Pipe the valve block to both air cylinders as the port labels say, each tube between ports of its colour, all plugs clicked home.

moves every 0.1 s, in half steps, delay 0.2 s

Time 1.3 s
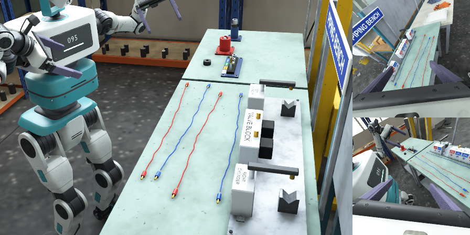C531 R405625557547557567554541426128e328646497 L481628651537558428408531478128e440652737

hold
B504500503
B514500511
B528501521
B542501531
L506502499 B552501538
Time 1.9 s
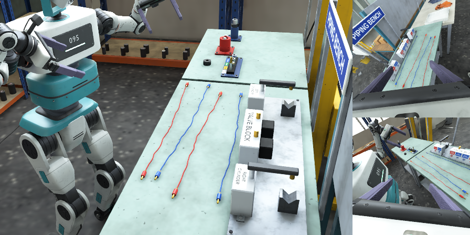C531 R409625556546557568556541428128e332646495 L483628652539558428408532476128e441652737

B557502542
B558503543
B557503543
R500500503 B552502539
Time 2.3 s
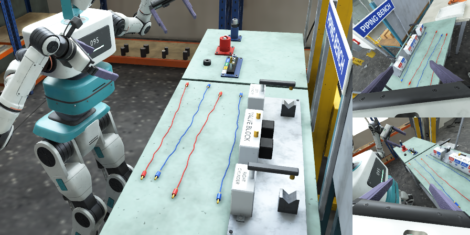C531 R438626549538557573564541435128e365646481 L500628654547558434412531465128e447652733

B543501532
B531501524
B518500514
R494498501
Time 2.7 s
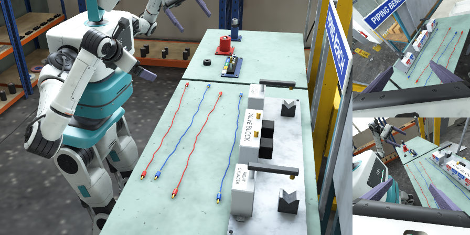C531 R465626547529557577571541442128e403646471 L515628657554558439416531456128e453652731

R496498499 L496498499
hold
hold
L503502500
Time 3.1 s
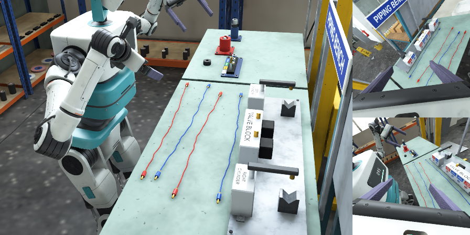C531 R468625546528557577572541444128e410646469 L516628658555558440417531454128e455652730

hold
hold
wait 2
Re479486494
Re462464491
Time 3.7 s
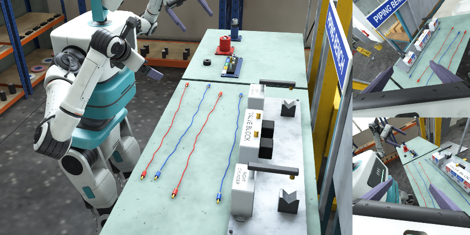C531 R468625547528557577571541443128e410646469 L516628658555558440417531454128e455652730

Re450458490
Re450456492
Re458460496
Re468464499
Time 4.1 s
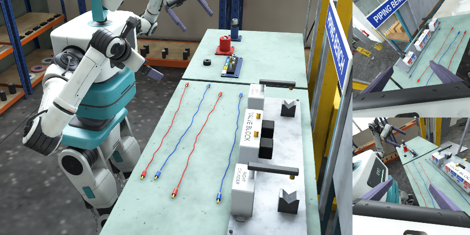C531 R468625547528557577571541443128e403639467 L516628658555558440417531454128e455652730

Re473468499
Re477472500
Re482474501
Re483478502 Le500502500
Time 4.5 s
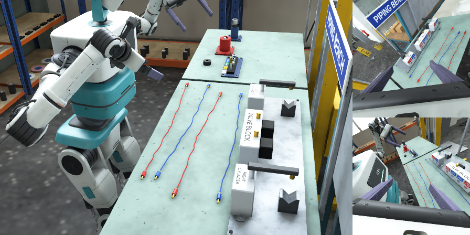C531 R468625547528557577572541443128e396631467 L516628658555558440417531454128e455652730

Re482478504
Re486482502 Le500500500
R500502500500500500460 L501500498500500500460
R510510493502504504460e496494502 L505510484498506503460
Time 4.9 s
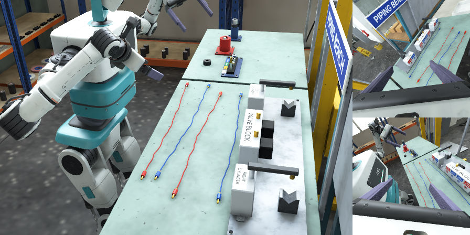C531 R468625546528557577571541443128e392627467 L516628658555558440417531454128e455652730

R524522485506508512460e500498503 L511522466492512507460
R539536475511512518500 L518534443487518510500
R553546467515516524500 L524542425483524512460
R558558461516518525460 L529548416477524513460
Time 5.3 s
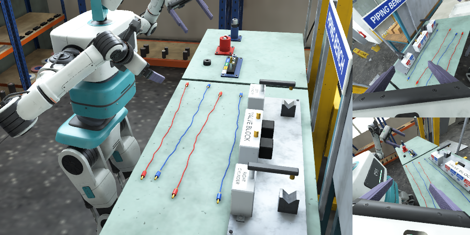C531 R470628545528557577568545442127e391625467 L518630654551558436414528457105e454652730

R558568461516520525460 L530550415473518512460
R558574461516522525460 L532546419470512510468
R558580461515524524460 L534542423466506509500e500498503
R556584462513526520460 L539538432462498506500e499500502
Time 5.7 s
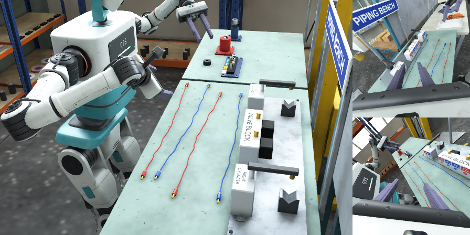C531 R483640537528552581550564441088e394628467 L524641637533550420406513469036e456651730

R555584464511528516475 L542532444465492503500
R555586464510530510500 L547526458466484502500
R557586465510532507500 L551520469469478501500
R560576468509534502500 L552518482473474502500
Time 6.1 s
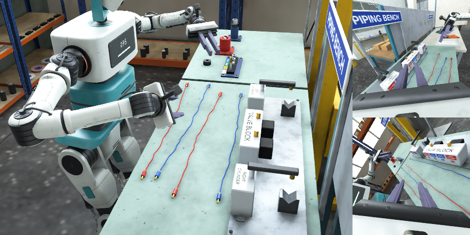C531 R495659529535549580527577442048e398633467 L532649622531529409405500468022e457650730

R563564470507536498500 L553516493476472502500
R562548475508536493500 L553514500477470500500
R563530480506536489500 L554512506480468503500
R562512485507536488500e504508501 L552512512484468505500
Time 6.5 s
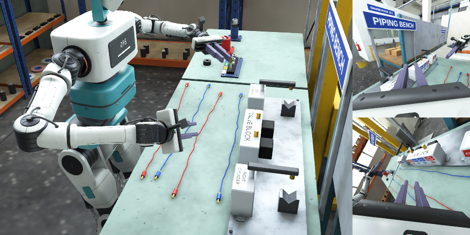C531 R509676522553544573511581443022e399638467 L544654617547511412413490452022e459653729

R561498486508534486500 L549512518484466505500
R560486488508534486500 L549514525485464506500
R556480492508534486500 L547516531488464506500
R552474494508534489500 L543520533491466508500
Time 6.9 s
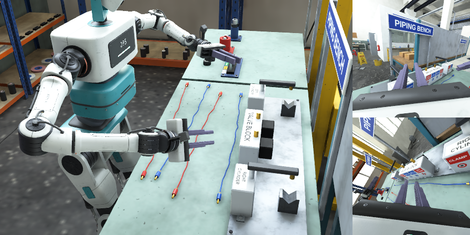C531 R522680519574534558503584446022e400641467 L555657619567501425427480435022e466643729

R548468494510536490500 L537522534490466513500
R544466496512536491500 L531522531490466513500
R538470494511534496500e548456499 L527524531492468514500
R529480492512536501500 L524526528492468517500
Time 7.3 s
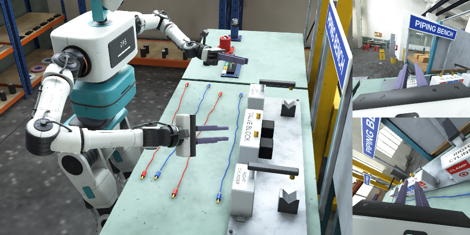C531 R534674517589524539497588452022e405639467 L565660627584500446448470420022e470647727

R519490495511536506500 L518528526493468520500
R510496497510534510500 L509530522491470521500
R503506500506534515500 L504532518493472522500
R492516501505532519500 L497532513495474524500
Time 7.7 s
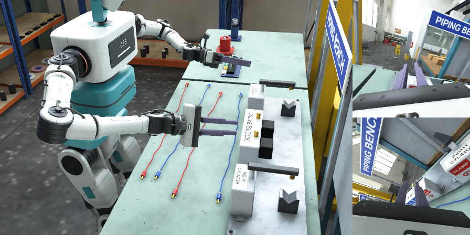C531 R541669517596521516486592463022e415631468 L570666633594509468474459412022e473657722

R482526501503530522500 L488532509495476526500
R473532499499528524500 L479532501494476528500
R464534500498526526500 L472534497495478529500
R457536497495524529500 L462534494500480530500
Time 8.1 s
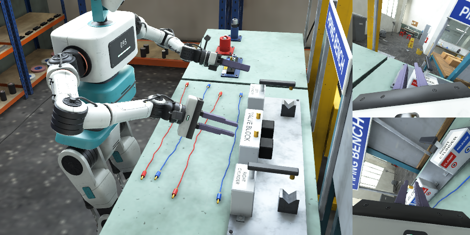C531 R539673517594535494465590472022e425627470 L569673636596525486500452412022e477666715

R454536495493524530500e543480520 L453532492501480531500
R449534494491524528500e544478521 L445530496503480532500
R448532493489522527500 L440528499507482530500
R458522493491516521500 L450520502506486522500
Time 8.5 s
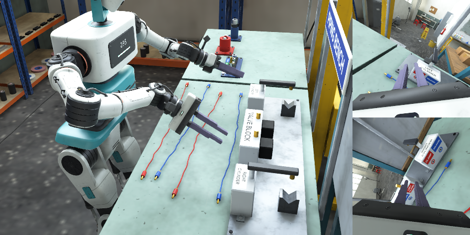C531 R531679516583550478445580477022e434623474 L562680635590543498521453414022e483675703

R474514495495508514500 L471514505505490514500
R484506498497506508500 L484506505504492508500
R487506497498506506500 L484506501502494507500e524478498
R487508497497506508500 L483506502502494507500e541450516
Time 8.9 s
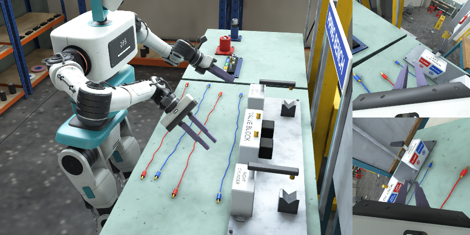C531 R521685515569562463429567480022e440621477 L550685634579560511540462417022e487679693

R487506497495504506500 L483504499504496505500e551430519
R486506499498504506500 L484502488501500506500e562402517
R484506498498506506500 L483506502502496507500e561376519
R478508496494508511500 L474514528506486512500e549380512
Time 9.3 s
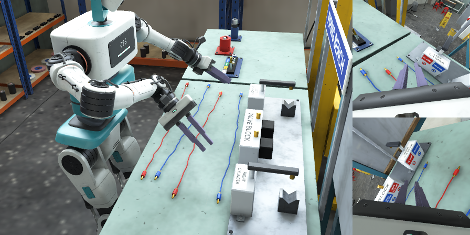C531 R518687514565564459425563481022e442620478 L547686635576563515545465418022e495670694

R467512497491510516500e524488518 L463518535508482516500e540392498
R458514496491512518500e527484521 L455516529508482516500e537400478
R449514494490516520500e530490523 L447516533511478516500e535406464
R441514495486520525500 L440518542513472515500e530412460
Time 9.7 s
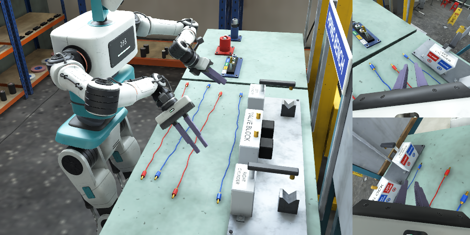C531 R512689514556567452419556483022e446619481 L541689638570568524554473420022e507645696

R436514499485520526500e542492537 L435518549512468514500e524430455
R432512503487520527500e544476544 L434516550513466513500e513448460
R430508509487522527500e547468554 L435516549514466511500e513464460
R429508517487524527500e550470563 L436514547514466508500e511478463
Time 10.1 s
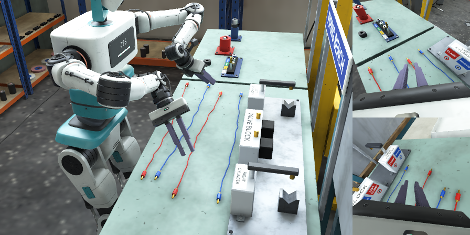C531 R500692513537570439409540490022e453617487 L528692647556571542571485431022e513626688

R429510524487524527500e549474570 L436512544512466507500e510486467
R427510533488524526500e547480574 L436510541512466504500e509490469
R423510545491524526500e544482581 L435508539512466501500e507488465
R423512555492526527500e540488586 L435506539513466500500e508484463
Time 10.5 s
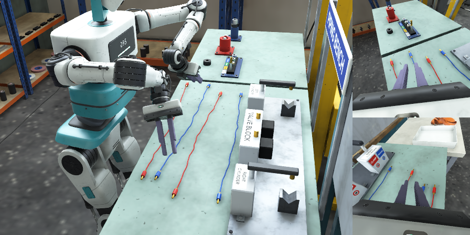C531 R484694516512568427402520503022e464611501 L514695657538569562587496451022e515620680

R436520541496522522500e529508560 L451514538512472501500e503486472
R455534516499514514500 L472528537507480500500e502500494
R472534497500508507500 L488530529e500512507
R489524492 L498522516
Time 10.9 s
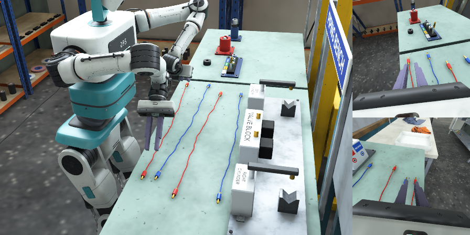C531 R468697525487562423402503520022e472609518 L501697666522563575596499472022e517617673

R498512493 L502512507
hold
hold
R501502498 L500502503
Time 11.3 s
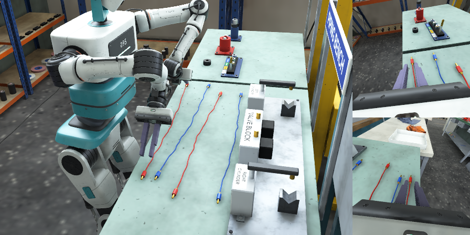C531 R465702524482561423403500523022e473614518 L499702670519561577597500477022e517620674

R500510487 L505508514
R495518474 L509518527
R492524464 L514526538
R495528461 L517528543
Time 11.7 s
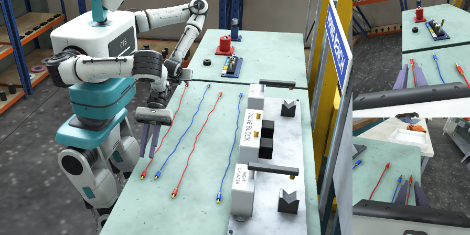C531 R465703523482562423403500523022e473614517 L500703672519562576597500476022e517620675

R494528468 L513526535
R495524476 L506522525
R497516485500502500500 L503516515
R499510492 L503512510
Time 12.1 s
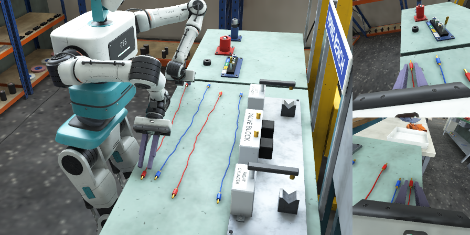C531 R463709515482562423403500523022e471617512 L503709680519562577597500477022e514622683

hold
R498502499
R498500499500500500478 L500500500500498500478
hold
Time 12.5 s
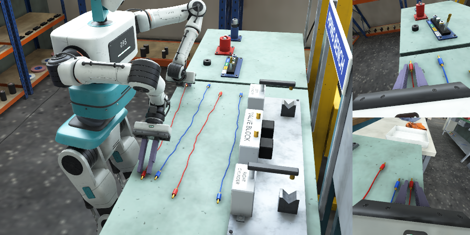C531 R463712513481562423403500524022e471618510 L503712683519562576597500476022e514623685

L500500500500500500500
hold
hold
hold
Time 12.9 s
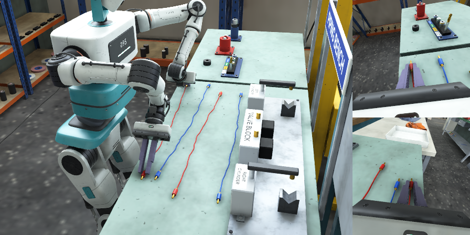C531 R463712513481562423403500524014e470618510 L503712683518562577597500477013e514623685

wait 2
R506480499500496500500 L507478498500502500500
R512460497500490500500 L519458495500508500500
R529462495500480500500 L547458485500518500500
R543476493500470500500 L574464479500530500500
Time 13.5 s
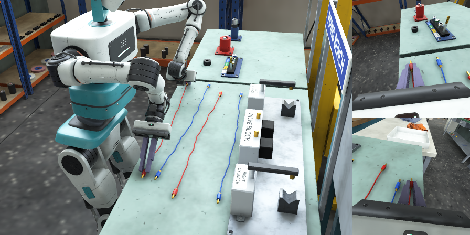C531 R464709513483562423402500521012e470617510 L504708682519562576597500475012e514622685

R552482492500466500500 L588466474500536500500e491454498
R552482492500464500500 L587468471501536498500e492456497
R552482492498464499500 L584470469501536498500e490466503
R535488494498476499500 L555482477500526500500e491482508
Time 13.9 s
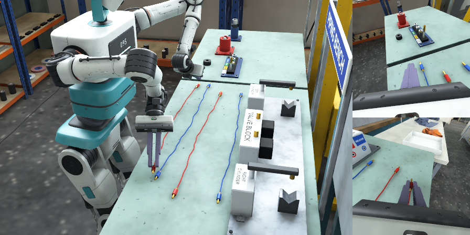C531 R473703511501562421400500499011e469610510 L521700678536562570589500454000e512612687

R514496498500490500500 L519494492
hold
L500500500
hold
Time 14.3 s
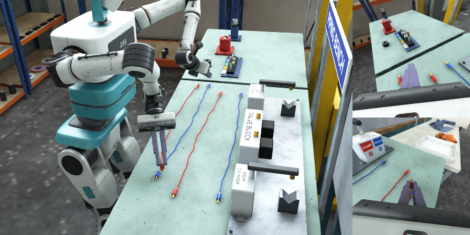C531 R479701510513562422401500484011e468606510 L530697674546562564581500442000e510608688

R500500500 L498498499500500500522
L484492495500496500500
L465486486500492500500
L444484478500488500500
L428486473500484500500
L425506473500484500500
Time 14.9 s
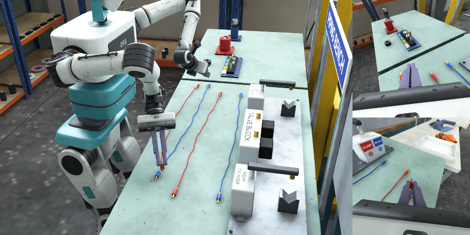C531 R479701510512562422401500484011e468606510 L526695672544562565583500444014e511608686

L433528479500484500500
L461536495502490501500
L490534510502496501500
L503526512500498500500
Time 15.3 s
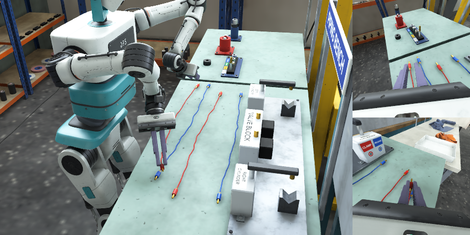C531 R479701510512562422401500484011e468606510 L511697667536562570589500454022e516613675

L504516508
hold
hold
hold
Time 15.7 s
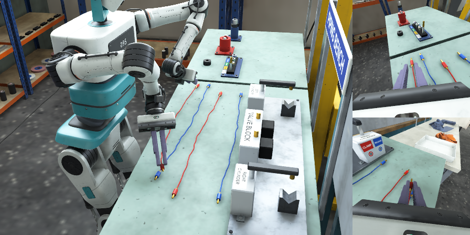C531 R479701510512562422401500484011e468606510 L510702668535561571590500456022e517617674

L509510512
L515520524500498500500
L517526531500496500500
L519530532e495506524
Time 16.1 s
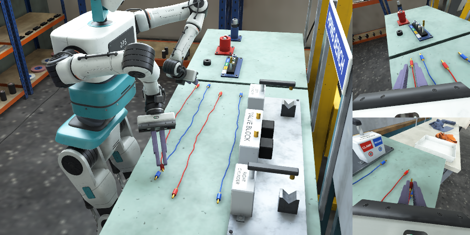C531 R479701510512562422401500484011e468606510 L511704670535561571590500456022e516617675

L517528528500498500500e497502518
L513522520
L506516512
L502510507
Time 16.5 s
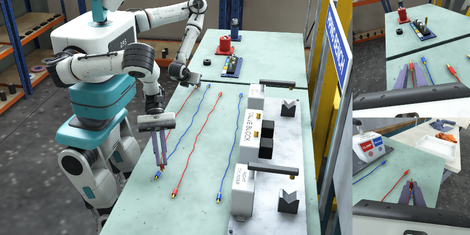C531 R479701510512562422401500484011e468606510 L515710677533561572591500458022e515619680

hold
hold
L500500500500500500478
hold
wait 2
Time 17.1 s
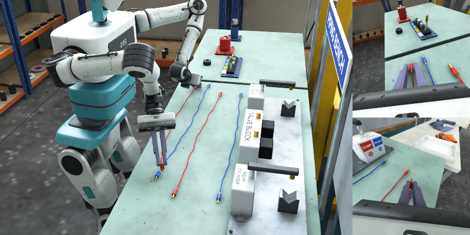C531 R479701510512562422401500484011e468606510 L515712678533561572591500458022e515620681

hold
hold
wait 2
R504480501500498500500 L504478498500504500500
R512464501500492500500 L515458494500510500500
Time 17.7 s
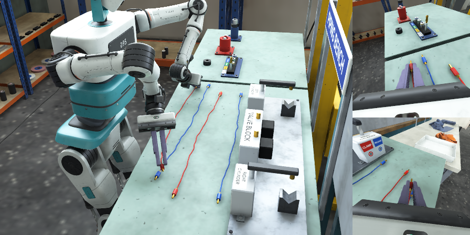C531 R479701510512562422401500484011e468606510 L515712678533561572591500458012e515620681

R530470500500482500500 L532458484500520500500
R549486502500472500500 L549468475500532500500
R559494502500468500500 L557472471500536500500
R562494505500466500500 L557472468500538500500e487476517
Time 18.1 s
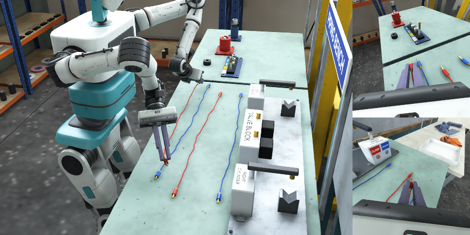C531 R484696510520562424403500475011e465601509 L521704676541562567585500448012e513614683

R559494505498466499500e488494486 L555474467500538500500e484486531
R558496506498466499500e485506471 L554476466500538497500e484494538
R556498510500466500500e482514464 L549480462500538497500e484496538
R554498511501466498500e481516463 L543484457500538500500e484500538
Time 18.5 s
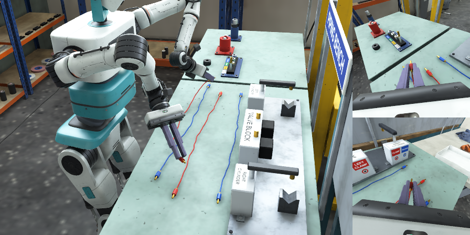C531 R497694512538561431413500451011e463599507 L533698669558562553567500426012e510609687

R552502514501466498500e481518463 L538488454500538500500e484512538
R549506518500466500500e482522464 L534494448500538500500e484522541
R545506520500466500500e481524465 L530500445500540500500e485530536
R543508523500466500500e478524466 L524502443498538499500e487532533
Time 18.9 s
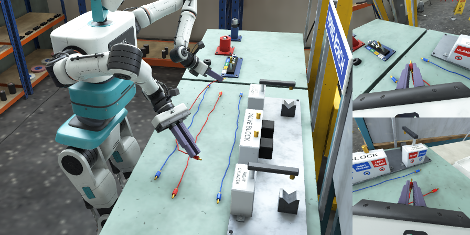C531 R509695515555562443428500430011e459602499 L543695659571562534543500410012e507609695

R541510526501466498500e480528467 L517506438498538499500e488536526
R538512529501466498500e479530469 L514510433500538500500e494536521
R535514530500466500500e480530470 L511514430500538500500e494534518
R535514530500466500500e479530471 L508516430498540499500e491534516
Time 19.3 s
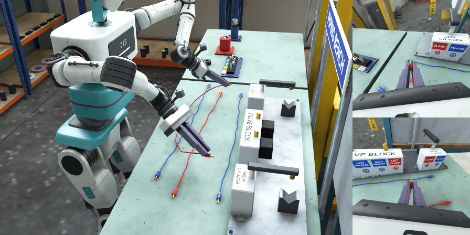C531 R518697520567562459448500414011e455608492 L548696646578561512515500401012e504616702

R541512529501466498500e478530473 L508516430498540499500e489534514
R545512524501470498500e480530477 L511514433500536500500e495532514
R546508510500482500500e490530487 L530510447499524502500e499522504
R545502497e496524492 L547504465499514502500
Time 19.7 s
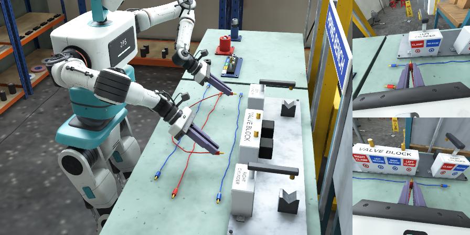C531 R527700526576561477472500404011e451615486 L550699630578561489486501401012e503624705

R533500493e501512498 L539502482
R518500496e500504497 L522500491
R507500498e500504500
R501500498500500500500e498500499 L502500501
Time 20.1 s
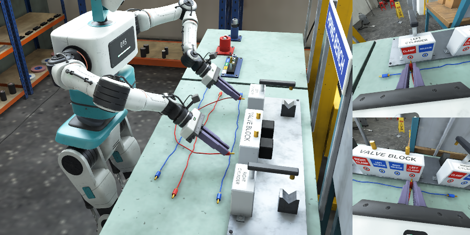C531 R536700526577561481477500403011e450619484 L558700624577562482477500403012e504626704

Re500498500
hold
hold
R510502497 L510500497
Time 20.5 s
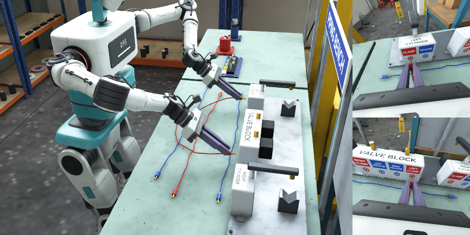C531 R536700526577561481477500403011e450620484 L559700624577561482477500403012e504626704

R521500496 L516500495
R522500494 L519500495
R516500495 L515500497
R514500498 L512498497
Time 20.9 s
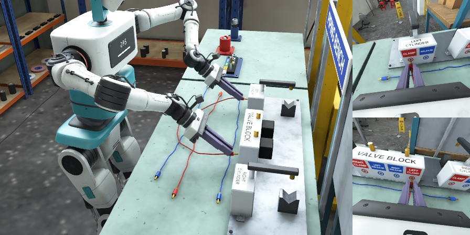C531 R538700526577561481477500403011e451620485 L561700623577562482477500403012e504626703

R514500495 L512498497
R512498497
hold
R512498497
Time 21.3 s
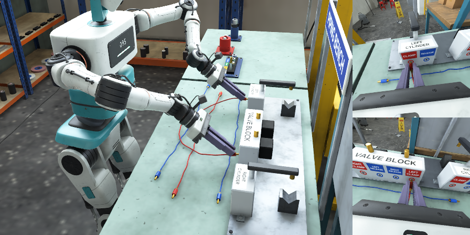C531 R540701525576562482477500403011e452620486 L563700623576562482477500403012e505625702

hold
hold
R516498495
R519498495
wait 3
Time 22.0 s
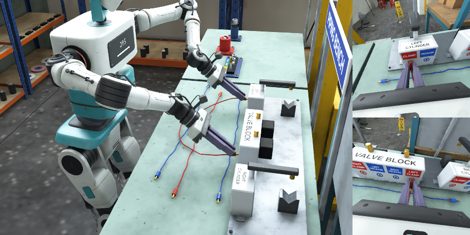C531 R540701525575563482477500403011e452619486 L563700622576562482477500403012e505625702

R507500498
R494500501
R488502503
R485502503
R490500503
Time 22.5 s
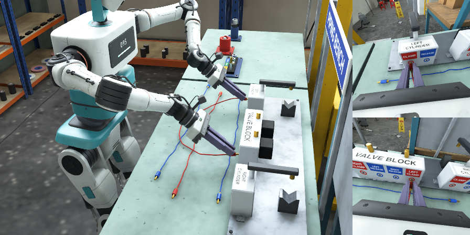C531 R540701525577561482477500403011e452620485 L564700622576562482477500403012e505625702

hold
hold
hold
R510500497
R519500495
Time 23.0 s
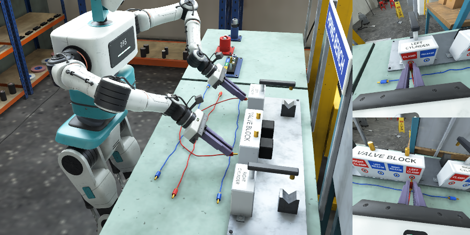C531 R538701526577561481477500403011e451620485 L564700622576562482477500403012e505625702

R521502496
R516502495
R516500495
hold
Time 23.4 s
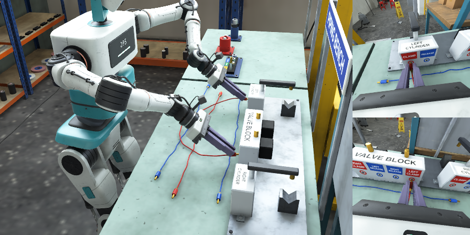C531 R540701525576562481477500403011e452620485 L564700622576562482477500403012e505625702

hold
R507500498
R500500500
R498500499
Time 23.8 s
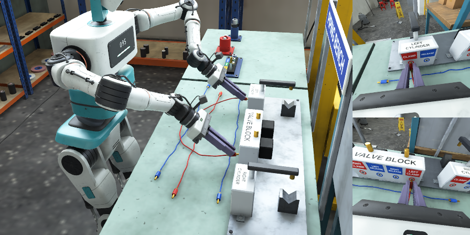C531 R540701525576563482477500403011e452620486 L564700622577562482477500403012e505625702

hold
R500500500
hold
hold
R503500500
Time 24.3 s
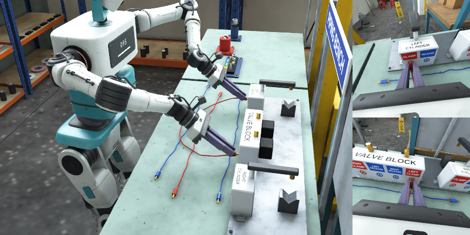C531 R540701525577561482477500403011e451621485 L564700622577562482477500403012e505625702

R504500498
R507500498
hold
R508500496
hold
R507500498
hold
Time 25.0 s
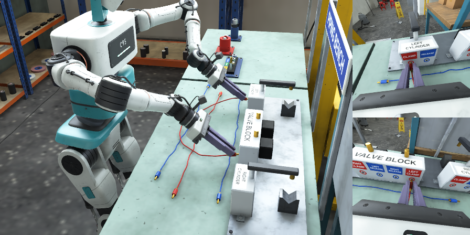C531 R540701525576562482477500403011e452620485 L564700622577562482477500403012e505625702

R508500499
hold
R507498498
hold
R508498496
hold
R506500495
hold
R508502493
R508502496
R508504496
hold
R508504499
R507504500
hold
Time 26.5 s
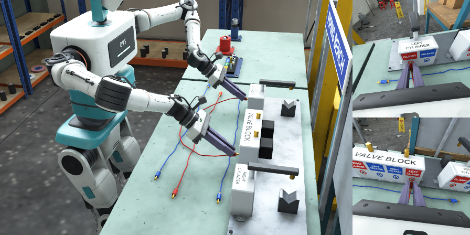C531 R540701525576562482477500403011e451620485 L564700622577562482477500403012e505625702

R509502502
R508500503
hold
R508498503501498498500
R508496503
R507494500
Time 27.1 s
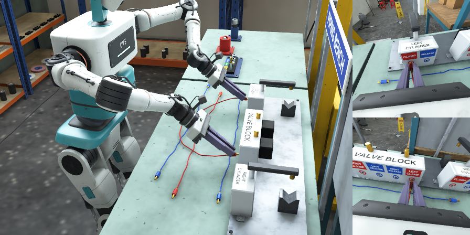C531 R540701525576562481476499403011e452620486 L564700622577562482477500403012e505625702

hold
hold
R508492499
R508492496
R506494495
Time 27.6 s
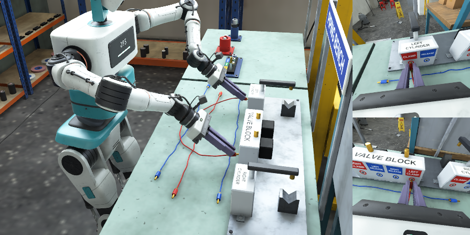C531 R540701525576563482477500403011e452620485 L564700622577562482477500403012e505625702

R508496493
hold
R509500492
R507502490
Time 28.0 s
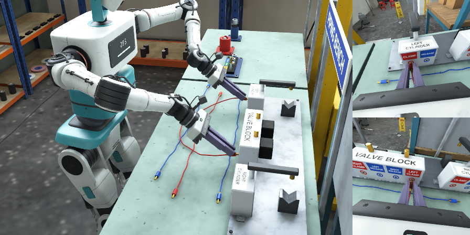C531 R540701525576563483477500403011e451620485 L564700622577562482477500403012e505625702

R507504490
R506506492
R507510490
R506512492
hold
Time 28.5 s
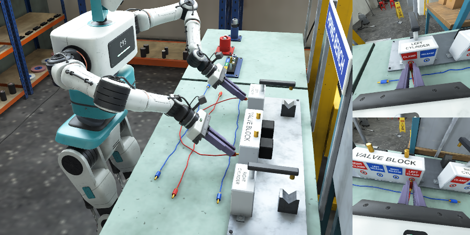C531 R540701525577562483478500403011e451620485 L564700622577562482477500403012e505625702

R506514495
R505510496
R505508496
R505504496
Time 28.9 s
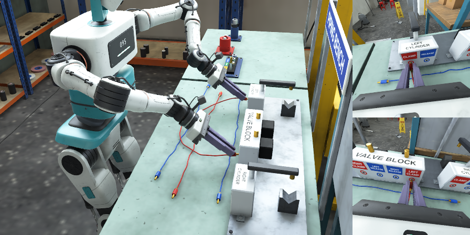C531 R540701525577561482478500403011e451621485 L564700622577562482477500403012e505625702

R505500496
R505498496
R505496496
hold
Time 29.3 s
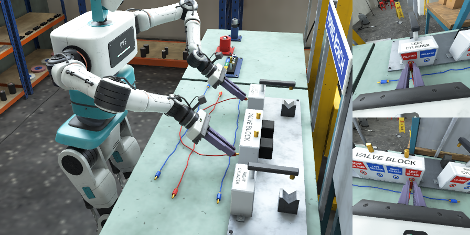C531 R540701525577562482477500403011e451621485 L564700622577562482477500403012e505625702

R508496496
hold
R508496499
hold
R508494499
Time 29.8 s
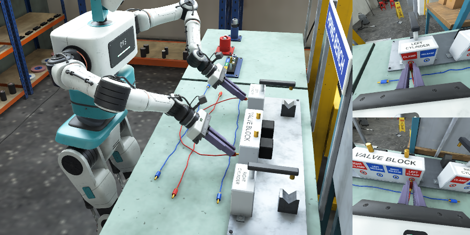C531 R540701525576562482477500403011e451620485 L564700622577562482477500403012e505625702

R510494500
R510492503
R510490503
R509490504
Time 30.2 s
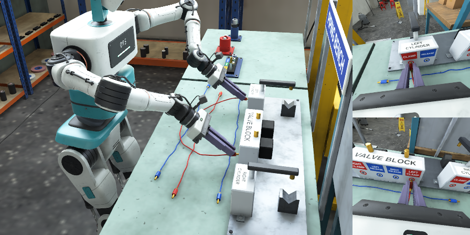C531 R540701525576563482477500403011e451620485 L564700622577562482477500403012e505625702

R510492503
R509496502498498496500
R508496499497498498500
hold
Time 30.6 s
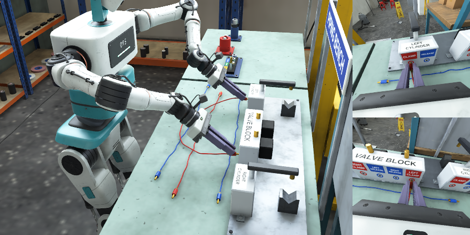C531 R540700525576563481476500403011e452620485 L564700622577562482477500403012e505625702

R508496499497500498500
hold
R508494499
R510492500
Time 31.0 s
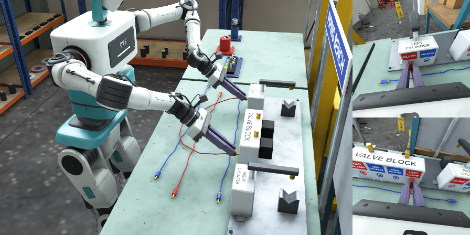C531 R540700525575563480476498403011e452620486 L564700622577562482477500403012e505625702

R508492499
R508490499
R507490498
R508490496
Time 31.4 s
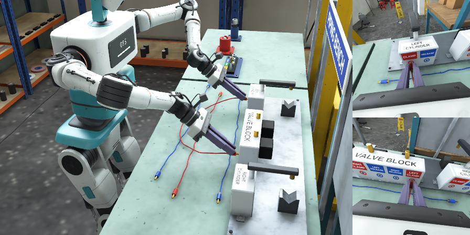C531 R541700525575563480476498403011e452619486 L564700622577562482477500403012e505625702

R506494495
R508496493
R506498492
R507500490
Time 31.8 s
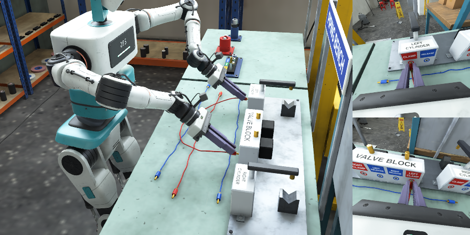C531 R541699525576563481477498403011e452619486 L564700622577562482477500403012e505625702

R507500488
R505500486
R504502485
R505504484
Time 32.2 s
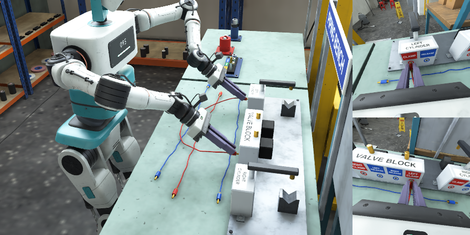C531 R541699525576562482478498403011e451619485 L564700622577562482477500403012e505625702

R505506484
R505506484
R505506481
R503508482
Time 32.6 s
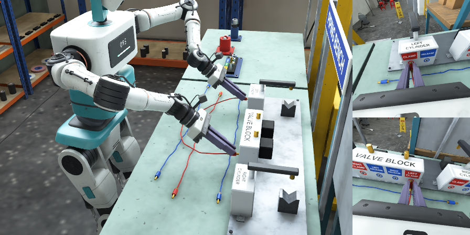C531 R541700524576562482478499402011e450619485 L564700622577562482477500403012e505625702

hold
R505510484
R507508485500504500500
R507508488503504500500
R504504491504504498500
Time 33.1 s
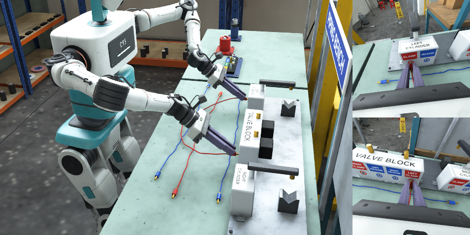C531 R541700524577562482479499402011e450620484 L564700622577562481477500403012e505625702

R506502492
R506500495501502498500
R508498496501502498500
R507498498501502498500
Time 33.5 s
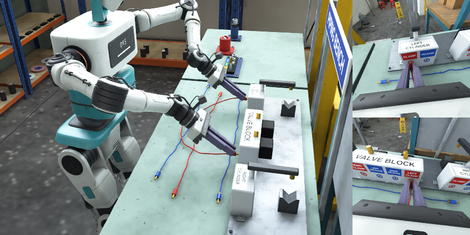C531 R541700524577562484478502402011e450620484 L564700622577562482477500403012e505625702

hold
R508498499
R508498496
R508500496
R508502499
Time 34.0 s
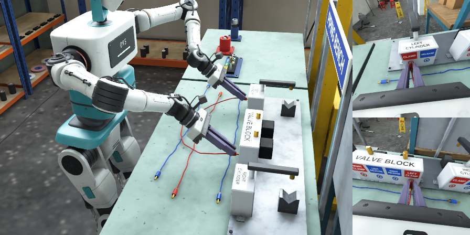C531 R541700524577562484477503403011e450620484 L564700622577562482477500403012e505625702

R508504499
hold
R507504498
R507506500
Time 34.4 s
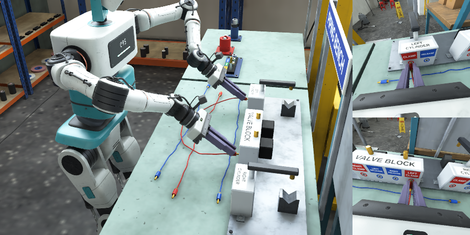C531 R541700525577562484477503403011e450621484 L564700622577562482477500403012e505625702

R509506502
R508508503
R509508504
R510510507
R508510509
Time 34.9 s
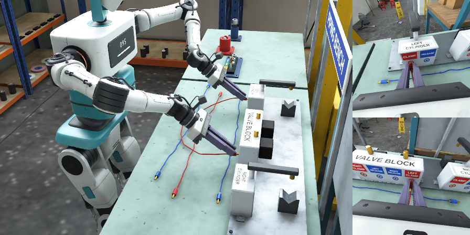C531 R541700525577561483477502403011e450621484 L564700622577562482477500403012e505625702

R507506508
R506504505499498502500
R505500504496498502500
R504498501494498501500
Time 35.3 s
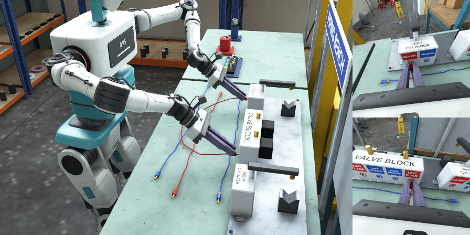C531 R541700525577561482476502403011e451621484 L564700622577562482477500403012e505625702

R504496498
R505496496497498500500
R506496495
R506496495497500498500
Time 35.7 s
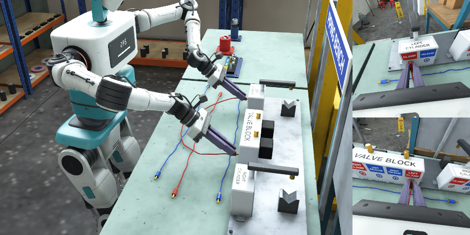C531 R541700525576562480476498403011e452620485 L564700622577562482477500403012e505625702

R508498496
hold
hold
R509498494
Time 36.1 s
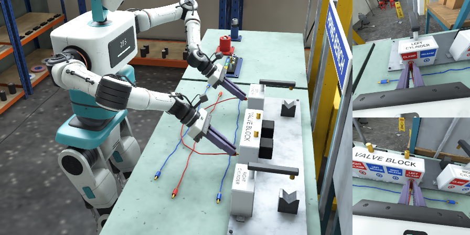C531 R541700525576562481478497403011e452620486 L564700622577562482477500403012e505625702

R508498496
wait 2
R508496499
R510496500
R509494502
R509492502
R510492503
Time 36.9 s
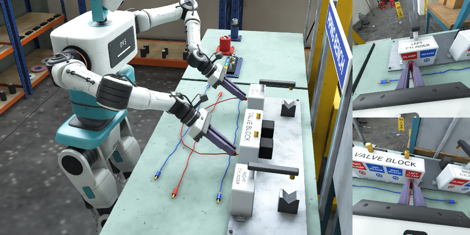C531 R541700525575563480477497403011e452620486 L564700622577562482477500403012e505625702

hold
hold
R507498500
R508498499498500499500
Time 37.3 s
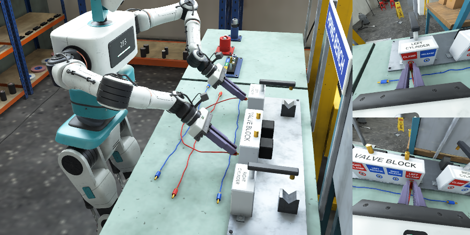C531 R541699525575562479477496403011e453619486 L564700622577562482477500403012e505625702

R508498499500500500500
R508498499500500500500
R510500497500500500500
hold
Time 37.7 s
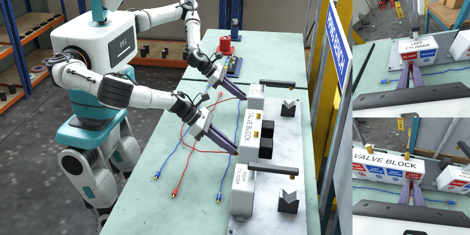C531 R542699525575563479476496403011e453619487 L564700622577562482477500403012e505625702

R511498496500500500500
hold
R512498497498502499500
R514498495498502499500
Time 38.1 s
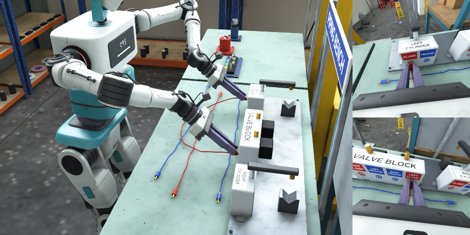C531 R542699525574564479476496403011e453619487 L564700622577562482477500403012e505625702

R514498495500500500500
R514498495500500500500
hold
R512498494498500499500
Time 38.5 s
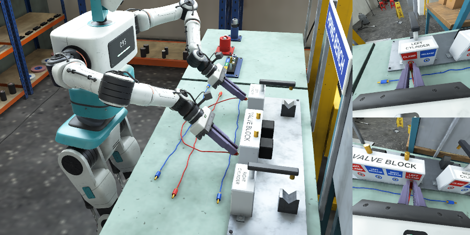C531 R542699525572566479476496403011e454618488 L564700622577562482477500403012e505625702

R512498494500500500500
R501502498
hold
hold
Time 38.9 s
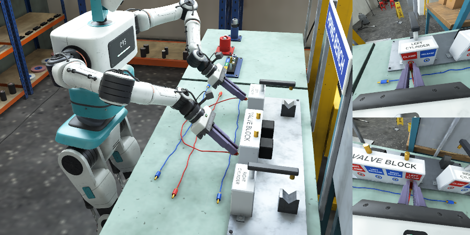C531 R542699525571567479476495403011e454617488 L564700622577562482477500403012e505625702

hold
hold
R511502496503498492500 L511500498
R522502491505496486500 L521500496
R530500487506498489500 L526498495
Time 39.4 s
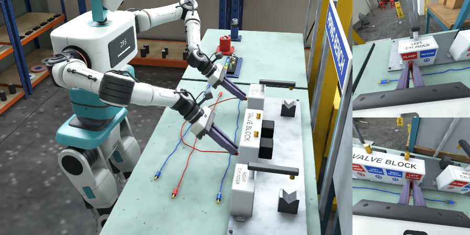C531 R542699525572566479476496403011e454618488 L564700622577562482477500403012e505625702

R538498486 L532498494
R538496486 L534498495
R535496487 L531496496
hold
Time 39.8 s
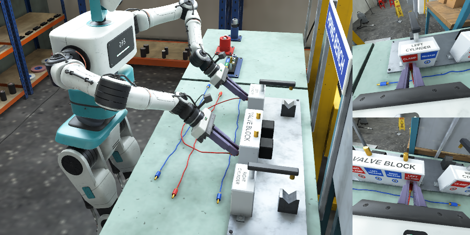C531 R544700524575564482477501403012e452620486 L566700622575563482476500403012e506625701

hold
R537494485
R539494482
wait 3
R542496482498500496500
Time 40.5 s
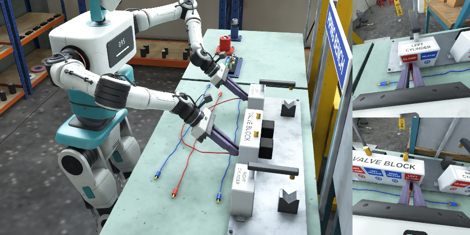C531 R544700524575564483477501403011e452620486 L566700622575564482476500403012e506625700

R545494481498500499500
R545496481498500499500
R545496481498498496500
R545496481497498490500
R545496481495500486500
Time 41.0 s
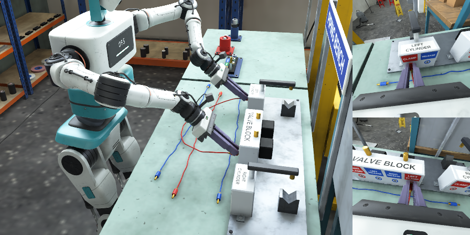C531 R544700524573566483477501403011e452618486 L566700622575564482476500403012e506625700

R545496481495504486500
R545496481497506488500
hold
R545496481498500493500
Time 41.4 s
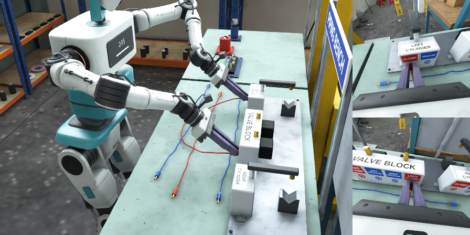C531 R544700524575564483477500403011e452620486 L566700622575564482476500403012e506625700

hold
hold
R546494480498500496500
R547492478500500500500
R547490478498500499500
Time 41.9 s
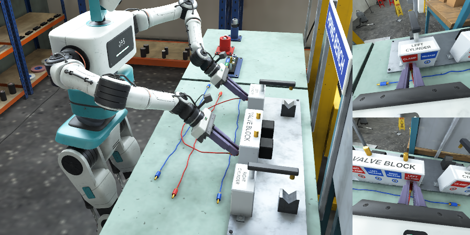C531 R544700524575564483477500403011e452620486 L566700622575564482476500403012e506625700

R547492478498498493500
R547492478496498489500
R547492478495500486500
R549492479495504484500
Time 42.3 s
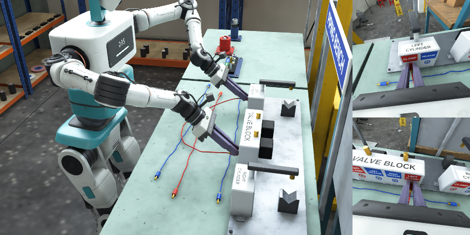C531 R543700524573567484478500402011e452618486 L566700622575564482476500403012e506625700

R549492479497506485500
hold
R547490478498502493500
R547490478498500493500
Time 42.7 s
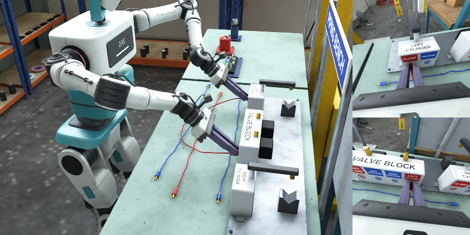C531 R544700524575564483477501403011e452620486 L566700622575564482476500403012e506625700

hold
hold
R550492478496502495500
R551490476498500499500
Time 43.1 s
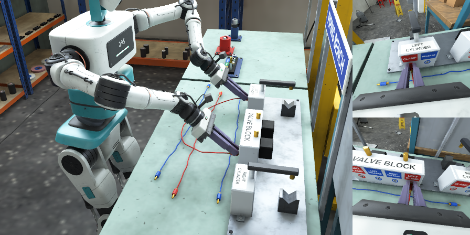C531 R544700524574565483477501403011e452620486 L566700622575564482476500403012e506625700

hold
R551492476496498492500
R551492476495498486500
R551492476495500484500
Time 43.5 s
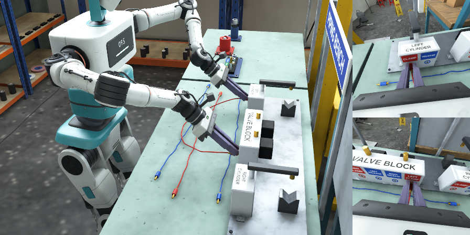C531 R543700524572568484478501403011e452618486 L566700622575564482476500403012e506625700

R551492476495504484500
R553492477495508486500
R551492476496504489500
R551490476496500492500
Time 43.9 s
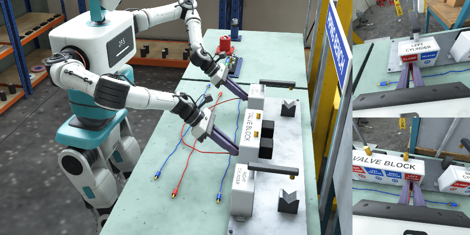C531 R544700524574565483477500403011e452620486 L566700622575564482476500403012e506625700

hold
hold
R535494484498500493500 L520496497
R519498492500500497500 L511498498
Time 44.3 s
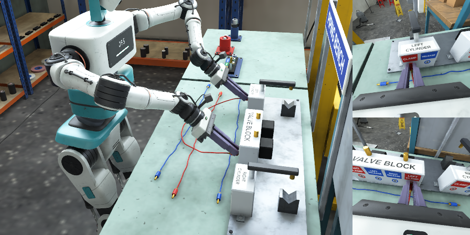C531 R544700524574565483477500403011e452620486 L566700622575564482476500403012e506625700

R510500497 L503498500
R503502500500500500510 L499500502500500497510
R503502500500500500508 L497500500
hold
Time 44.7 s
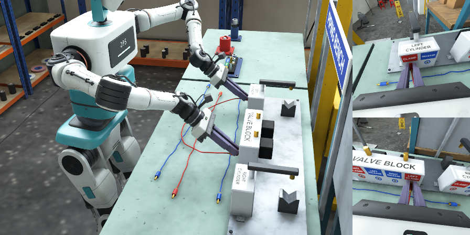C531 R544700524574565483477500403011e452620485 L566700622576562482477500403012e506625701

hold
hold
hold
hold
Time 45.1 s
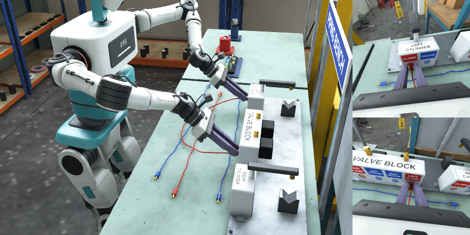C531 R544700525574565483477500403019e452620485 L566700622576562482477500403022e506625701

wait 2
R494504501498500499500
R489506502498500496500
R489504504499500494500
R493502502499502494500
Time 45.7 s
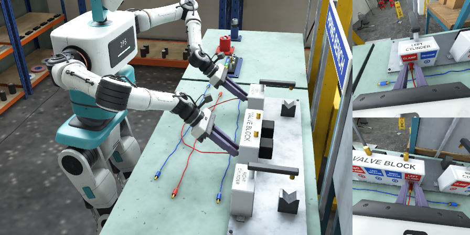C531 R543700524575564482477500403019e451620485 L566700622576562482477500403022e505625701

R496500502
R499500502
hold
R500500500500500500480
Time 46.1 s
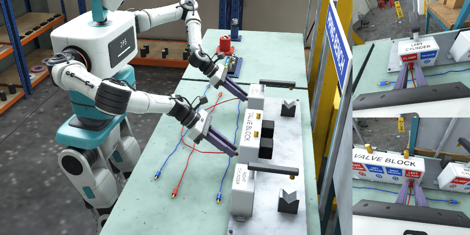C531 R541701525577561482476500403019e451622485 L566700622576562482477500403022e505625701

hold
hold
hold
hold
hold
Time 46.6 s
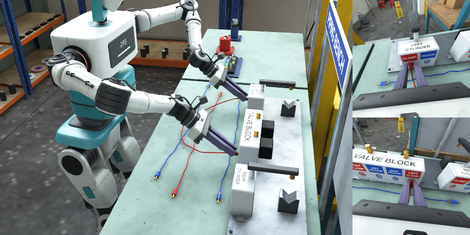C531 R541701525577561481476500403012e451622485 L566700622576562482477500403022e505625701

R508498496
R518496493
R524494491e508490509
R530494487
R533492487498500496500
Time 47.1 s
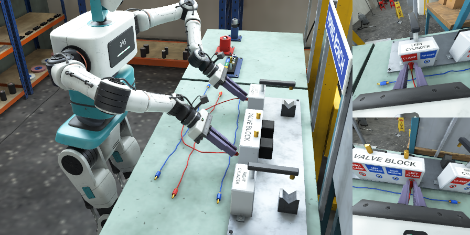C531 R541701525576563482477500403012e451622485 L565700622576562482477500403022e505625701

R533492487
hold
hold
R537490485 L503504500500500500500
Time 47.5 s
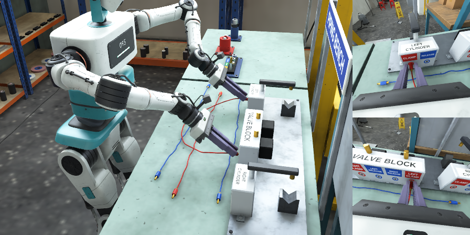C531 R542701525574565482477500403012e452620486 L565700622576562482476500403022e505626701

R541488483
R538488484
hold
hold
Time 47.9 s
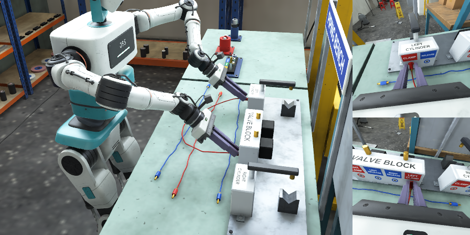C531 R544701524575564483477500403012e452620486 L565700622577562482477500403022e505626702

R521492489
R513496493
R506498495
R500498497499500494510
R498498499
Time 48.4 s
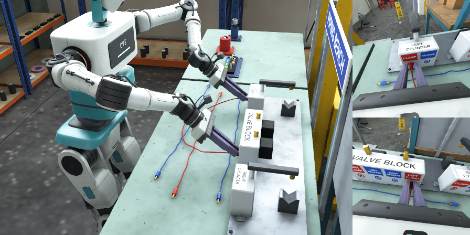C531 R544701524575564482477500403011e452620486 L565700622576562482477500403022e505626702

hold
R498498499498502499500
hold
hold
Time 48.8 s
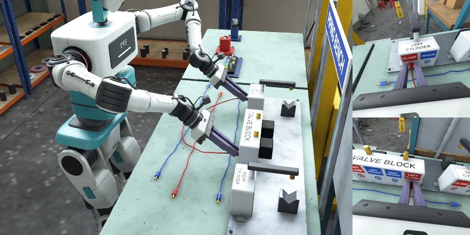C531 R544701524576562483477501403011e451621485 L566700622576562482477500403022e505626702

hold
hold
R498502503
R495502504500500500478
R495500504
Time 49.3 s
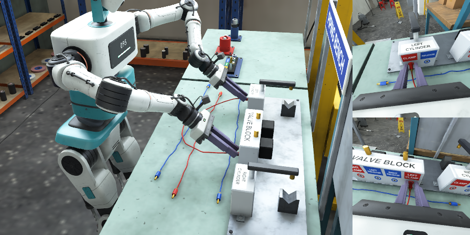C531 R543700524576562481476500403021e452621485 L565700622576562482477500403022e505626702

hold
hold
hold
hold
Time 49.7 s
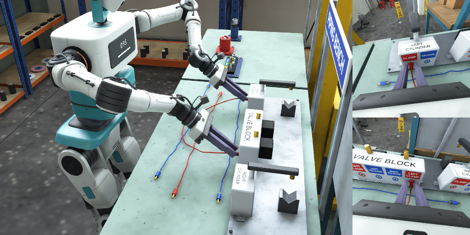C531 R542701525576562481476500403014e452621485 L565700622576562482477500403022e505626702

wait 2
R508498496
R515496494
R519494492
R526492489 L503502500
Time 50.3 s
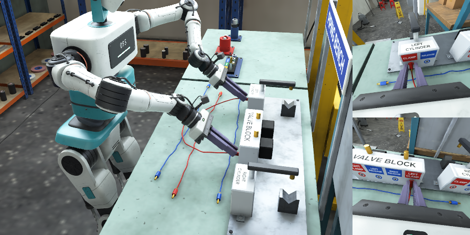C531 R542701525576562482477500403011e452621485 L565700622576562482476500403022e505626702

R526492489
R526492489
hold
R526492489
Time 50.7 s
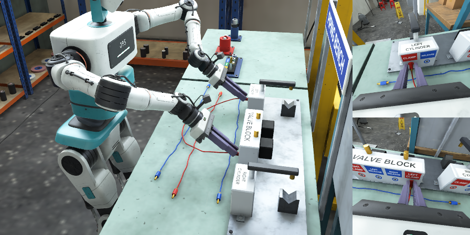C531 R543701525575564482477500403012e452620486 L565700622577562482476500403022e505626702

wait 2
R518494493
R509496494
R504498498
R500500500498500496510
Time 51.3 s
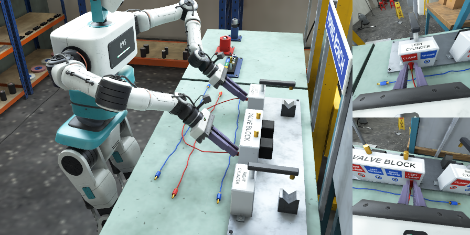C531 R543701524575564482477500403012e452620486 L565700622576562482477500403022e505626702

R499500502
hold
hold
hold
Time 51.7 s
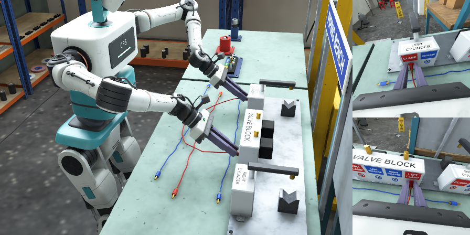C531 R543700525576562482477500403014e452621485 L566700622576562482477500403022e505626702

hold
R487480500500502500500 L489482504500498500500
R474464498500508500500 L482466511500494500500
R467468490500520500500 L482470524500484500500
R468486483500532500500 L486484537500472500500e507490488
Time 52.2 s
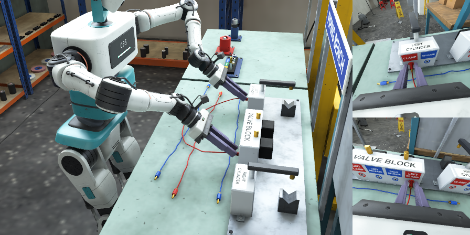C531 R541699525576562481476500403022e451620485 L565699622576562482477500403022e505625702

R469494479500536500500 L491492541500466500500
R467496477500538500500 L491494541500466500500
R465496476500538500500 L487494543500466500500
R466494479500538500500 L487492543500466500500
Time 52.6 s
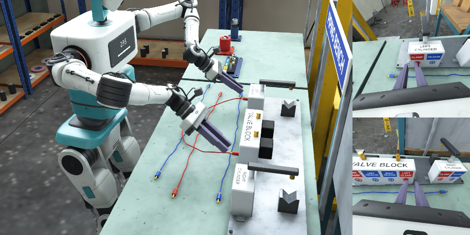C531 R535694522572562469460500408022e453618486 L562694628578562494492500400022e505623701

R465494480500538500500 L487494540502466501500
R462494484499538502500 L484496541502464501500
R460498487499538502500 L480498540500464500500
R458498493500538500500 L478498539501466498500
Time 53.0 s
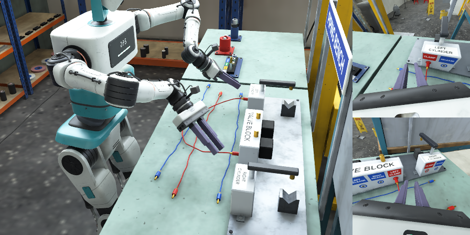C531 R527693517560562450435501424022e457620491 L559693638577562514518500402022e508624698

R455500496500538500500e524504528 L475500536501466498500
R452502501500536500500e528486536 L470500533500466500500e509504474
R451502505499536502500e528476542 L466502532502466501500e512502474
R448502508500538500500e527474543 L463502529500464500500e511500473
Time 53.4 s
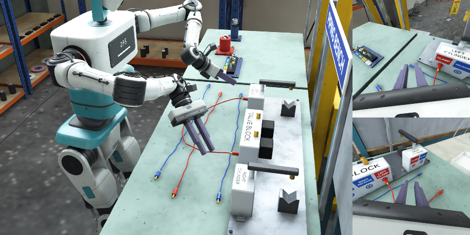C531 R517692514540562433414500449022e462622496 L553692647570562536546500411022e510626694

R445506513500538500500e526476545 L459506527500466500500e509494472
R444506518500538500500e523478545 L456506524500466500500e512490471
R441506521500538500500e520480546 L452508524499464502500e512490471
R442508524502538501500e519480545 L450510522499466502500e507484470
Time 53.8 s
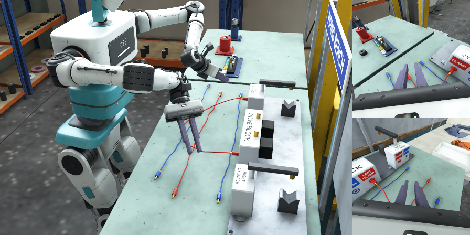C531 R505693516520562424403500474022e468617505 L545693654558562553568500426022e513625688

R441510525502538501500e516480542 L450508522502466501500e507482470
R439510527502538501500e513480543 L449508521502464501500e508486473
R439508527499538502500e510480540 L447510520500466500500e507490480
R442510526500536500500e508492526 L451512521500468500500e503492487
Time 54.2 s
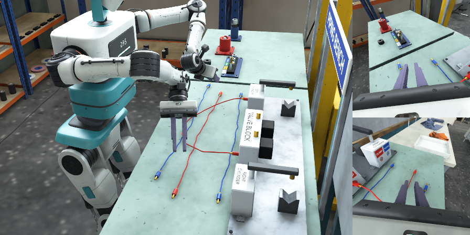C531 R492695521498562421400500503022e472612515 L534695659542562566585500447022e515622682

R453524509502526501500e504510505 L472524524499478502500e501492496
R466536492502516501500 L491532526499488502500e499494502
R483530487 L500528520e499498502
R493518492 L503516510
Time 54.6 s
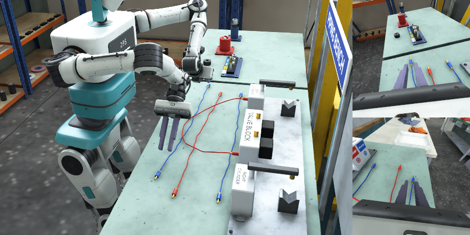C531 R480698525478562424404500528022e473611521 L524698663526562574594500467022e516620679

R498506496 L502506504
R500502497
hold
R500500500
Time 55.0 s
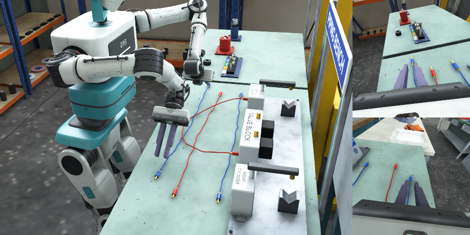C531 R478702523476562425405500531022e473613519 L524702666524562574595500469022e515620679

R501500498 L502502501
R498508486 L507510513
R493520472 L512518527
R491528466 L516526538
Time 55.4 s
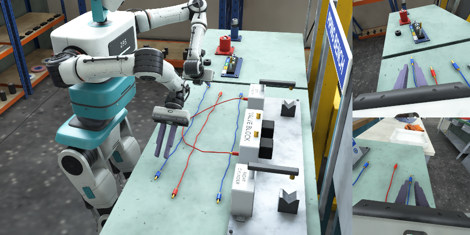C531 R478703523476562425405500531022e473613519 L525703667524562574595500469022e515620679

R492530461 L518530542
R493526467 L516528535
R493522477 L509522524
R495518486 L506516515
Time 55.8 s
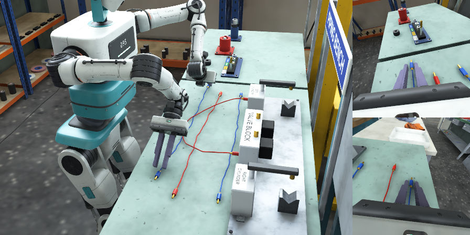C531 R476709515476562425405500531022e472616514 L528709675524562574595500469022e514622685

R496512492 L503512510
hold
R501500498
R501500498500502500478 L501500498500500500478
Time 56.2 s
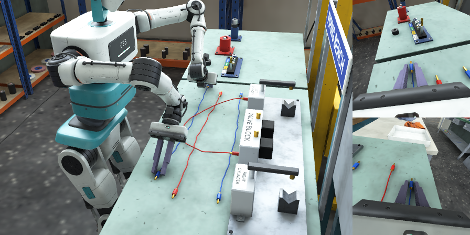C531 R475712512476562425405500531021e471618512 L529712678524562574595500469022e513624687

hold
R500500500500500500500 L500500500
hold
hold
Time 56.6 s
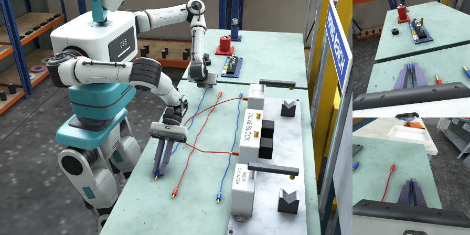C531 R475712512475562425405500532012e471618512 L529712678524562574595500469022e513624687

hold
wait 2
R504480501500496500500 L502480497501502498500
R513460503500490500500 L506462492501506498500
R526462505500480500500 L513464483500518500500
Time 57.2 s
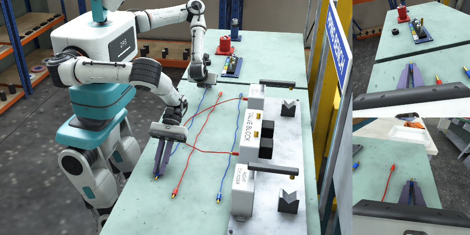C531 R475712512475562425405500532011e471618512 L529712678524562574595500469012e513624688

R541476506500470500500e502472517 L523476473500528500500
R548482506500464500500 L530482467500534500500
R551482506500462500500 L528482466500534500500
R550484508500462500500 L528482466500534500500
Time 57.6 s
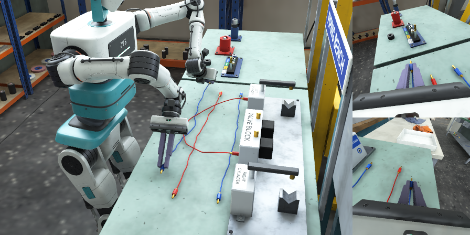C531 R481705513487562423401500517011e471612513 L532705675534562571590500457012e512620688

R548484509500462500500 L528482466500536500500e496476499
R548482509498462499500 L527482465500536500500e495476504
R547482511500462500500 L525482464500534500500e492490517
R547484511500462500500 L527484465499534502500e488500526
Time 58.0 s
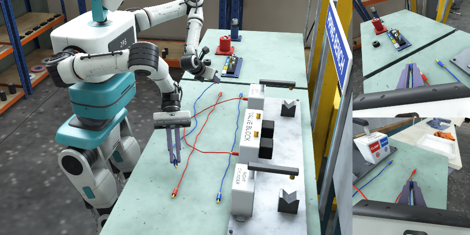C531 R490702514506562422400500492011e470607516 L538701668549562561578500437012e512615688

R547484511500462500500 L527482465500534500500e486510532
R547484514500462500500e486490479 L524484463500534500500e485512533
R547486518500462500500e486500469 L522486459500534500500e486512532
R549488525501462498500e487510467 L519488452500534500500e488514526
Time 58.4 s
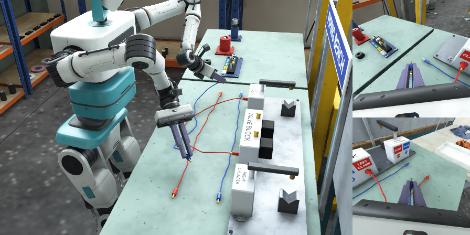C531 R502697517532562428408500460011e468601516 L545697659565562544556501417012e509614693

R549492532501462498500e491512473 L516494447500536500500e489516522
R548498542500462500500e497522478 L509500439498536499500e491524516
R548502552500462500500e501522488 L505502434498534499500e500528507
R548508559500464500500 L501508426500534500500e508518493
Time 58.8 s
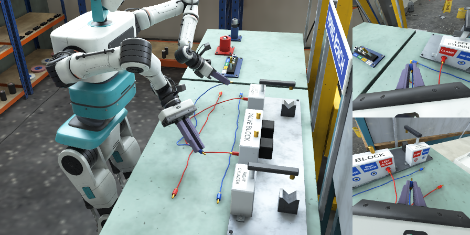C531 R512695522549562438422500438011e466602509 L549695650573563528535501406012e507618698

R548512569501462498500 L496512419499536502500
R547516576501462498500 L493516414499536502500
R547516581500462500500 L491518413500534500500
R545518582500462500500 L492518411500534500500
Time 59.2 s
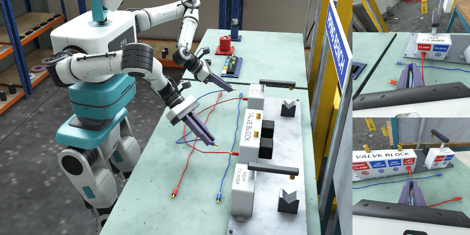C531 R523696536566562457445500416011e467606509 L550696633578563505505500400012e508622696

R547518576502464501500 L499516416499532502500
R555512547503474500500e504524495 L521510443499520502500
R556504515501486498500e501526486 L539504469e503492487
R542500497e500516490 L534500485498502499500e500492493
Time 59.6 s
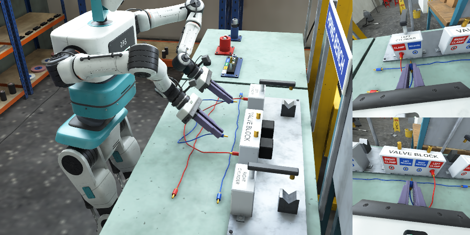C531 R534700554575562477471499404011e471609515 L549700613576563485480501402012e512623688

R524500495 L519500495
R510500497
L502500501
hold
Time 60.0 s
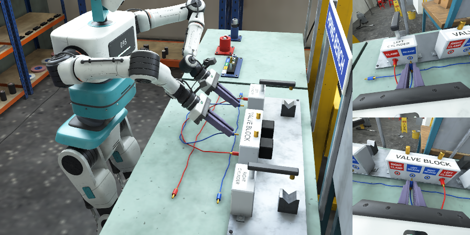C531 R543701556577562482477500403011e471612513 L556701609576563482477500403012e513622686

hold
R508498496 L508500499
R518498493 L518500496
R518500493 L519500495
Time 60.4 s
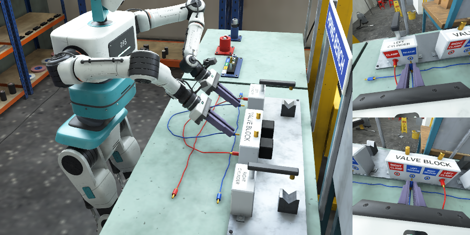C531 R543701555577561482477500403011e471613513 L556701609576563482477500403012e513622686

R515500497 L516498495
R512500497 L512498497
R512500497 L511500498
L508500499500500500500
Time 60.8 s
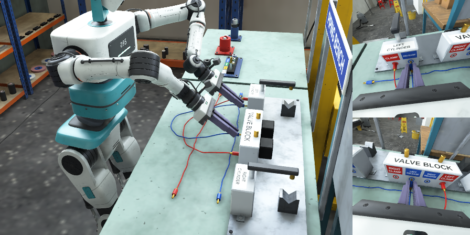C531 R547701554577562482477500403011e471613513 L560701608576563482477500403012e513622686

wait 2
R504500498
R505500496 L506500499
R512498494 L514498498
R522498491e497508490 L521498496
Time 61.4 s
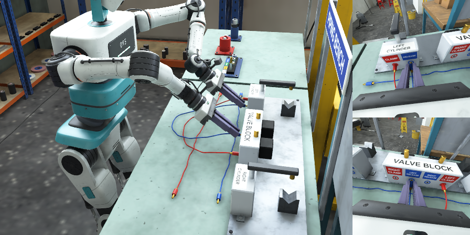C531 R548701554577562482477500403011e471613513 L561701608576563482477500403012e513622686

R527496488e498518489 L527496498
R532496484e498520489 L532496497
R532496484 L532496497
R531494483498502496500 L531496499
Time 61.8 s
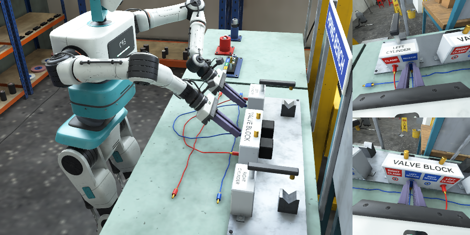C531 R550701554576563482477500403011e471614512 L562700607575564482476500403012e513621685

R533494483
L531496499
hold
hold
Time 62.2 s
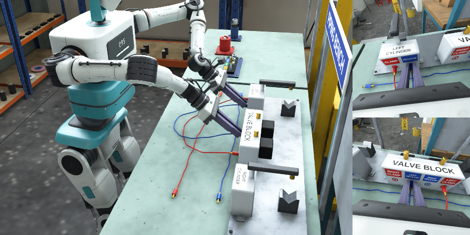C531 R550701554575564483477500403012e470615511 L563700607574565482476500403012e513621685

R523496487 L521496499
R512496491 L510498500
R504498495 L503498502
R500498497498502493510 L499498502500498497510
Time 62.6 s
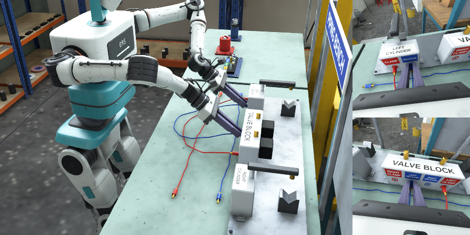C531 R550701554575564483477500403011e470615511 L563701607574565482476500403012e513621685

R500498497 L499498502
L499498502500500497500
R500498497
hold
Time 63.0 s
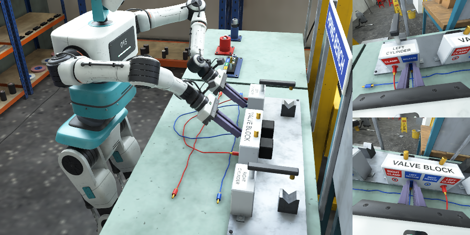C531 R550701554576562482477500403011e471616511 L563700607575563482477500403021e514621685

R499502502500500500500
R499502502
hold
hold
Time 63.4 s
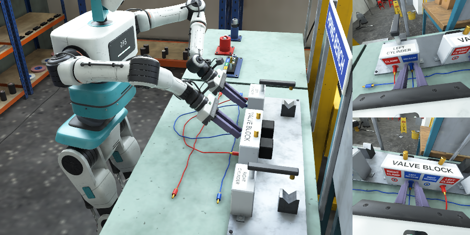C531 R550701553577562481476500403022e470616511 L563700608576563482476500403022e514622686

hold
R488480499500502500500 L489482504500498500500
R476464492500506500500 L482466511500494500500
R472470471500520500500 L487470523500484500500
R472486448500532500500 L499484534502472501500
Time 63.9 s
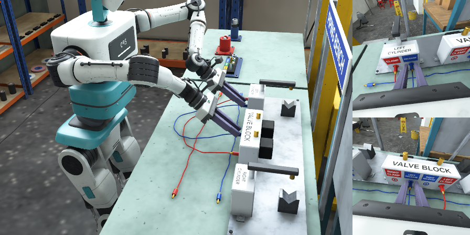C531 R549699553576562481476500403022e470615510 L562699608576563482477500403022e513621686

R473492439500536500500 L505492536500466500500
R473492437500538500500 L505492536500464500500e509496472
R472492438499538502500 L502492537501466498500
R471494440499538502500e498494499 L502492537501466498500
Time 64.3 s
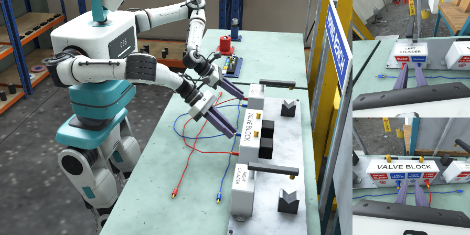C531 R542694542570562464454500411022e469612509 L560694615578563499499500400022e514620685

R469496441500538500500 L499496537500464500500
R468496443498538499500 L498496536500464500500
R463496446500536500500 L495498534500466500500
R461498452500536500500 L490498533502466501500
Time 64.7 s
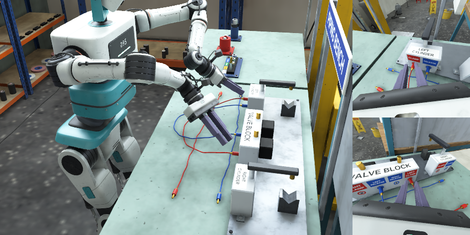C531 R535693528556562445430500428022e468612508 L560693624576563520525500403022e515620679

R460500457499538502500 L485498529500466500500
R458502460499538502500 L484502528501466498500
R454502465500538500500 L479504527501466498500e506506469
R454502468500538500500 L475502523500466500500e505496471
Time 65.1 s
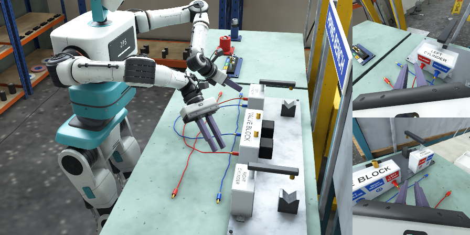C531 R527693518538562432413500451022e468614507 L558692630568563538549500413022e517621675

R451504472499536502500 L473504522500464500500e504492465
R447506477499536502500 L469506521502464501500e504490462
R447508480498538499500e502504504 L465506519502466501500e503490467
R448508483498538499500e504492511 L464508518500466500500e501490468
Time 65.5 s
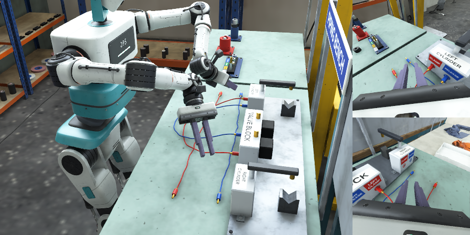C531 R516694511518562423403499477022e468617506 L552693636555562556571500430022e518621668

R445508486500536500500e504490508 L462510516500466500500e499490472
R445508486500536500500e502488507 L463508515500466500500e499492474
R444510488500538500500e500498500 L462510514500466500500e500496477
R447510487502536501500e496510489 L465512516500468500500e499492479
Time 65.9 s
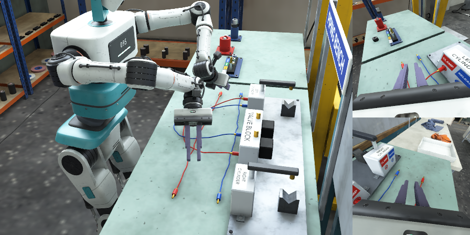C531 R504695507496561421400500505022e469616508 L544695639539562568587500450022e518619661

R457524480502526501500e493518482 L479524521500478500500e498494489
R469534474500516500500 L493532525500488500500e500502503
R483528479 L500528520
R494518488 L503518510
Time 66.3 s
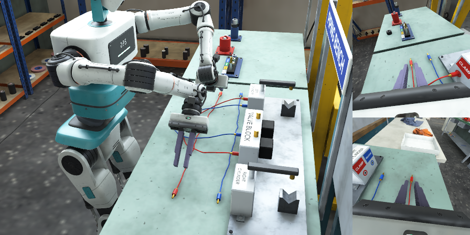C531 R494699503478562424404500528022e468617506 L538699643525562575595500469022e518618657

L502506504
hold
hold
R498510486 L506510512
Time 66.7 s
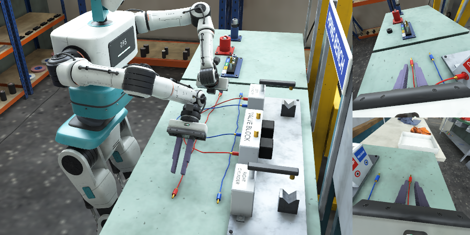C531 R492703501477561425405500530022e467620504 L538702646524562575595500470022e519619658

R495520471 L511520526
R494526462 L513528535500498500500
R492530461 L512530537
R493528467 L511528531
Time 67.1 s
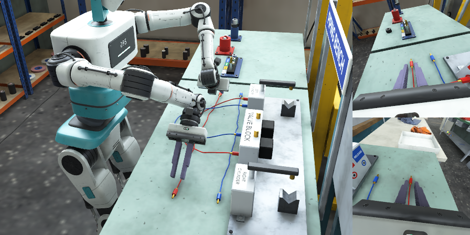C531 R492705498477561425405500530022e466621502 L539704649524562575595500470022e519620660

R495522476 L507522520
R497516485 L505516514
R496512492 L503512510
R498506496
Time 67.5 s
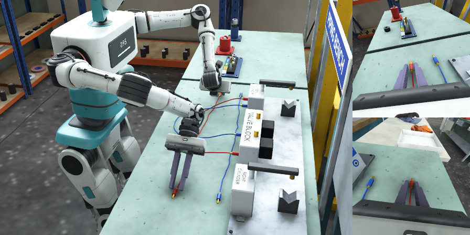C531 R490711490476561425405500530022e464624499 L542711656523562575596500471022e519623664

hold
R500500500500500500478 L500500500500500500478
hold
hold
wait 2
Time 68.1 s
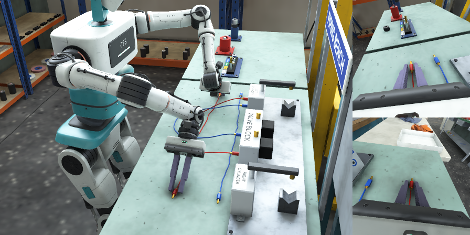C531 R490712489477561425405500530022e464625498 L542712657523562575596500470022e519624665

hold
hold
hold
R504480498500496500500 L501480496500502500500
R506460495500490500500 L501460488500506500500
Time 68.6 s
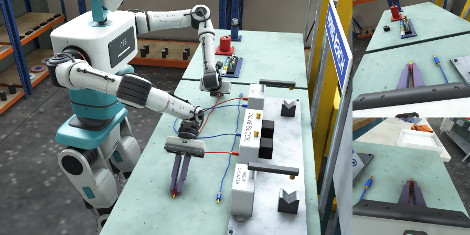C531 R490712489477561425405500530012e464625498 L542712657523562575596500470012e519624665

R514462488500480500500 L499462472500518500500
R525476481499470502500e487466490 L500476457500528500500
R531484479499464502500 L503482450500534500500
R530482480500464500500 L502482448500534500500e498476476
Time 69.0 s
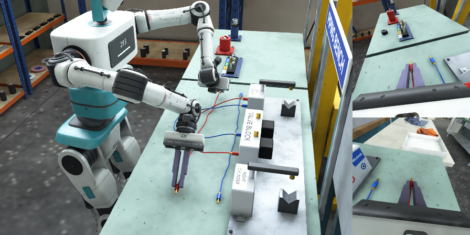C531 R492705487486561422402500518011e462620496 L542705652530562572592500461012e518620665

R527482481500464500500 L500482450500534500500
R529484482500462500500e464492465 L500482447500536500500
R531484483500462500500e452512451 L500484447500536500500
R528484483500464500500e446518449 L500482447500534500500
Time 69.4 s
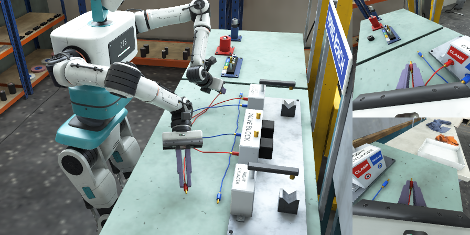C531 R498702484505561421400500494011e458613493 L542702642546562564581500441012e518616660

R528482483500464500500e442518451 L500484447500534500500
R529482485501462498500e437518454 L500484447499534502500
R528484486500462497500e434520457 L500484447499534502500
R527486488498462499500e437516464 L498484443500536500500
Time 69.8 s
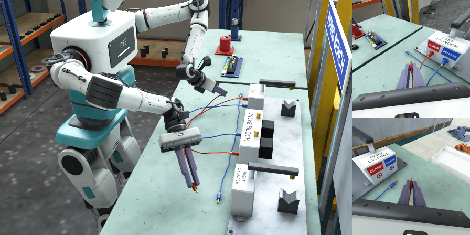C531 R505698480526562426406499466011e446616482 L543698630562562549562500421012e517612656

R526488492500462500500e434516467 L497488438500536500500
R524492498500464500500e435516470 L497494432500534500500
R522498504500464500500e444514478 L494498425500534500500
R520502510500462500500e440520479 L492504421500536500500
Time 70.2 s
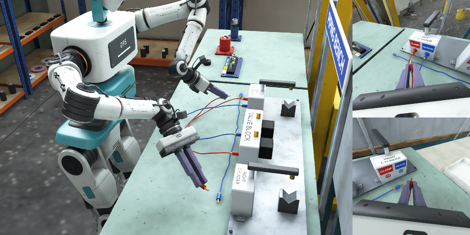C531 R512695478549562438422500438011e432620473 L542695616573562528536500407012e516608653

R515508517501462498500e448514486 L493510417499536502500
R514512521501462498500e453510489 L492512411497534500500
R513514525500462500500 L490514407498534499500
R510518530500464500500 L490518407500536500500
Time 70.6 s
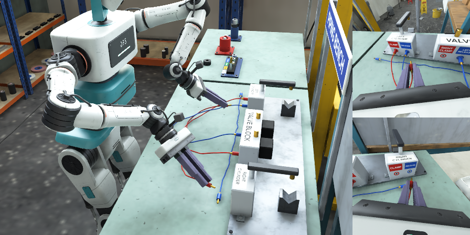C531 R516696481565561455443500418011e420623469 L541695598578562508509500400012e515607646

R511518531500464500500e463518492 L494518405500536500500
R514518528500464500500 L500518412499532502500
R530512513501476498500 L520510437499520502500
R546506500500488500500 L538502466498510499500
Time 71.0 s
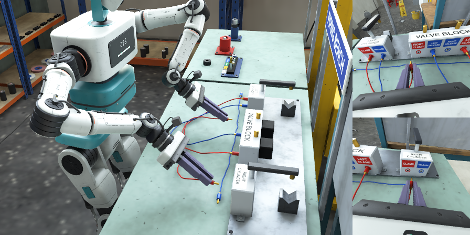C531 R518700487574562474468499405011e412626467 L540700577577562487483501401012e514610638

R541502496 L534502488
R524500495 L520502497
R508498496501500498500 L508498499
hold
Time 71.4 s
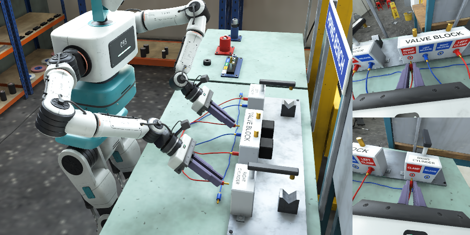C531 R526701488576562481477499403011e415626468 L546701570576562482476500403012e514611637

R500500500
hold
R503500500 L503500500
R512500497 L511500496
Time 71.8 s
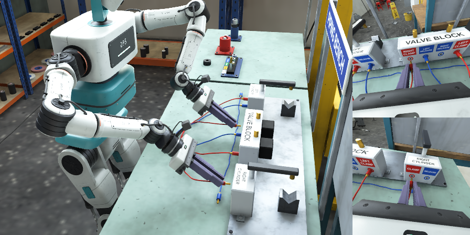C531 R527701487577561482477500403011e416626468 L547700570576562482476500403012e514611637

R522498494 L522500494
R522498494 L524500495e506514512
R519498495 L518500496e508518516
R512500497 L511500496e506512512
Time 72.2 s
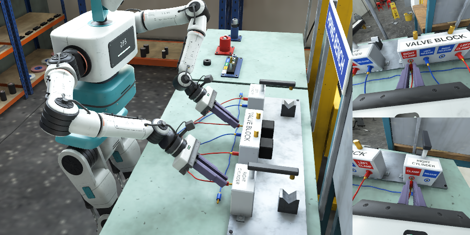C531 R529701487577561481477500403011e418626468 L549700569576562482477500403012e514611637

L507500498500500500500
hold
hold
R516498495 L515498497
R526498492 L525498497
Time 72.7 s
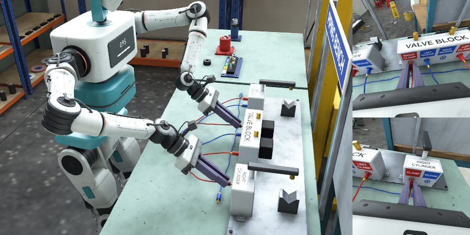C531 R531701486576562482476500403011e420626469 L551701569576562482476500403012e516614640

R529496492 L530496497
R533494490 L537496498
R537494488 L540496498
R534494488 L537494498
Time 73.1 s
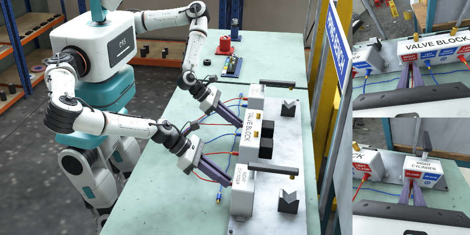C531 R532701486576563482476500403011e421625469 L553700569575564481476500403012e516614641

R531494489 L536494500
hold
hold
R520496493 L523496500
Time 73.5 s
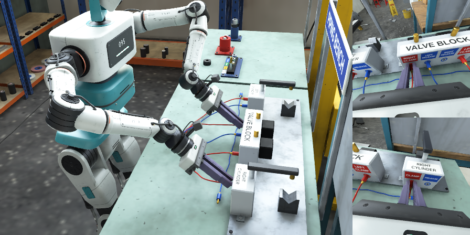C531 R534701486575564482477500403011e423625470 L554701568574565481475500403012e516614641

R511496496 L513496500
R504498498 L504498501
R500498500498500496510 L499498502499498494510
L499498502500498497500
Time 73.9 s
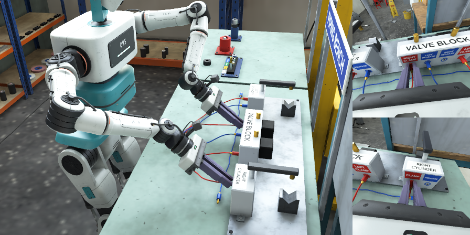C531 R534701486575563482477500403012e422625469 L554701568575564481476500403012e516614641

hold
hold
hold
hold
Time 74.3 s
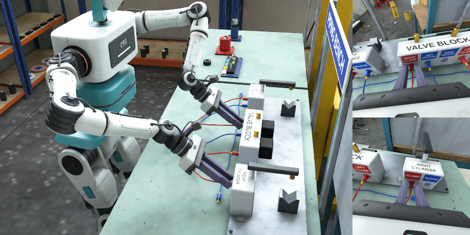C531 R534701486576562481477500403022e422626469 L554700569576563482477500403022e516614640

hold
hold
R488482503502502501500 L490480507500498500496
R480466507502506501500 L484464518499494502500
R485472506506518502500 L492472537494482505500
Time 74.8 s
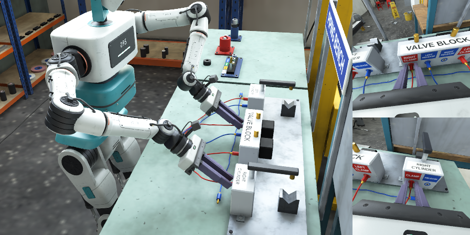C531 R534701486577562481477500403022e421626469 L554700568576562482477500403022e516614640

R496490505511530506500e531484509 L506490555491472508500e504490528
R501498506511534508500 L513498563492468511500e504492531
R499500504511534508500 L513498565492466511500e505496534
R499498504512534507500 L511498564492464511500e505500534
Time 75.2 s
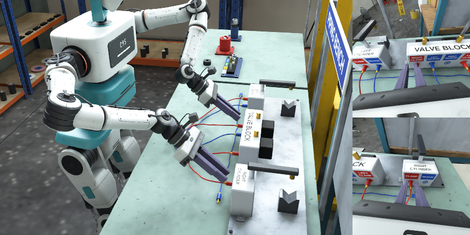C531 R531696487572564475464504407022e422623469 L552695576576564489489496401018e516611645

R499498504512534507500 L511498561490466510500e503500535
R499500504512534507500 L511498564490466510500
R500500507512534507500 L510498563492466511500
R497500508511534508500 L510496563492466511500
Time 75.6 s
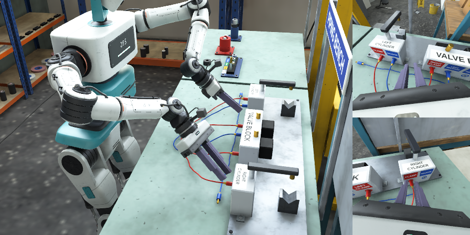C531 R530695488560571463441509420022e432621473 L554694590571570503516488402018e517610653

R498498506511534508500 L510498563492466511500
R498498509512534507500 L510498563490466510500
R498500509512534507500 L510498563491466508500
R498500509511534508500 L510498563493466510500
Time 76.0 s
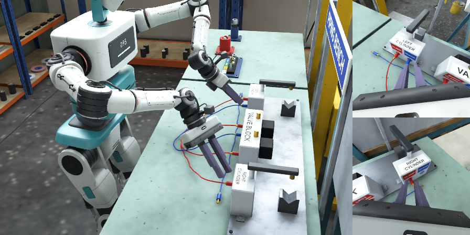C531 R530695489545578456421511439022e441620478 L556694604562577515542484411018e517610662

R497498510511534508500 L509498560492466511500e494496538
R497496513512534507500 L509498560490466510500
R499496514512534507500 L507496560490466510500
R501496516511534506500 L507498560492466511500
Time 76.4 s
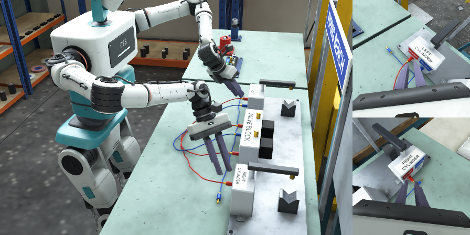C531 R529695491528584454408510463022e449620483 L558693618551582524564482426018e516611672

R499496517511534506500 L508498559492466511500
R499496517512534507500e531496531 L508498559492466511500
R501496518512534507500 L508496559492466511500
R503494520511534508500 L508496559490468510500e488502536
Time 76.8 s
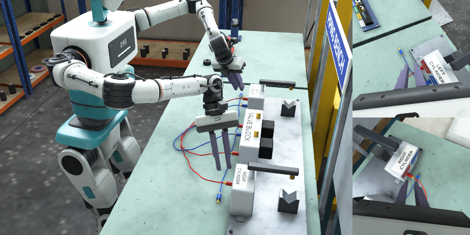C531 R529694495512589457401508490022e456620489 L560693632537588529583483447018e514612681

R500498520511532508500 L508500556491470508500e489500532
R500516513509524504500 L507518540495476506500
R501534506504514501500 L507536523498486503500
R500534500502506501500 L507534510499494502500
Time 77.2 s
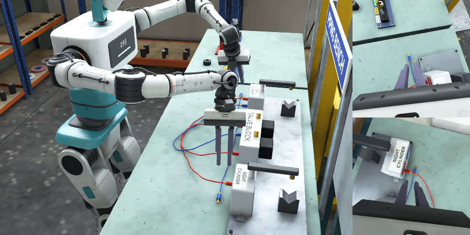C531 R529693499495593464401501516022e463620497 L561692645523593530594486470018e511612689

R500520500 L505520504
R500508500 L500508500
hold
hold
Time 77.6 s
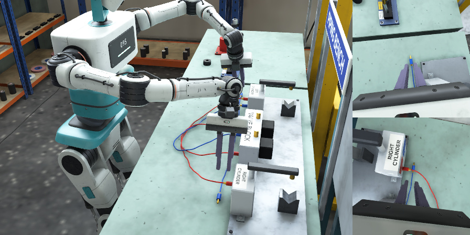C531 R529699500492594467403500523022e464624499 L563699648519594530597488477018e511616689

R500500500
L500502500
L505514504
L506530509
L507542513
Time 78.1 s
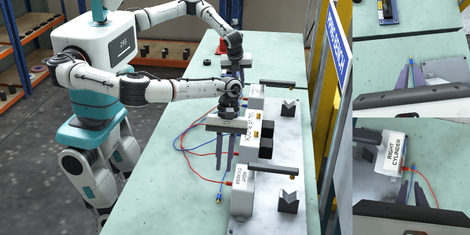C531 R529700500492594467403500523022e464624499 L562699648519593530597488477018e511616689

L509544514
L509538512
L505530506
L504522505
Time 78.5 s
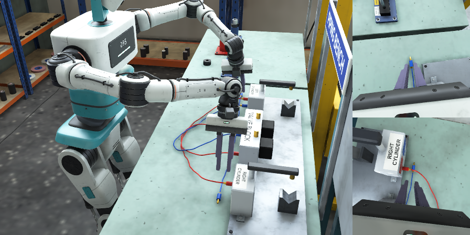C531 R529700500492594467403500523022e464624499 L564707650519593530597488477018e512620689

L502514504
hold
hold
L498500499500500500482
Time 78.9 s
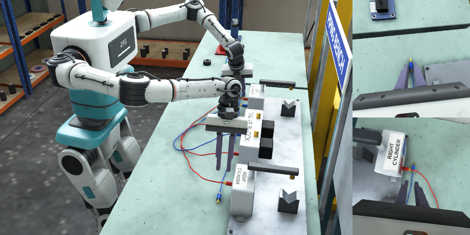C531 R529699500492594467403500523022e464624499 L565712652519593530597488477018e512622689

hold
hold
hold
hold
hold
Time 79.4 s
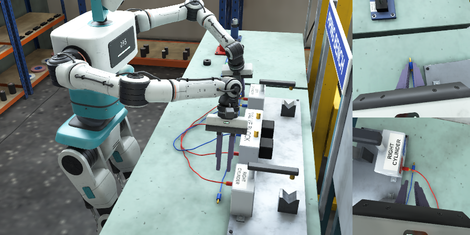C531 R529700500492594467403500523022e464624499 L565713652519593530597488477012e512622689

L504490518e493486512
L508482539
L510484550
L508490552
L508494539
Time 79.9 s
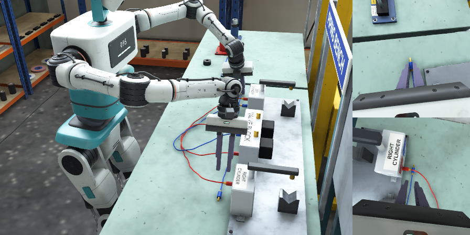C531 R529700500492594467403500523022e464624499 L565711654519593530596488477012e511620692

L506496522
L503498510
hold
hold
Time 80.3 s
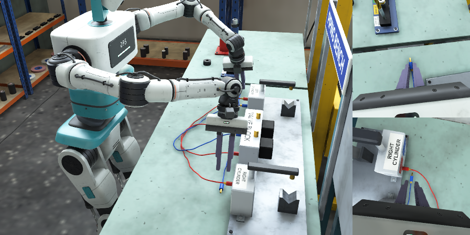C531 R529699500492594467403500523022e464624499 L567709664519594530597488477012e508620697

hold
R498516496498500496496
R497532490499500492500
R495542486498500489500
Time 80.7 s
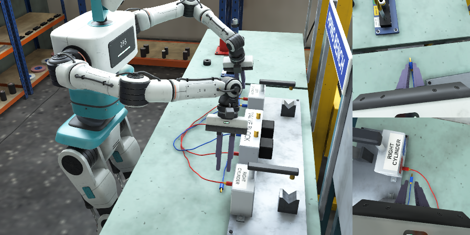C531 R529700500493594467403500523022e464624499 L567709665519593530597488477012e508620697

R495544486497498490500
R497540490498498493500
R500530493
R500520493
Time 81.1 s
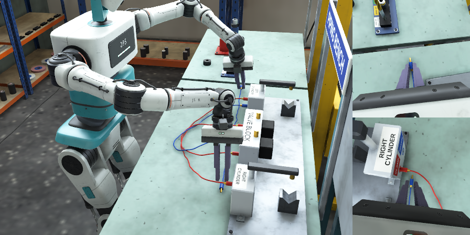C531 R528709497499594465403508522018e461628494 L567709664519593530597488477012e508620697

R499512494
R498506499
hold
R500500500
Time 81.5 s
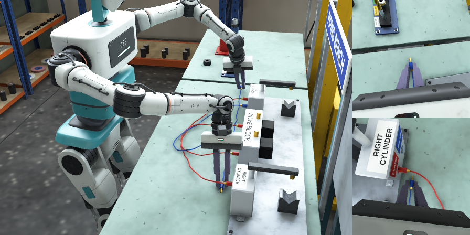C531 R528713496500594465403508522018e460631494 L567709665519593530597488477012e508620697

R500500500500500500482
hold
hold
hold
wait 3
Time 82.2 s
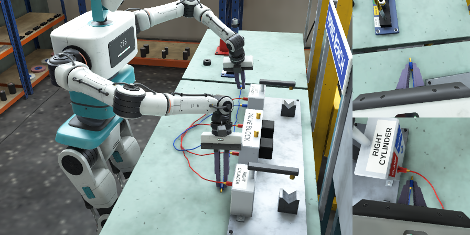C531 R528713496500594465403508522012e460631494 L567709665519593530597488477012e508620697

hold
R501480508 L490480493500502500500
R501460518 L476462482500504500500
R503436530 L454456468502512501500
R500424533500498500500e505458506 L434460455503522502500
R494432511499486502500e487456490 L423466449502528501500
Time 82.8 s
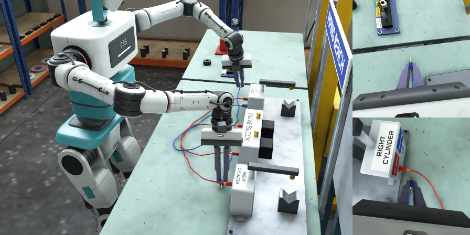C531 R528709498500594465403508522012e460629494 L565705663520593530596488475012e507619699

R486452482499474502500 L420470447500532503500e493478502
R484470462500470503500 L418472442502532504500
R483480457500468503500 L418472442503532502500
R483484457499466502500 L421474442503534502500
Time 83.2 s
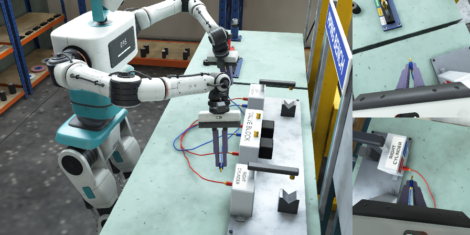C531 R527695500504593464401508511012e458621491 L549697652525593526589489456012e504615701

R484484458499466502500 L422474438502534504500
R483488459499466502500 L427476431502534504500
R484494465499466502500 L433480426503534502500e522470441
R486498469499468502500 L442484421503534502500e524470425
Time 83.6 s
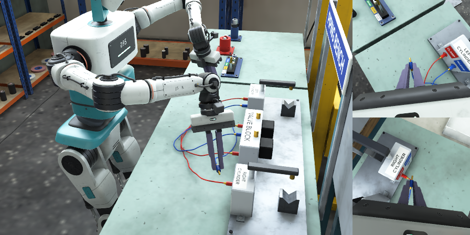C531 R523691490511593466401507486012e448619483 L531691638530593521575491435012e506611697

R488500473499468502500 L453486414502536504500e522476421
R489504479499466502500 L463492406502536504500
R489510484499466502500 L474496402502534504500
R490514487499468502500 L486500396500534503500
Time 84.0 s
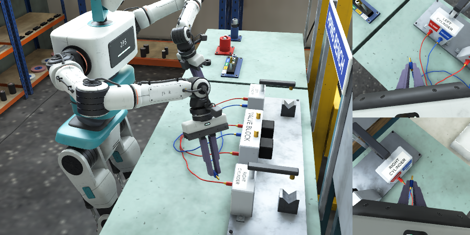C531 R520690483519593469408505461012e439619476 L519687620534593515555494417012e512605681

R491516488499468502500 L497506395502534501500
R492516491499466502500 L507508395500532500500
R492516491499466502500 L513512397499530502500e498508423
R492516491499466502500 L519512396499528502500
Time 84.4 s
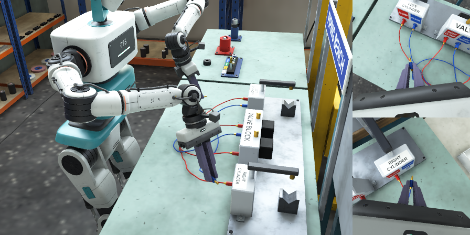C531 R518692481524593473419504441012e431620473 L515687601534593509534497406012e515604661

R490516490499466502500e476502492 L522514399500528500500
R492516491499468502500 L524514400500528500500
R492516491499468502500 L523514397500528500500
R489516492500466503500 L523512397500528500500
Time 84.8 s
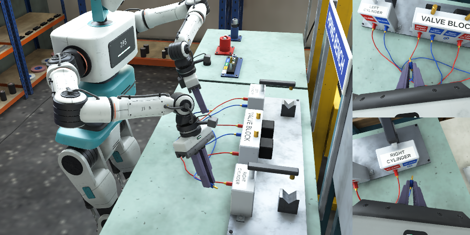C531 R516696478530593480440502420012e425622470 L519690575535594502510499401012e515607644

R492516491500466503500 L525516401500528500500
R494516491499468502500 L534532415500526500500
R503516490499470502500 L544546433500522500500
R523510487499480502500 L552540459498516499500
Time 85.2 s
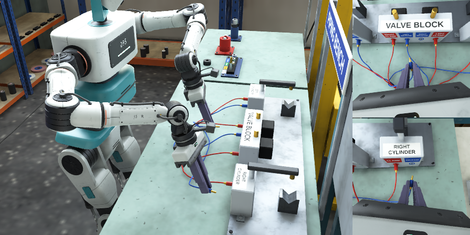C531 R514700476532594488462501407012e420624469 L524693552533594496489500401012e512613628

R538504489 L553522477e495520486
R533500493 L540508490498502499500e496506492
R519498495 L522502497
L510500500
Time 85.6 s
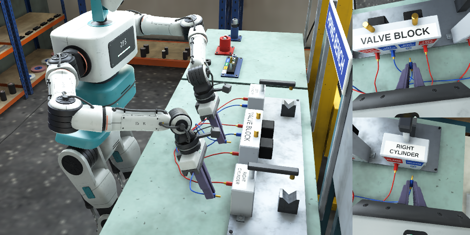C531 R519702474533594492477500403012e423625469 L534701542532594493477500403012e509621620

hold
hold
hold
R514500498 L512500497
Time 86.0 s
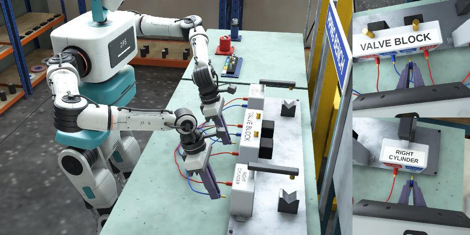C531 R521702473533594492476500403012e425625470 L537701541532594492476500403012e509621620

R525500497 L525502494
R525500497 L525502494
R519500495 L519500495
R515498494 L514498495
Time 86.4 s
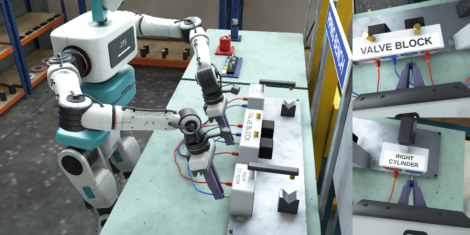C531 R525702473533594492476500403012e428626471 L541701541532594493477500403012e508622619

R515500497e515492507 L515500497
Re508494503
hold
hold
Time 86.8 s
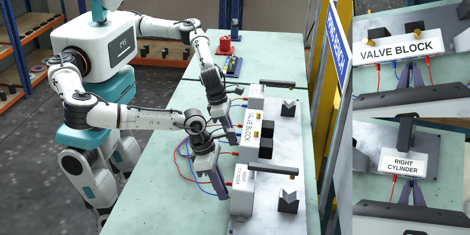C531 R527702472533594492476500403012e432625473 L543701540532594493476500403012e508624618

hold
R512500497 L518500499
R522498494 L528498499
R528498493 L533498500
R532496491 L540496500
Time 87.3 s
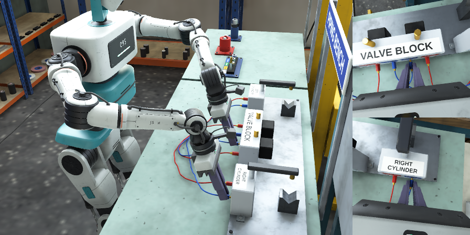C531 R528702472533594492476500403012e432625473 L544701540532595492476500403012e507624617

R529496492 L543496500
R532496491498500493500 L544496501
hold
L539496502
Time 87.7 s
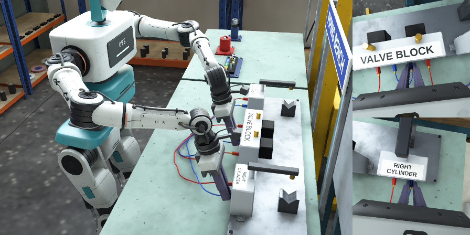C531 R529702471530595493476500403012e436626475 L545701540529595493476500403012e507626616

hold
hold
R522496494 L525498504
R511498498 L513498503
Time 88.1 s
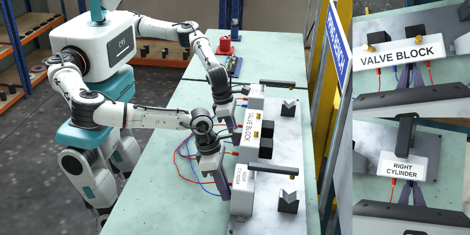C531 R529702471529595493477500403012e437626475 L546701539529596493475500403012e506626615

R506498499 L505498504
R502498501500500493510 L499500504501498496510
R500498503 L498500503
hold
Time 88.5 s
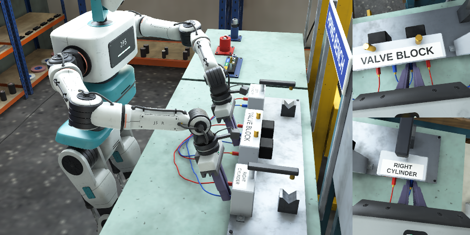C531 R529702471532595492477500403012e434626474 L546701539532595492476500403012e507625617

hold
R500498500498500499500
hold
hold
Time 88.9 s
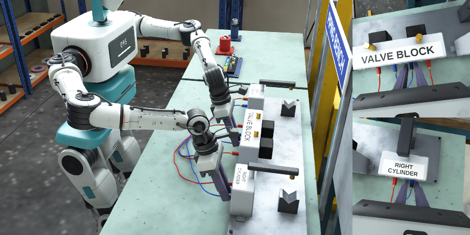C531 R529702472533594492477500403022e433626473 L546701540532594493477500403022e507625617

hold
hold
R490482503500500500528 L489480504500500500528
R478460503 L478458509e507464520
R462438496 L470438523e511446531
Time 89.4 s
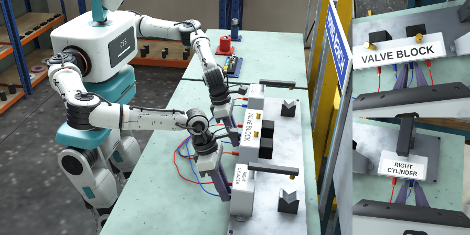C531 R529702471533594492477500403022e433626473 L546701540532594493477501403022e507625617

R451428488 L466430535500500500500
R454432485e451474488 L466432535
R464444488 L473444529
R476464492 L483464519
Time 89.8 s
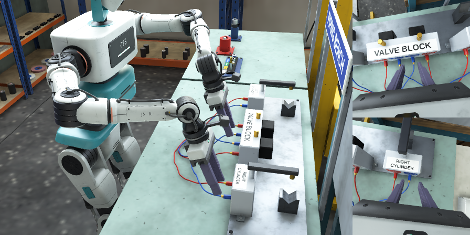C531 R522690470534594492477500403050e424621470 L539689544533594492476500403050e510615623

R486482495 L492482511
L496492502
hold
R500500500
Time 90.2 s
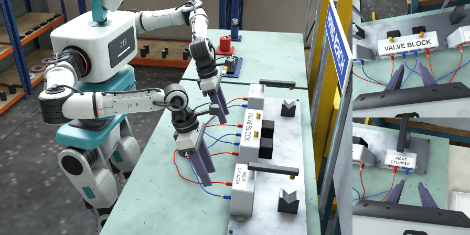C531 R516681468534594492477500403050e418618469 L535680549533594492476500403050e511609629

hold
hold
hold
hold
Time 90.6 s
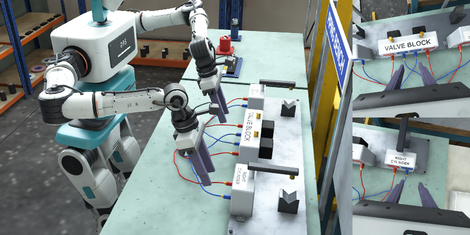C531 R516681468533594492477500403050e418618469 L535680549532594492477500403050e511609629

hold
hold
hold
hold
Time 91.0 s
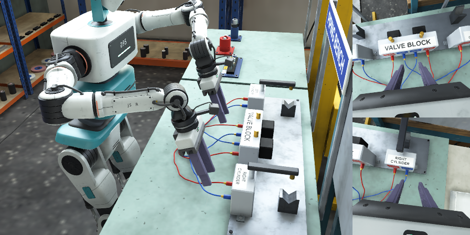C531 R516681468533594492477500403050e418618469 L535680549532594493477500403050e511609629

done
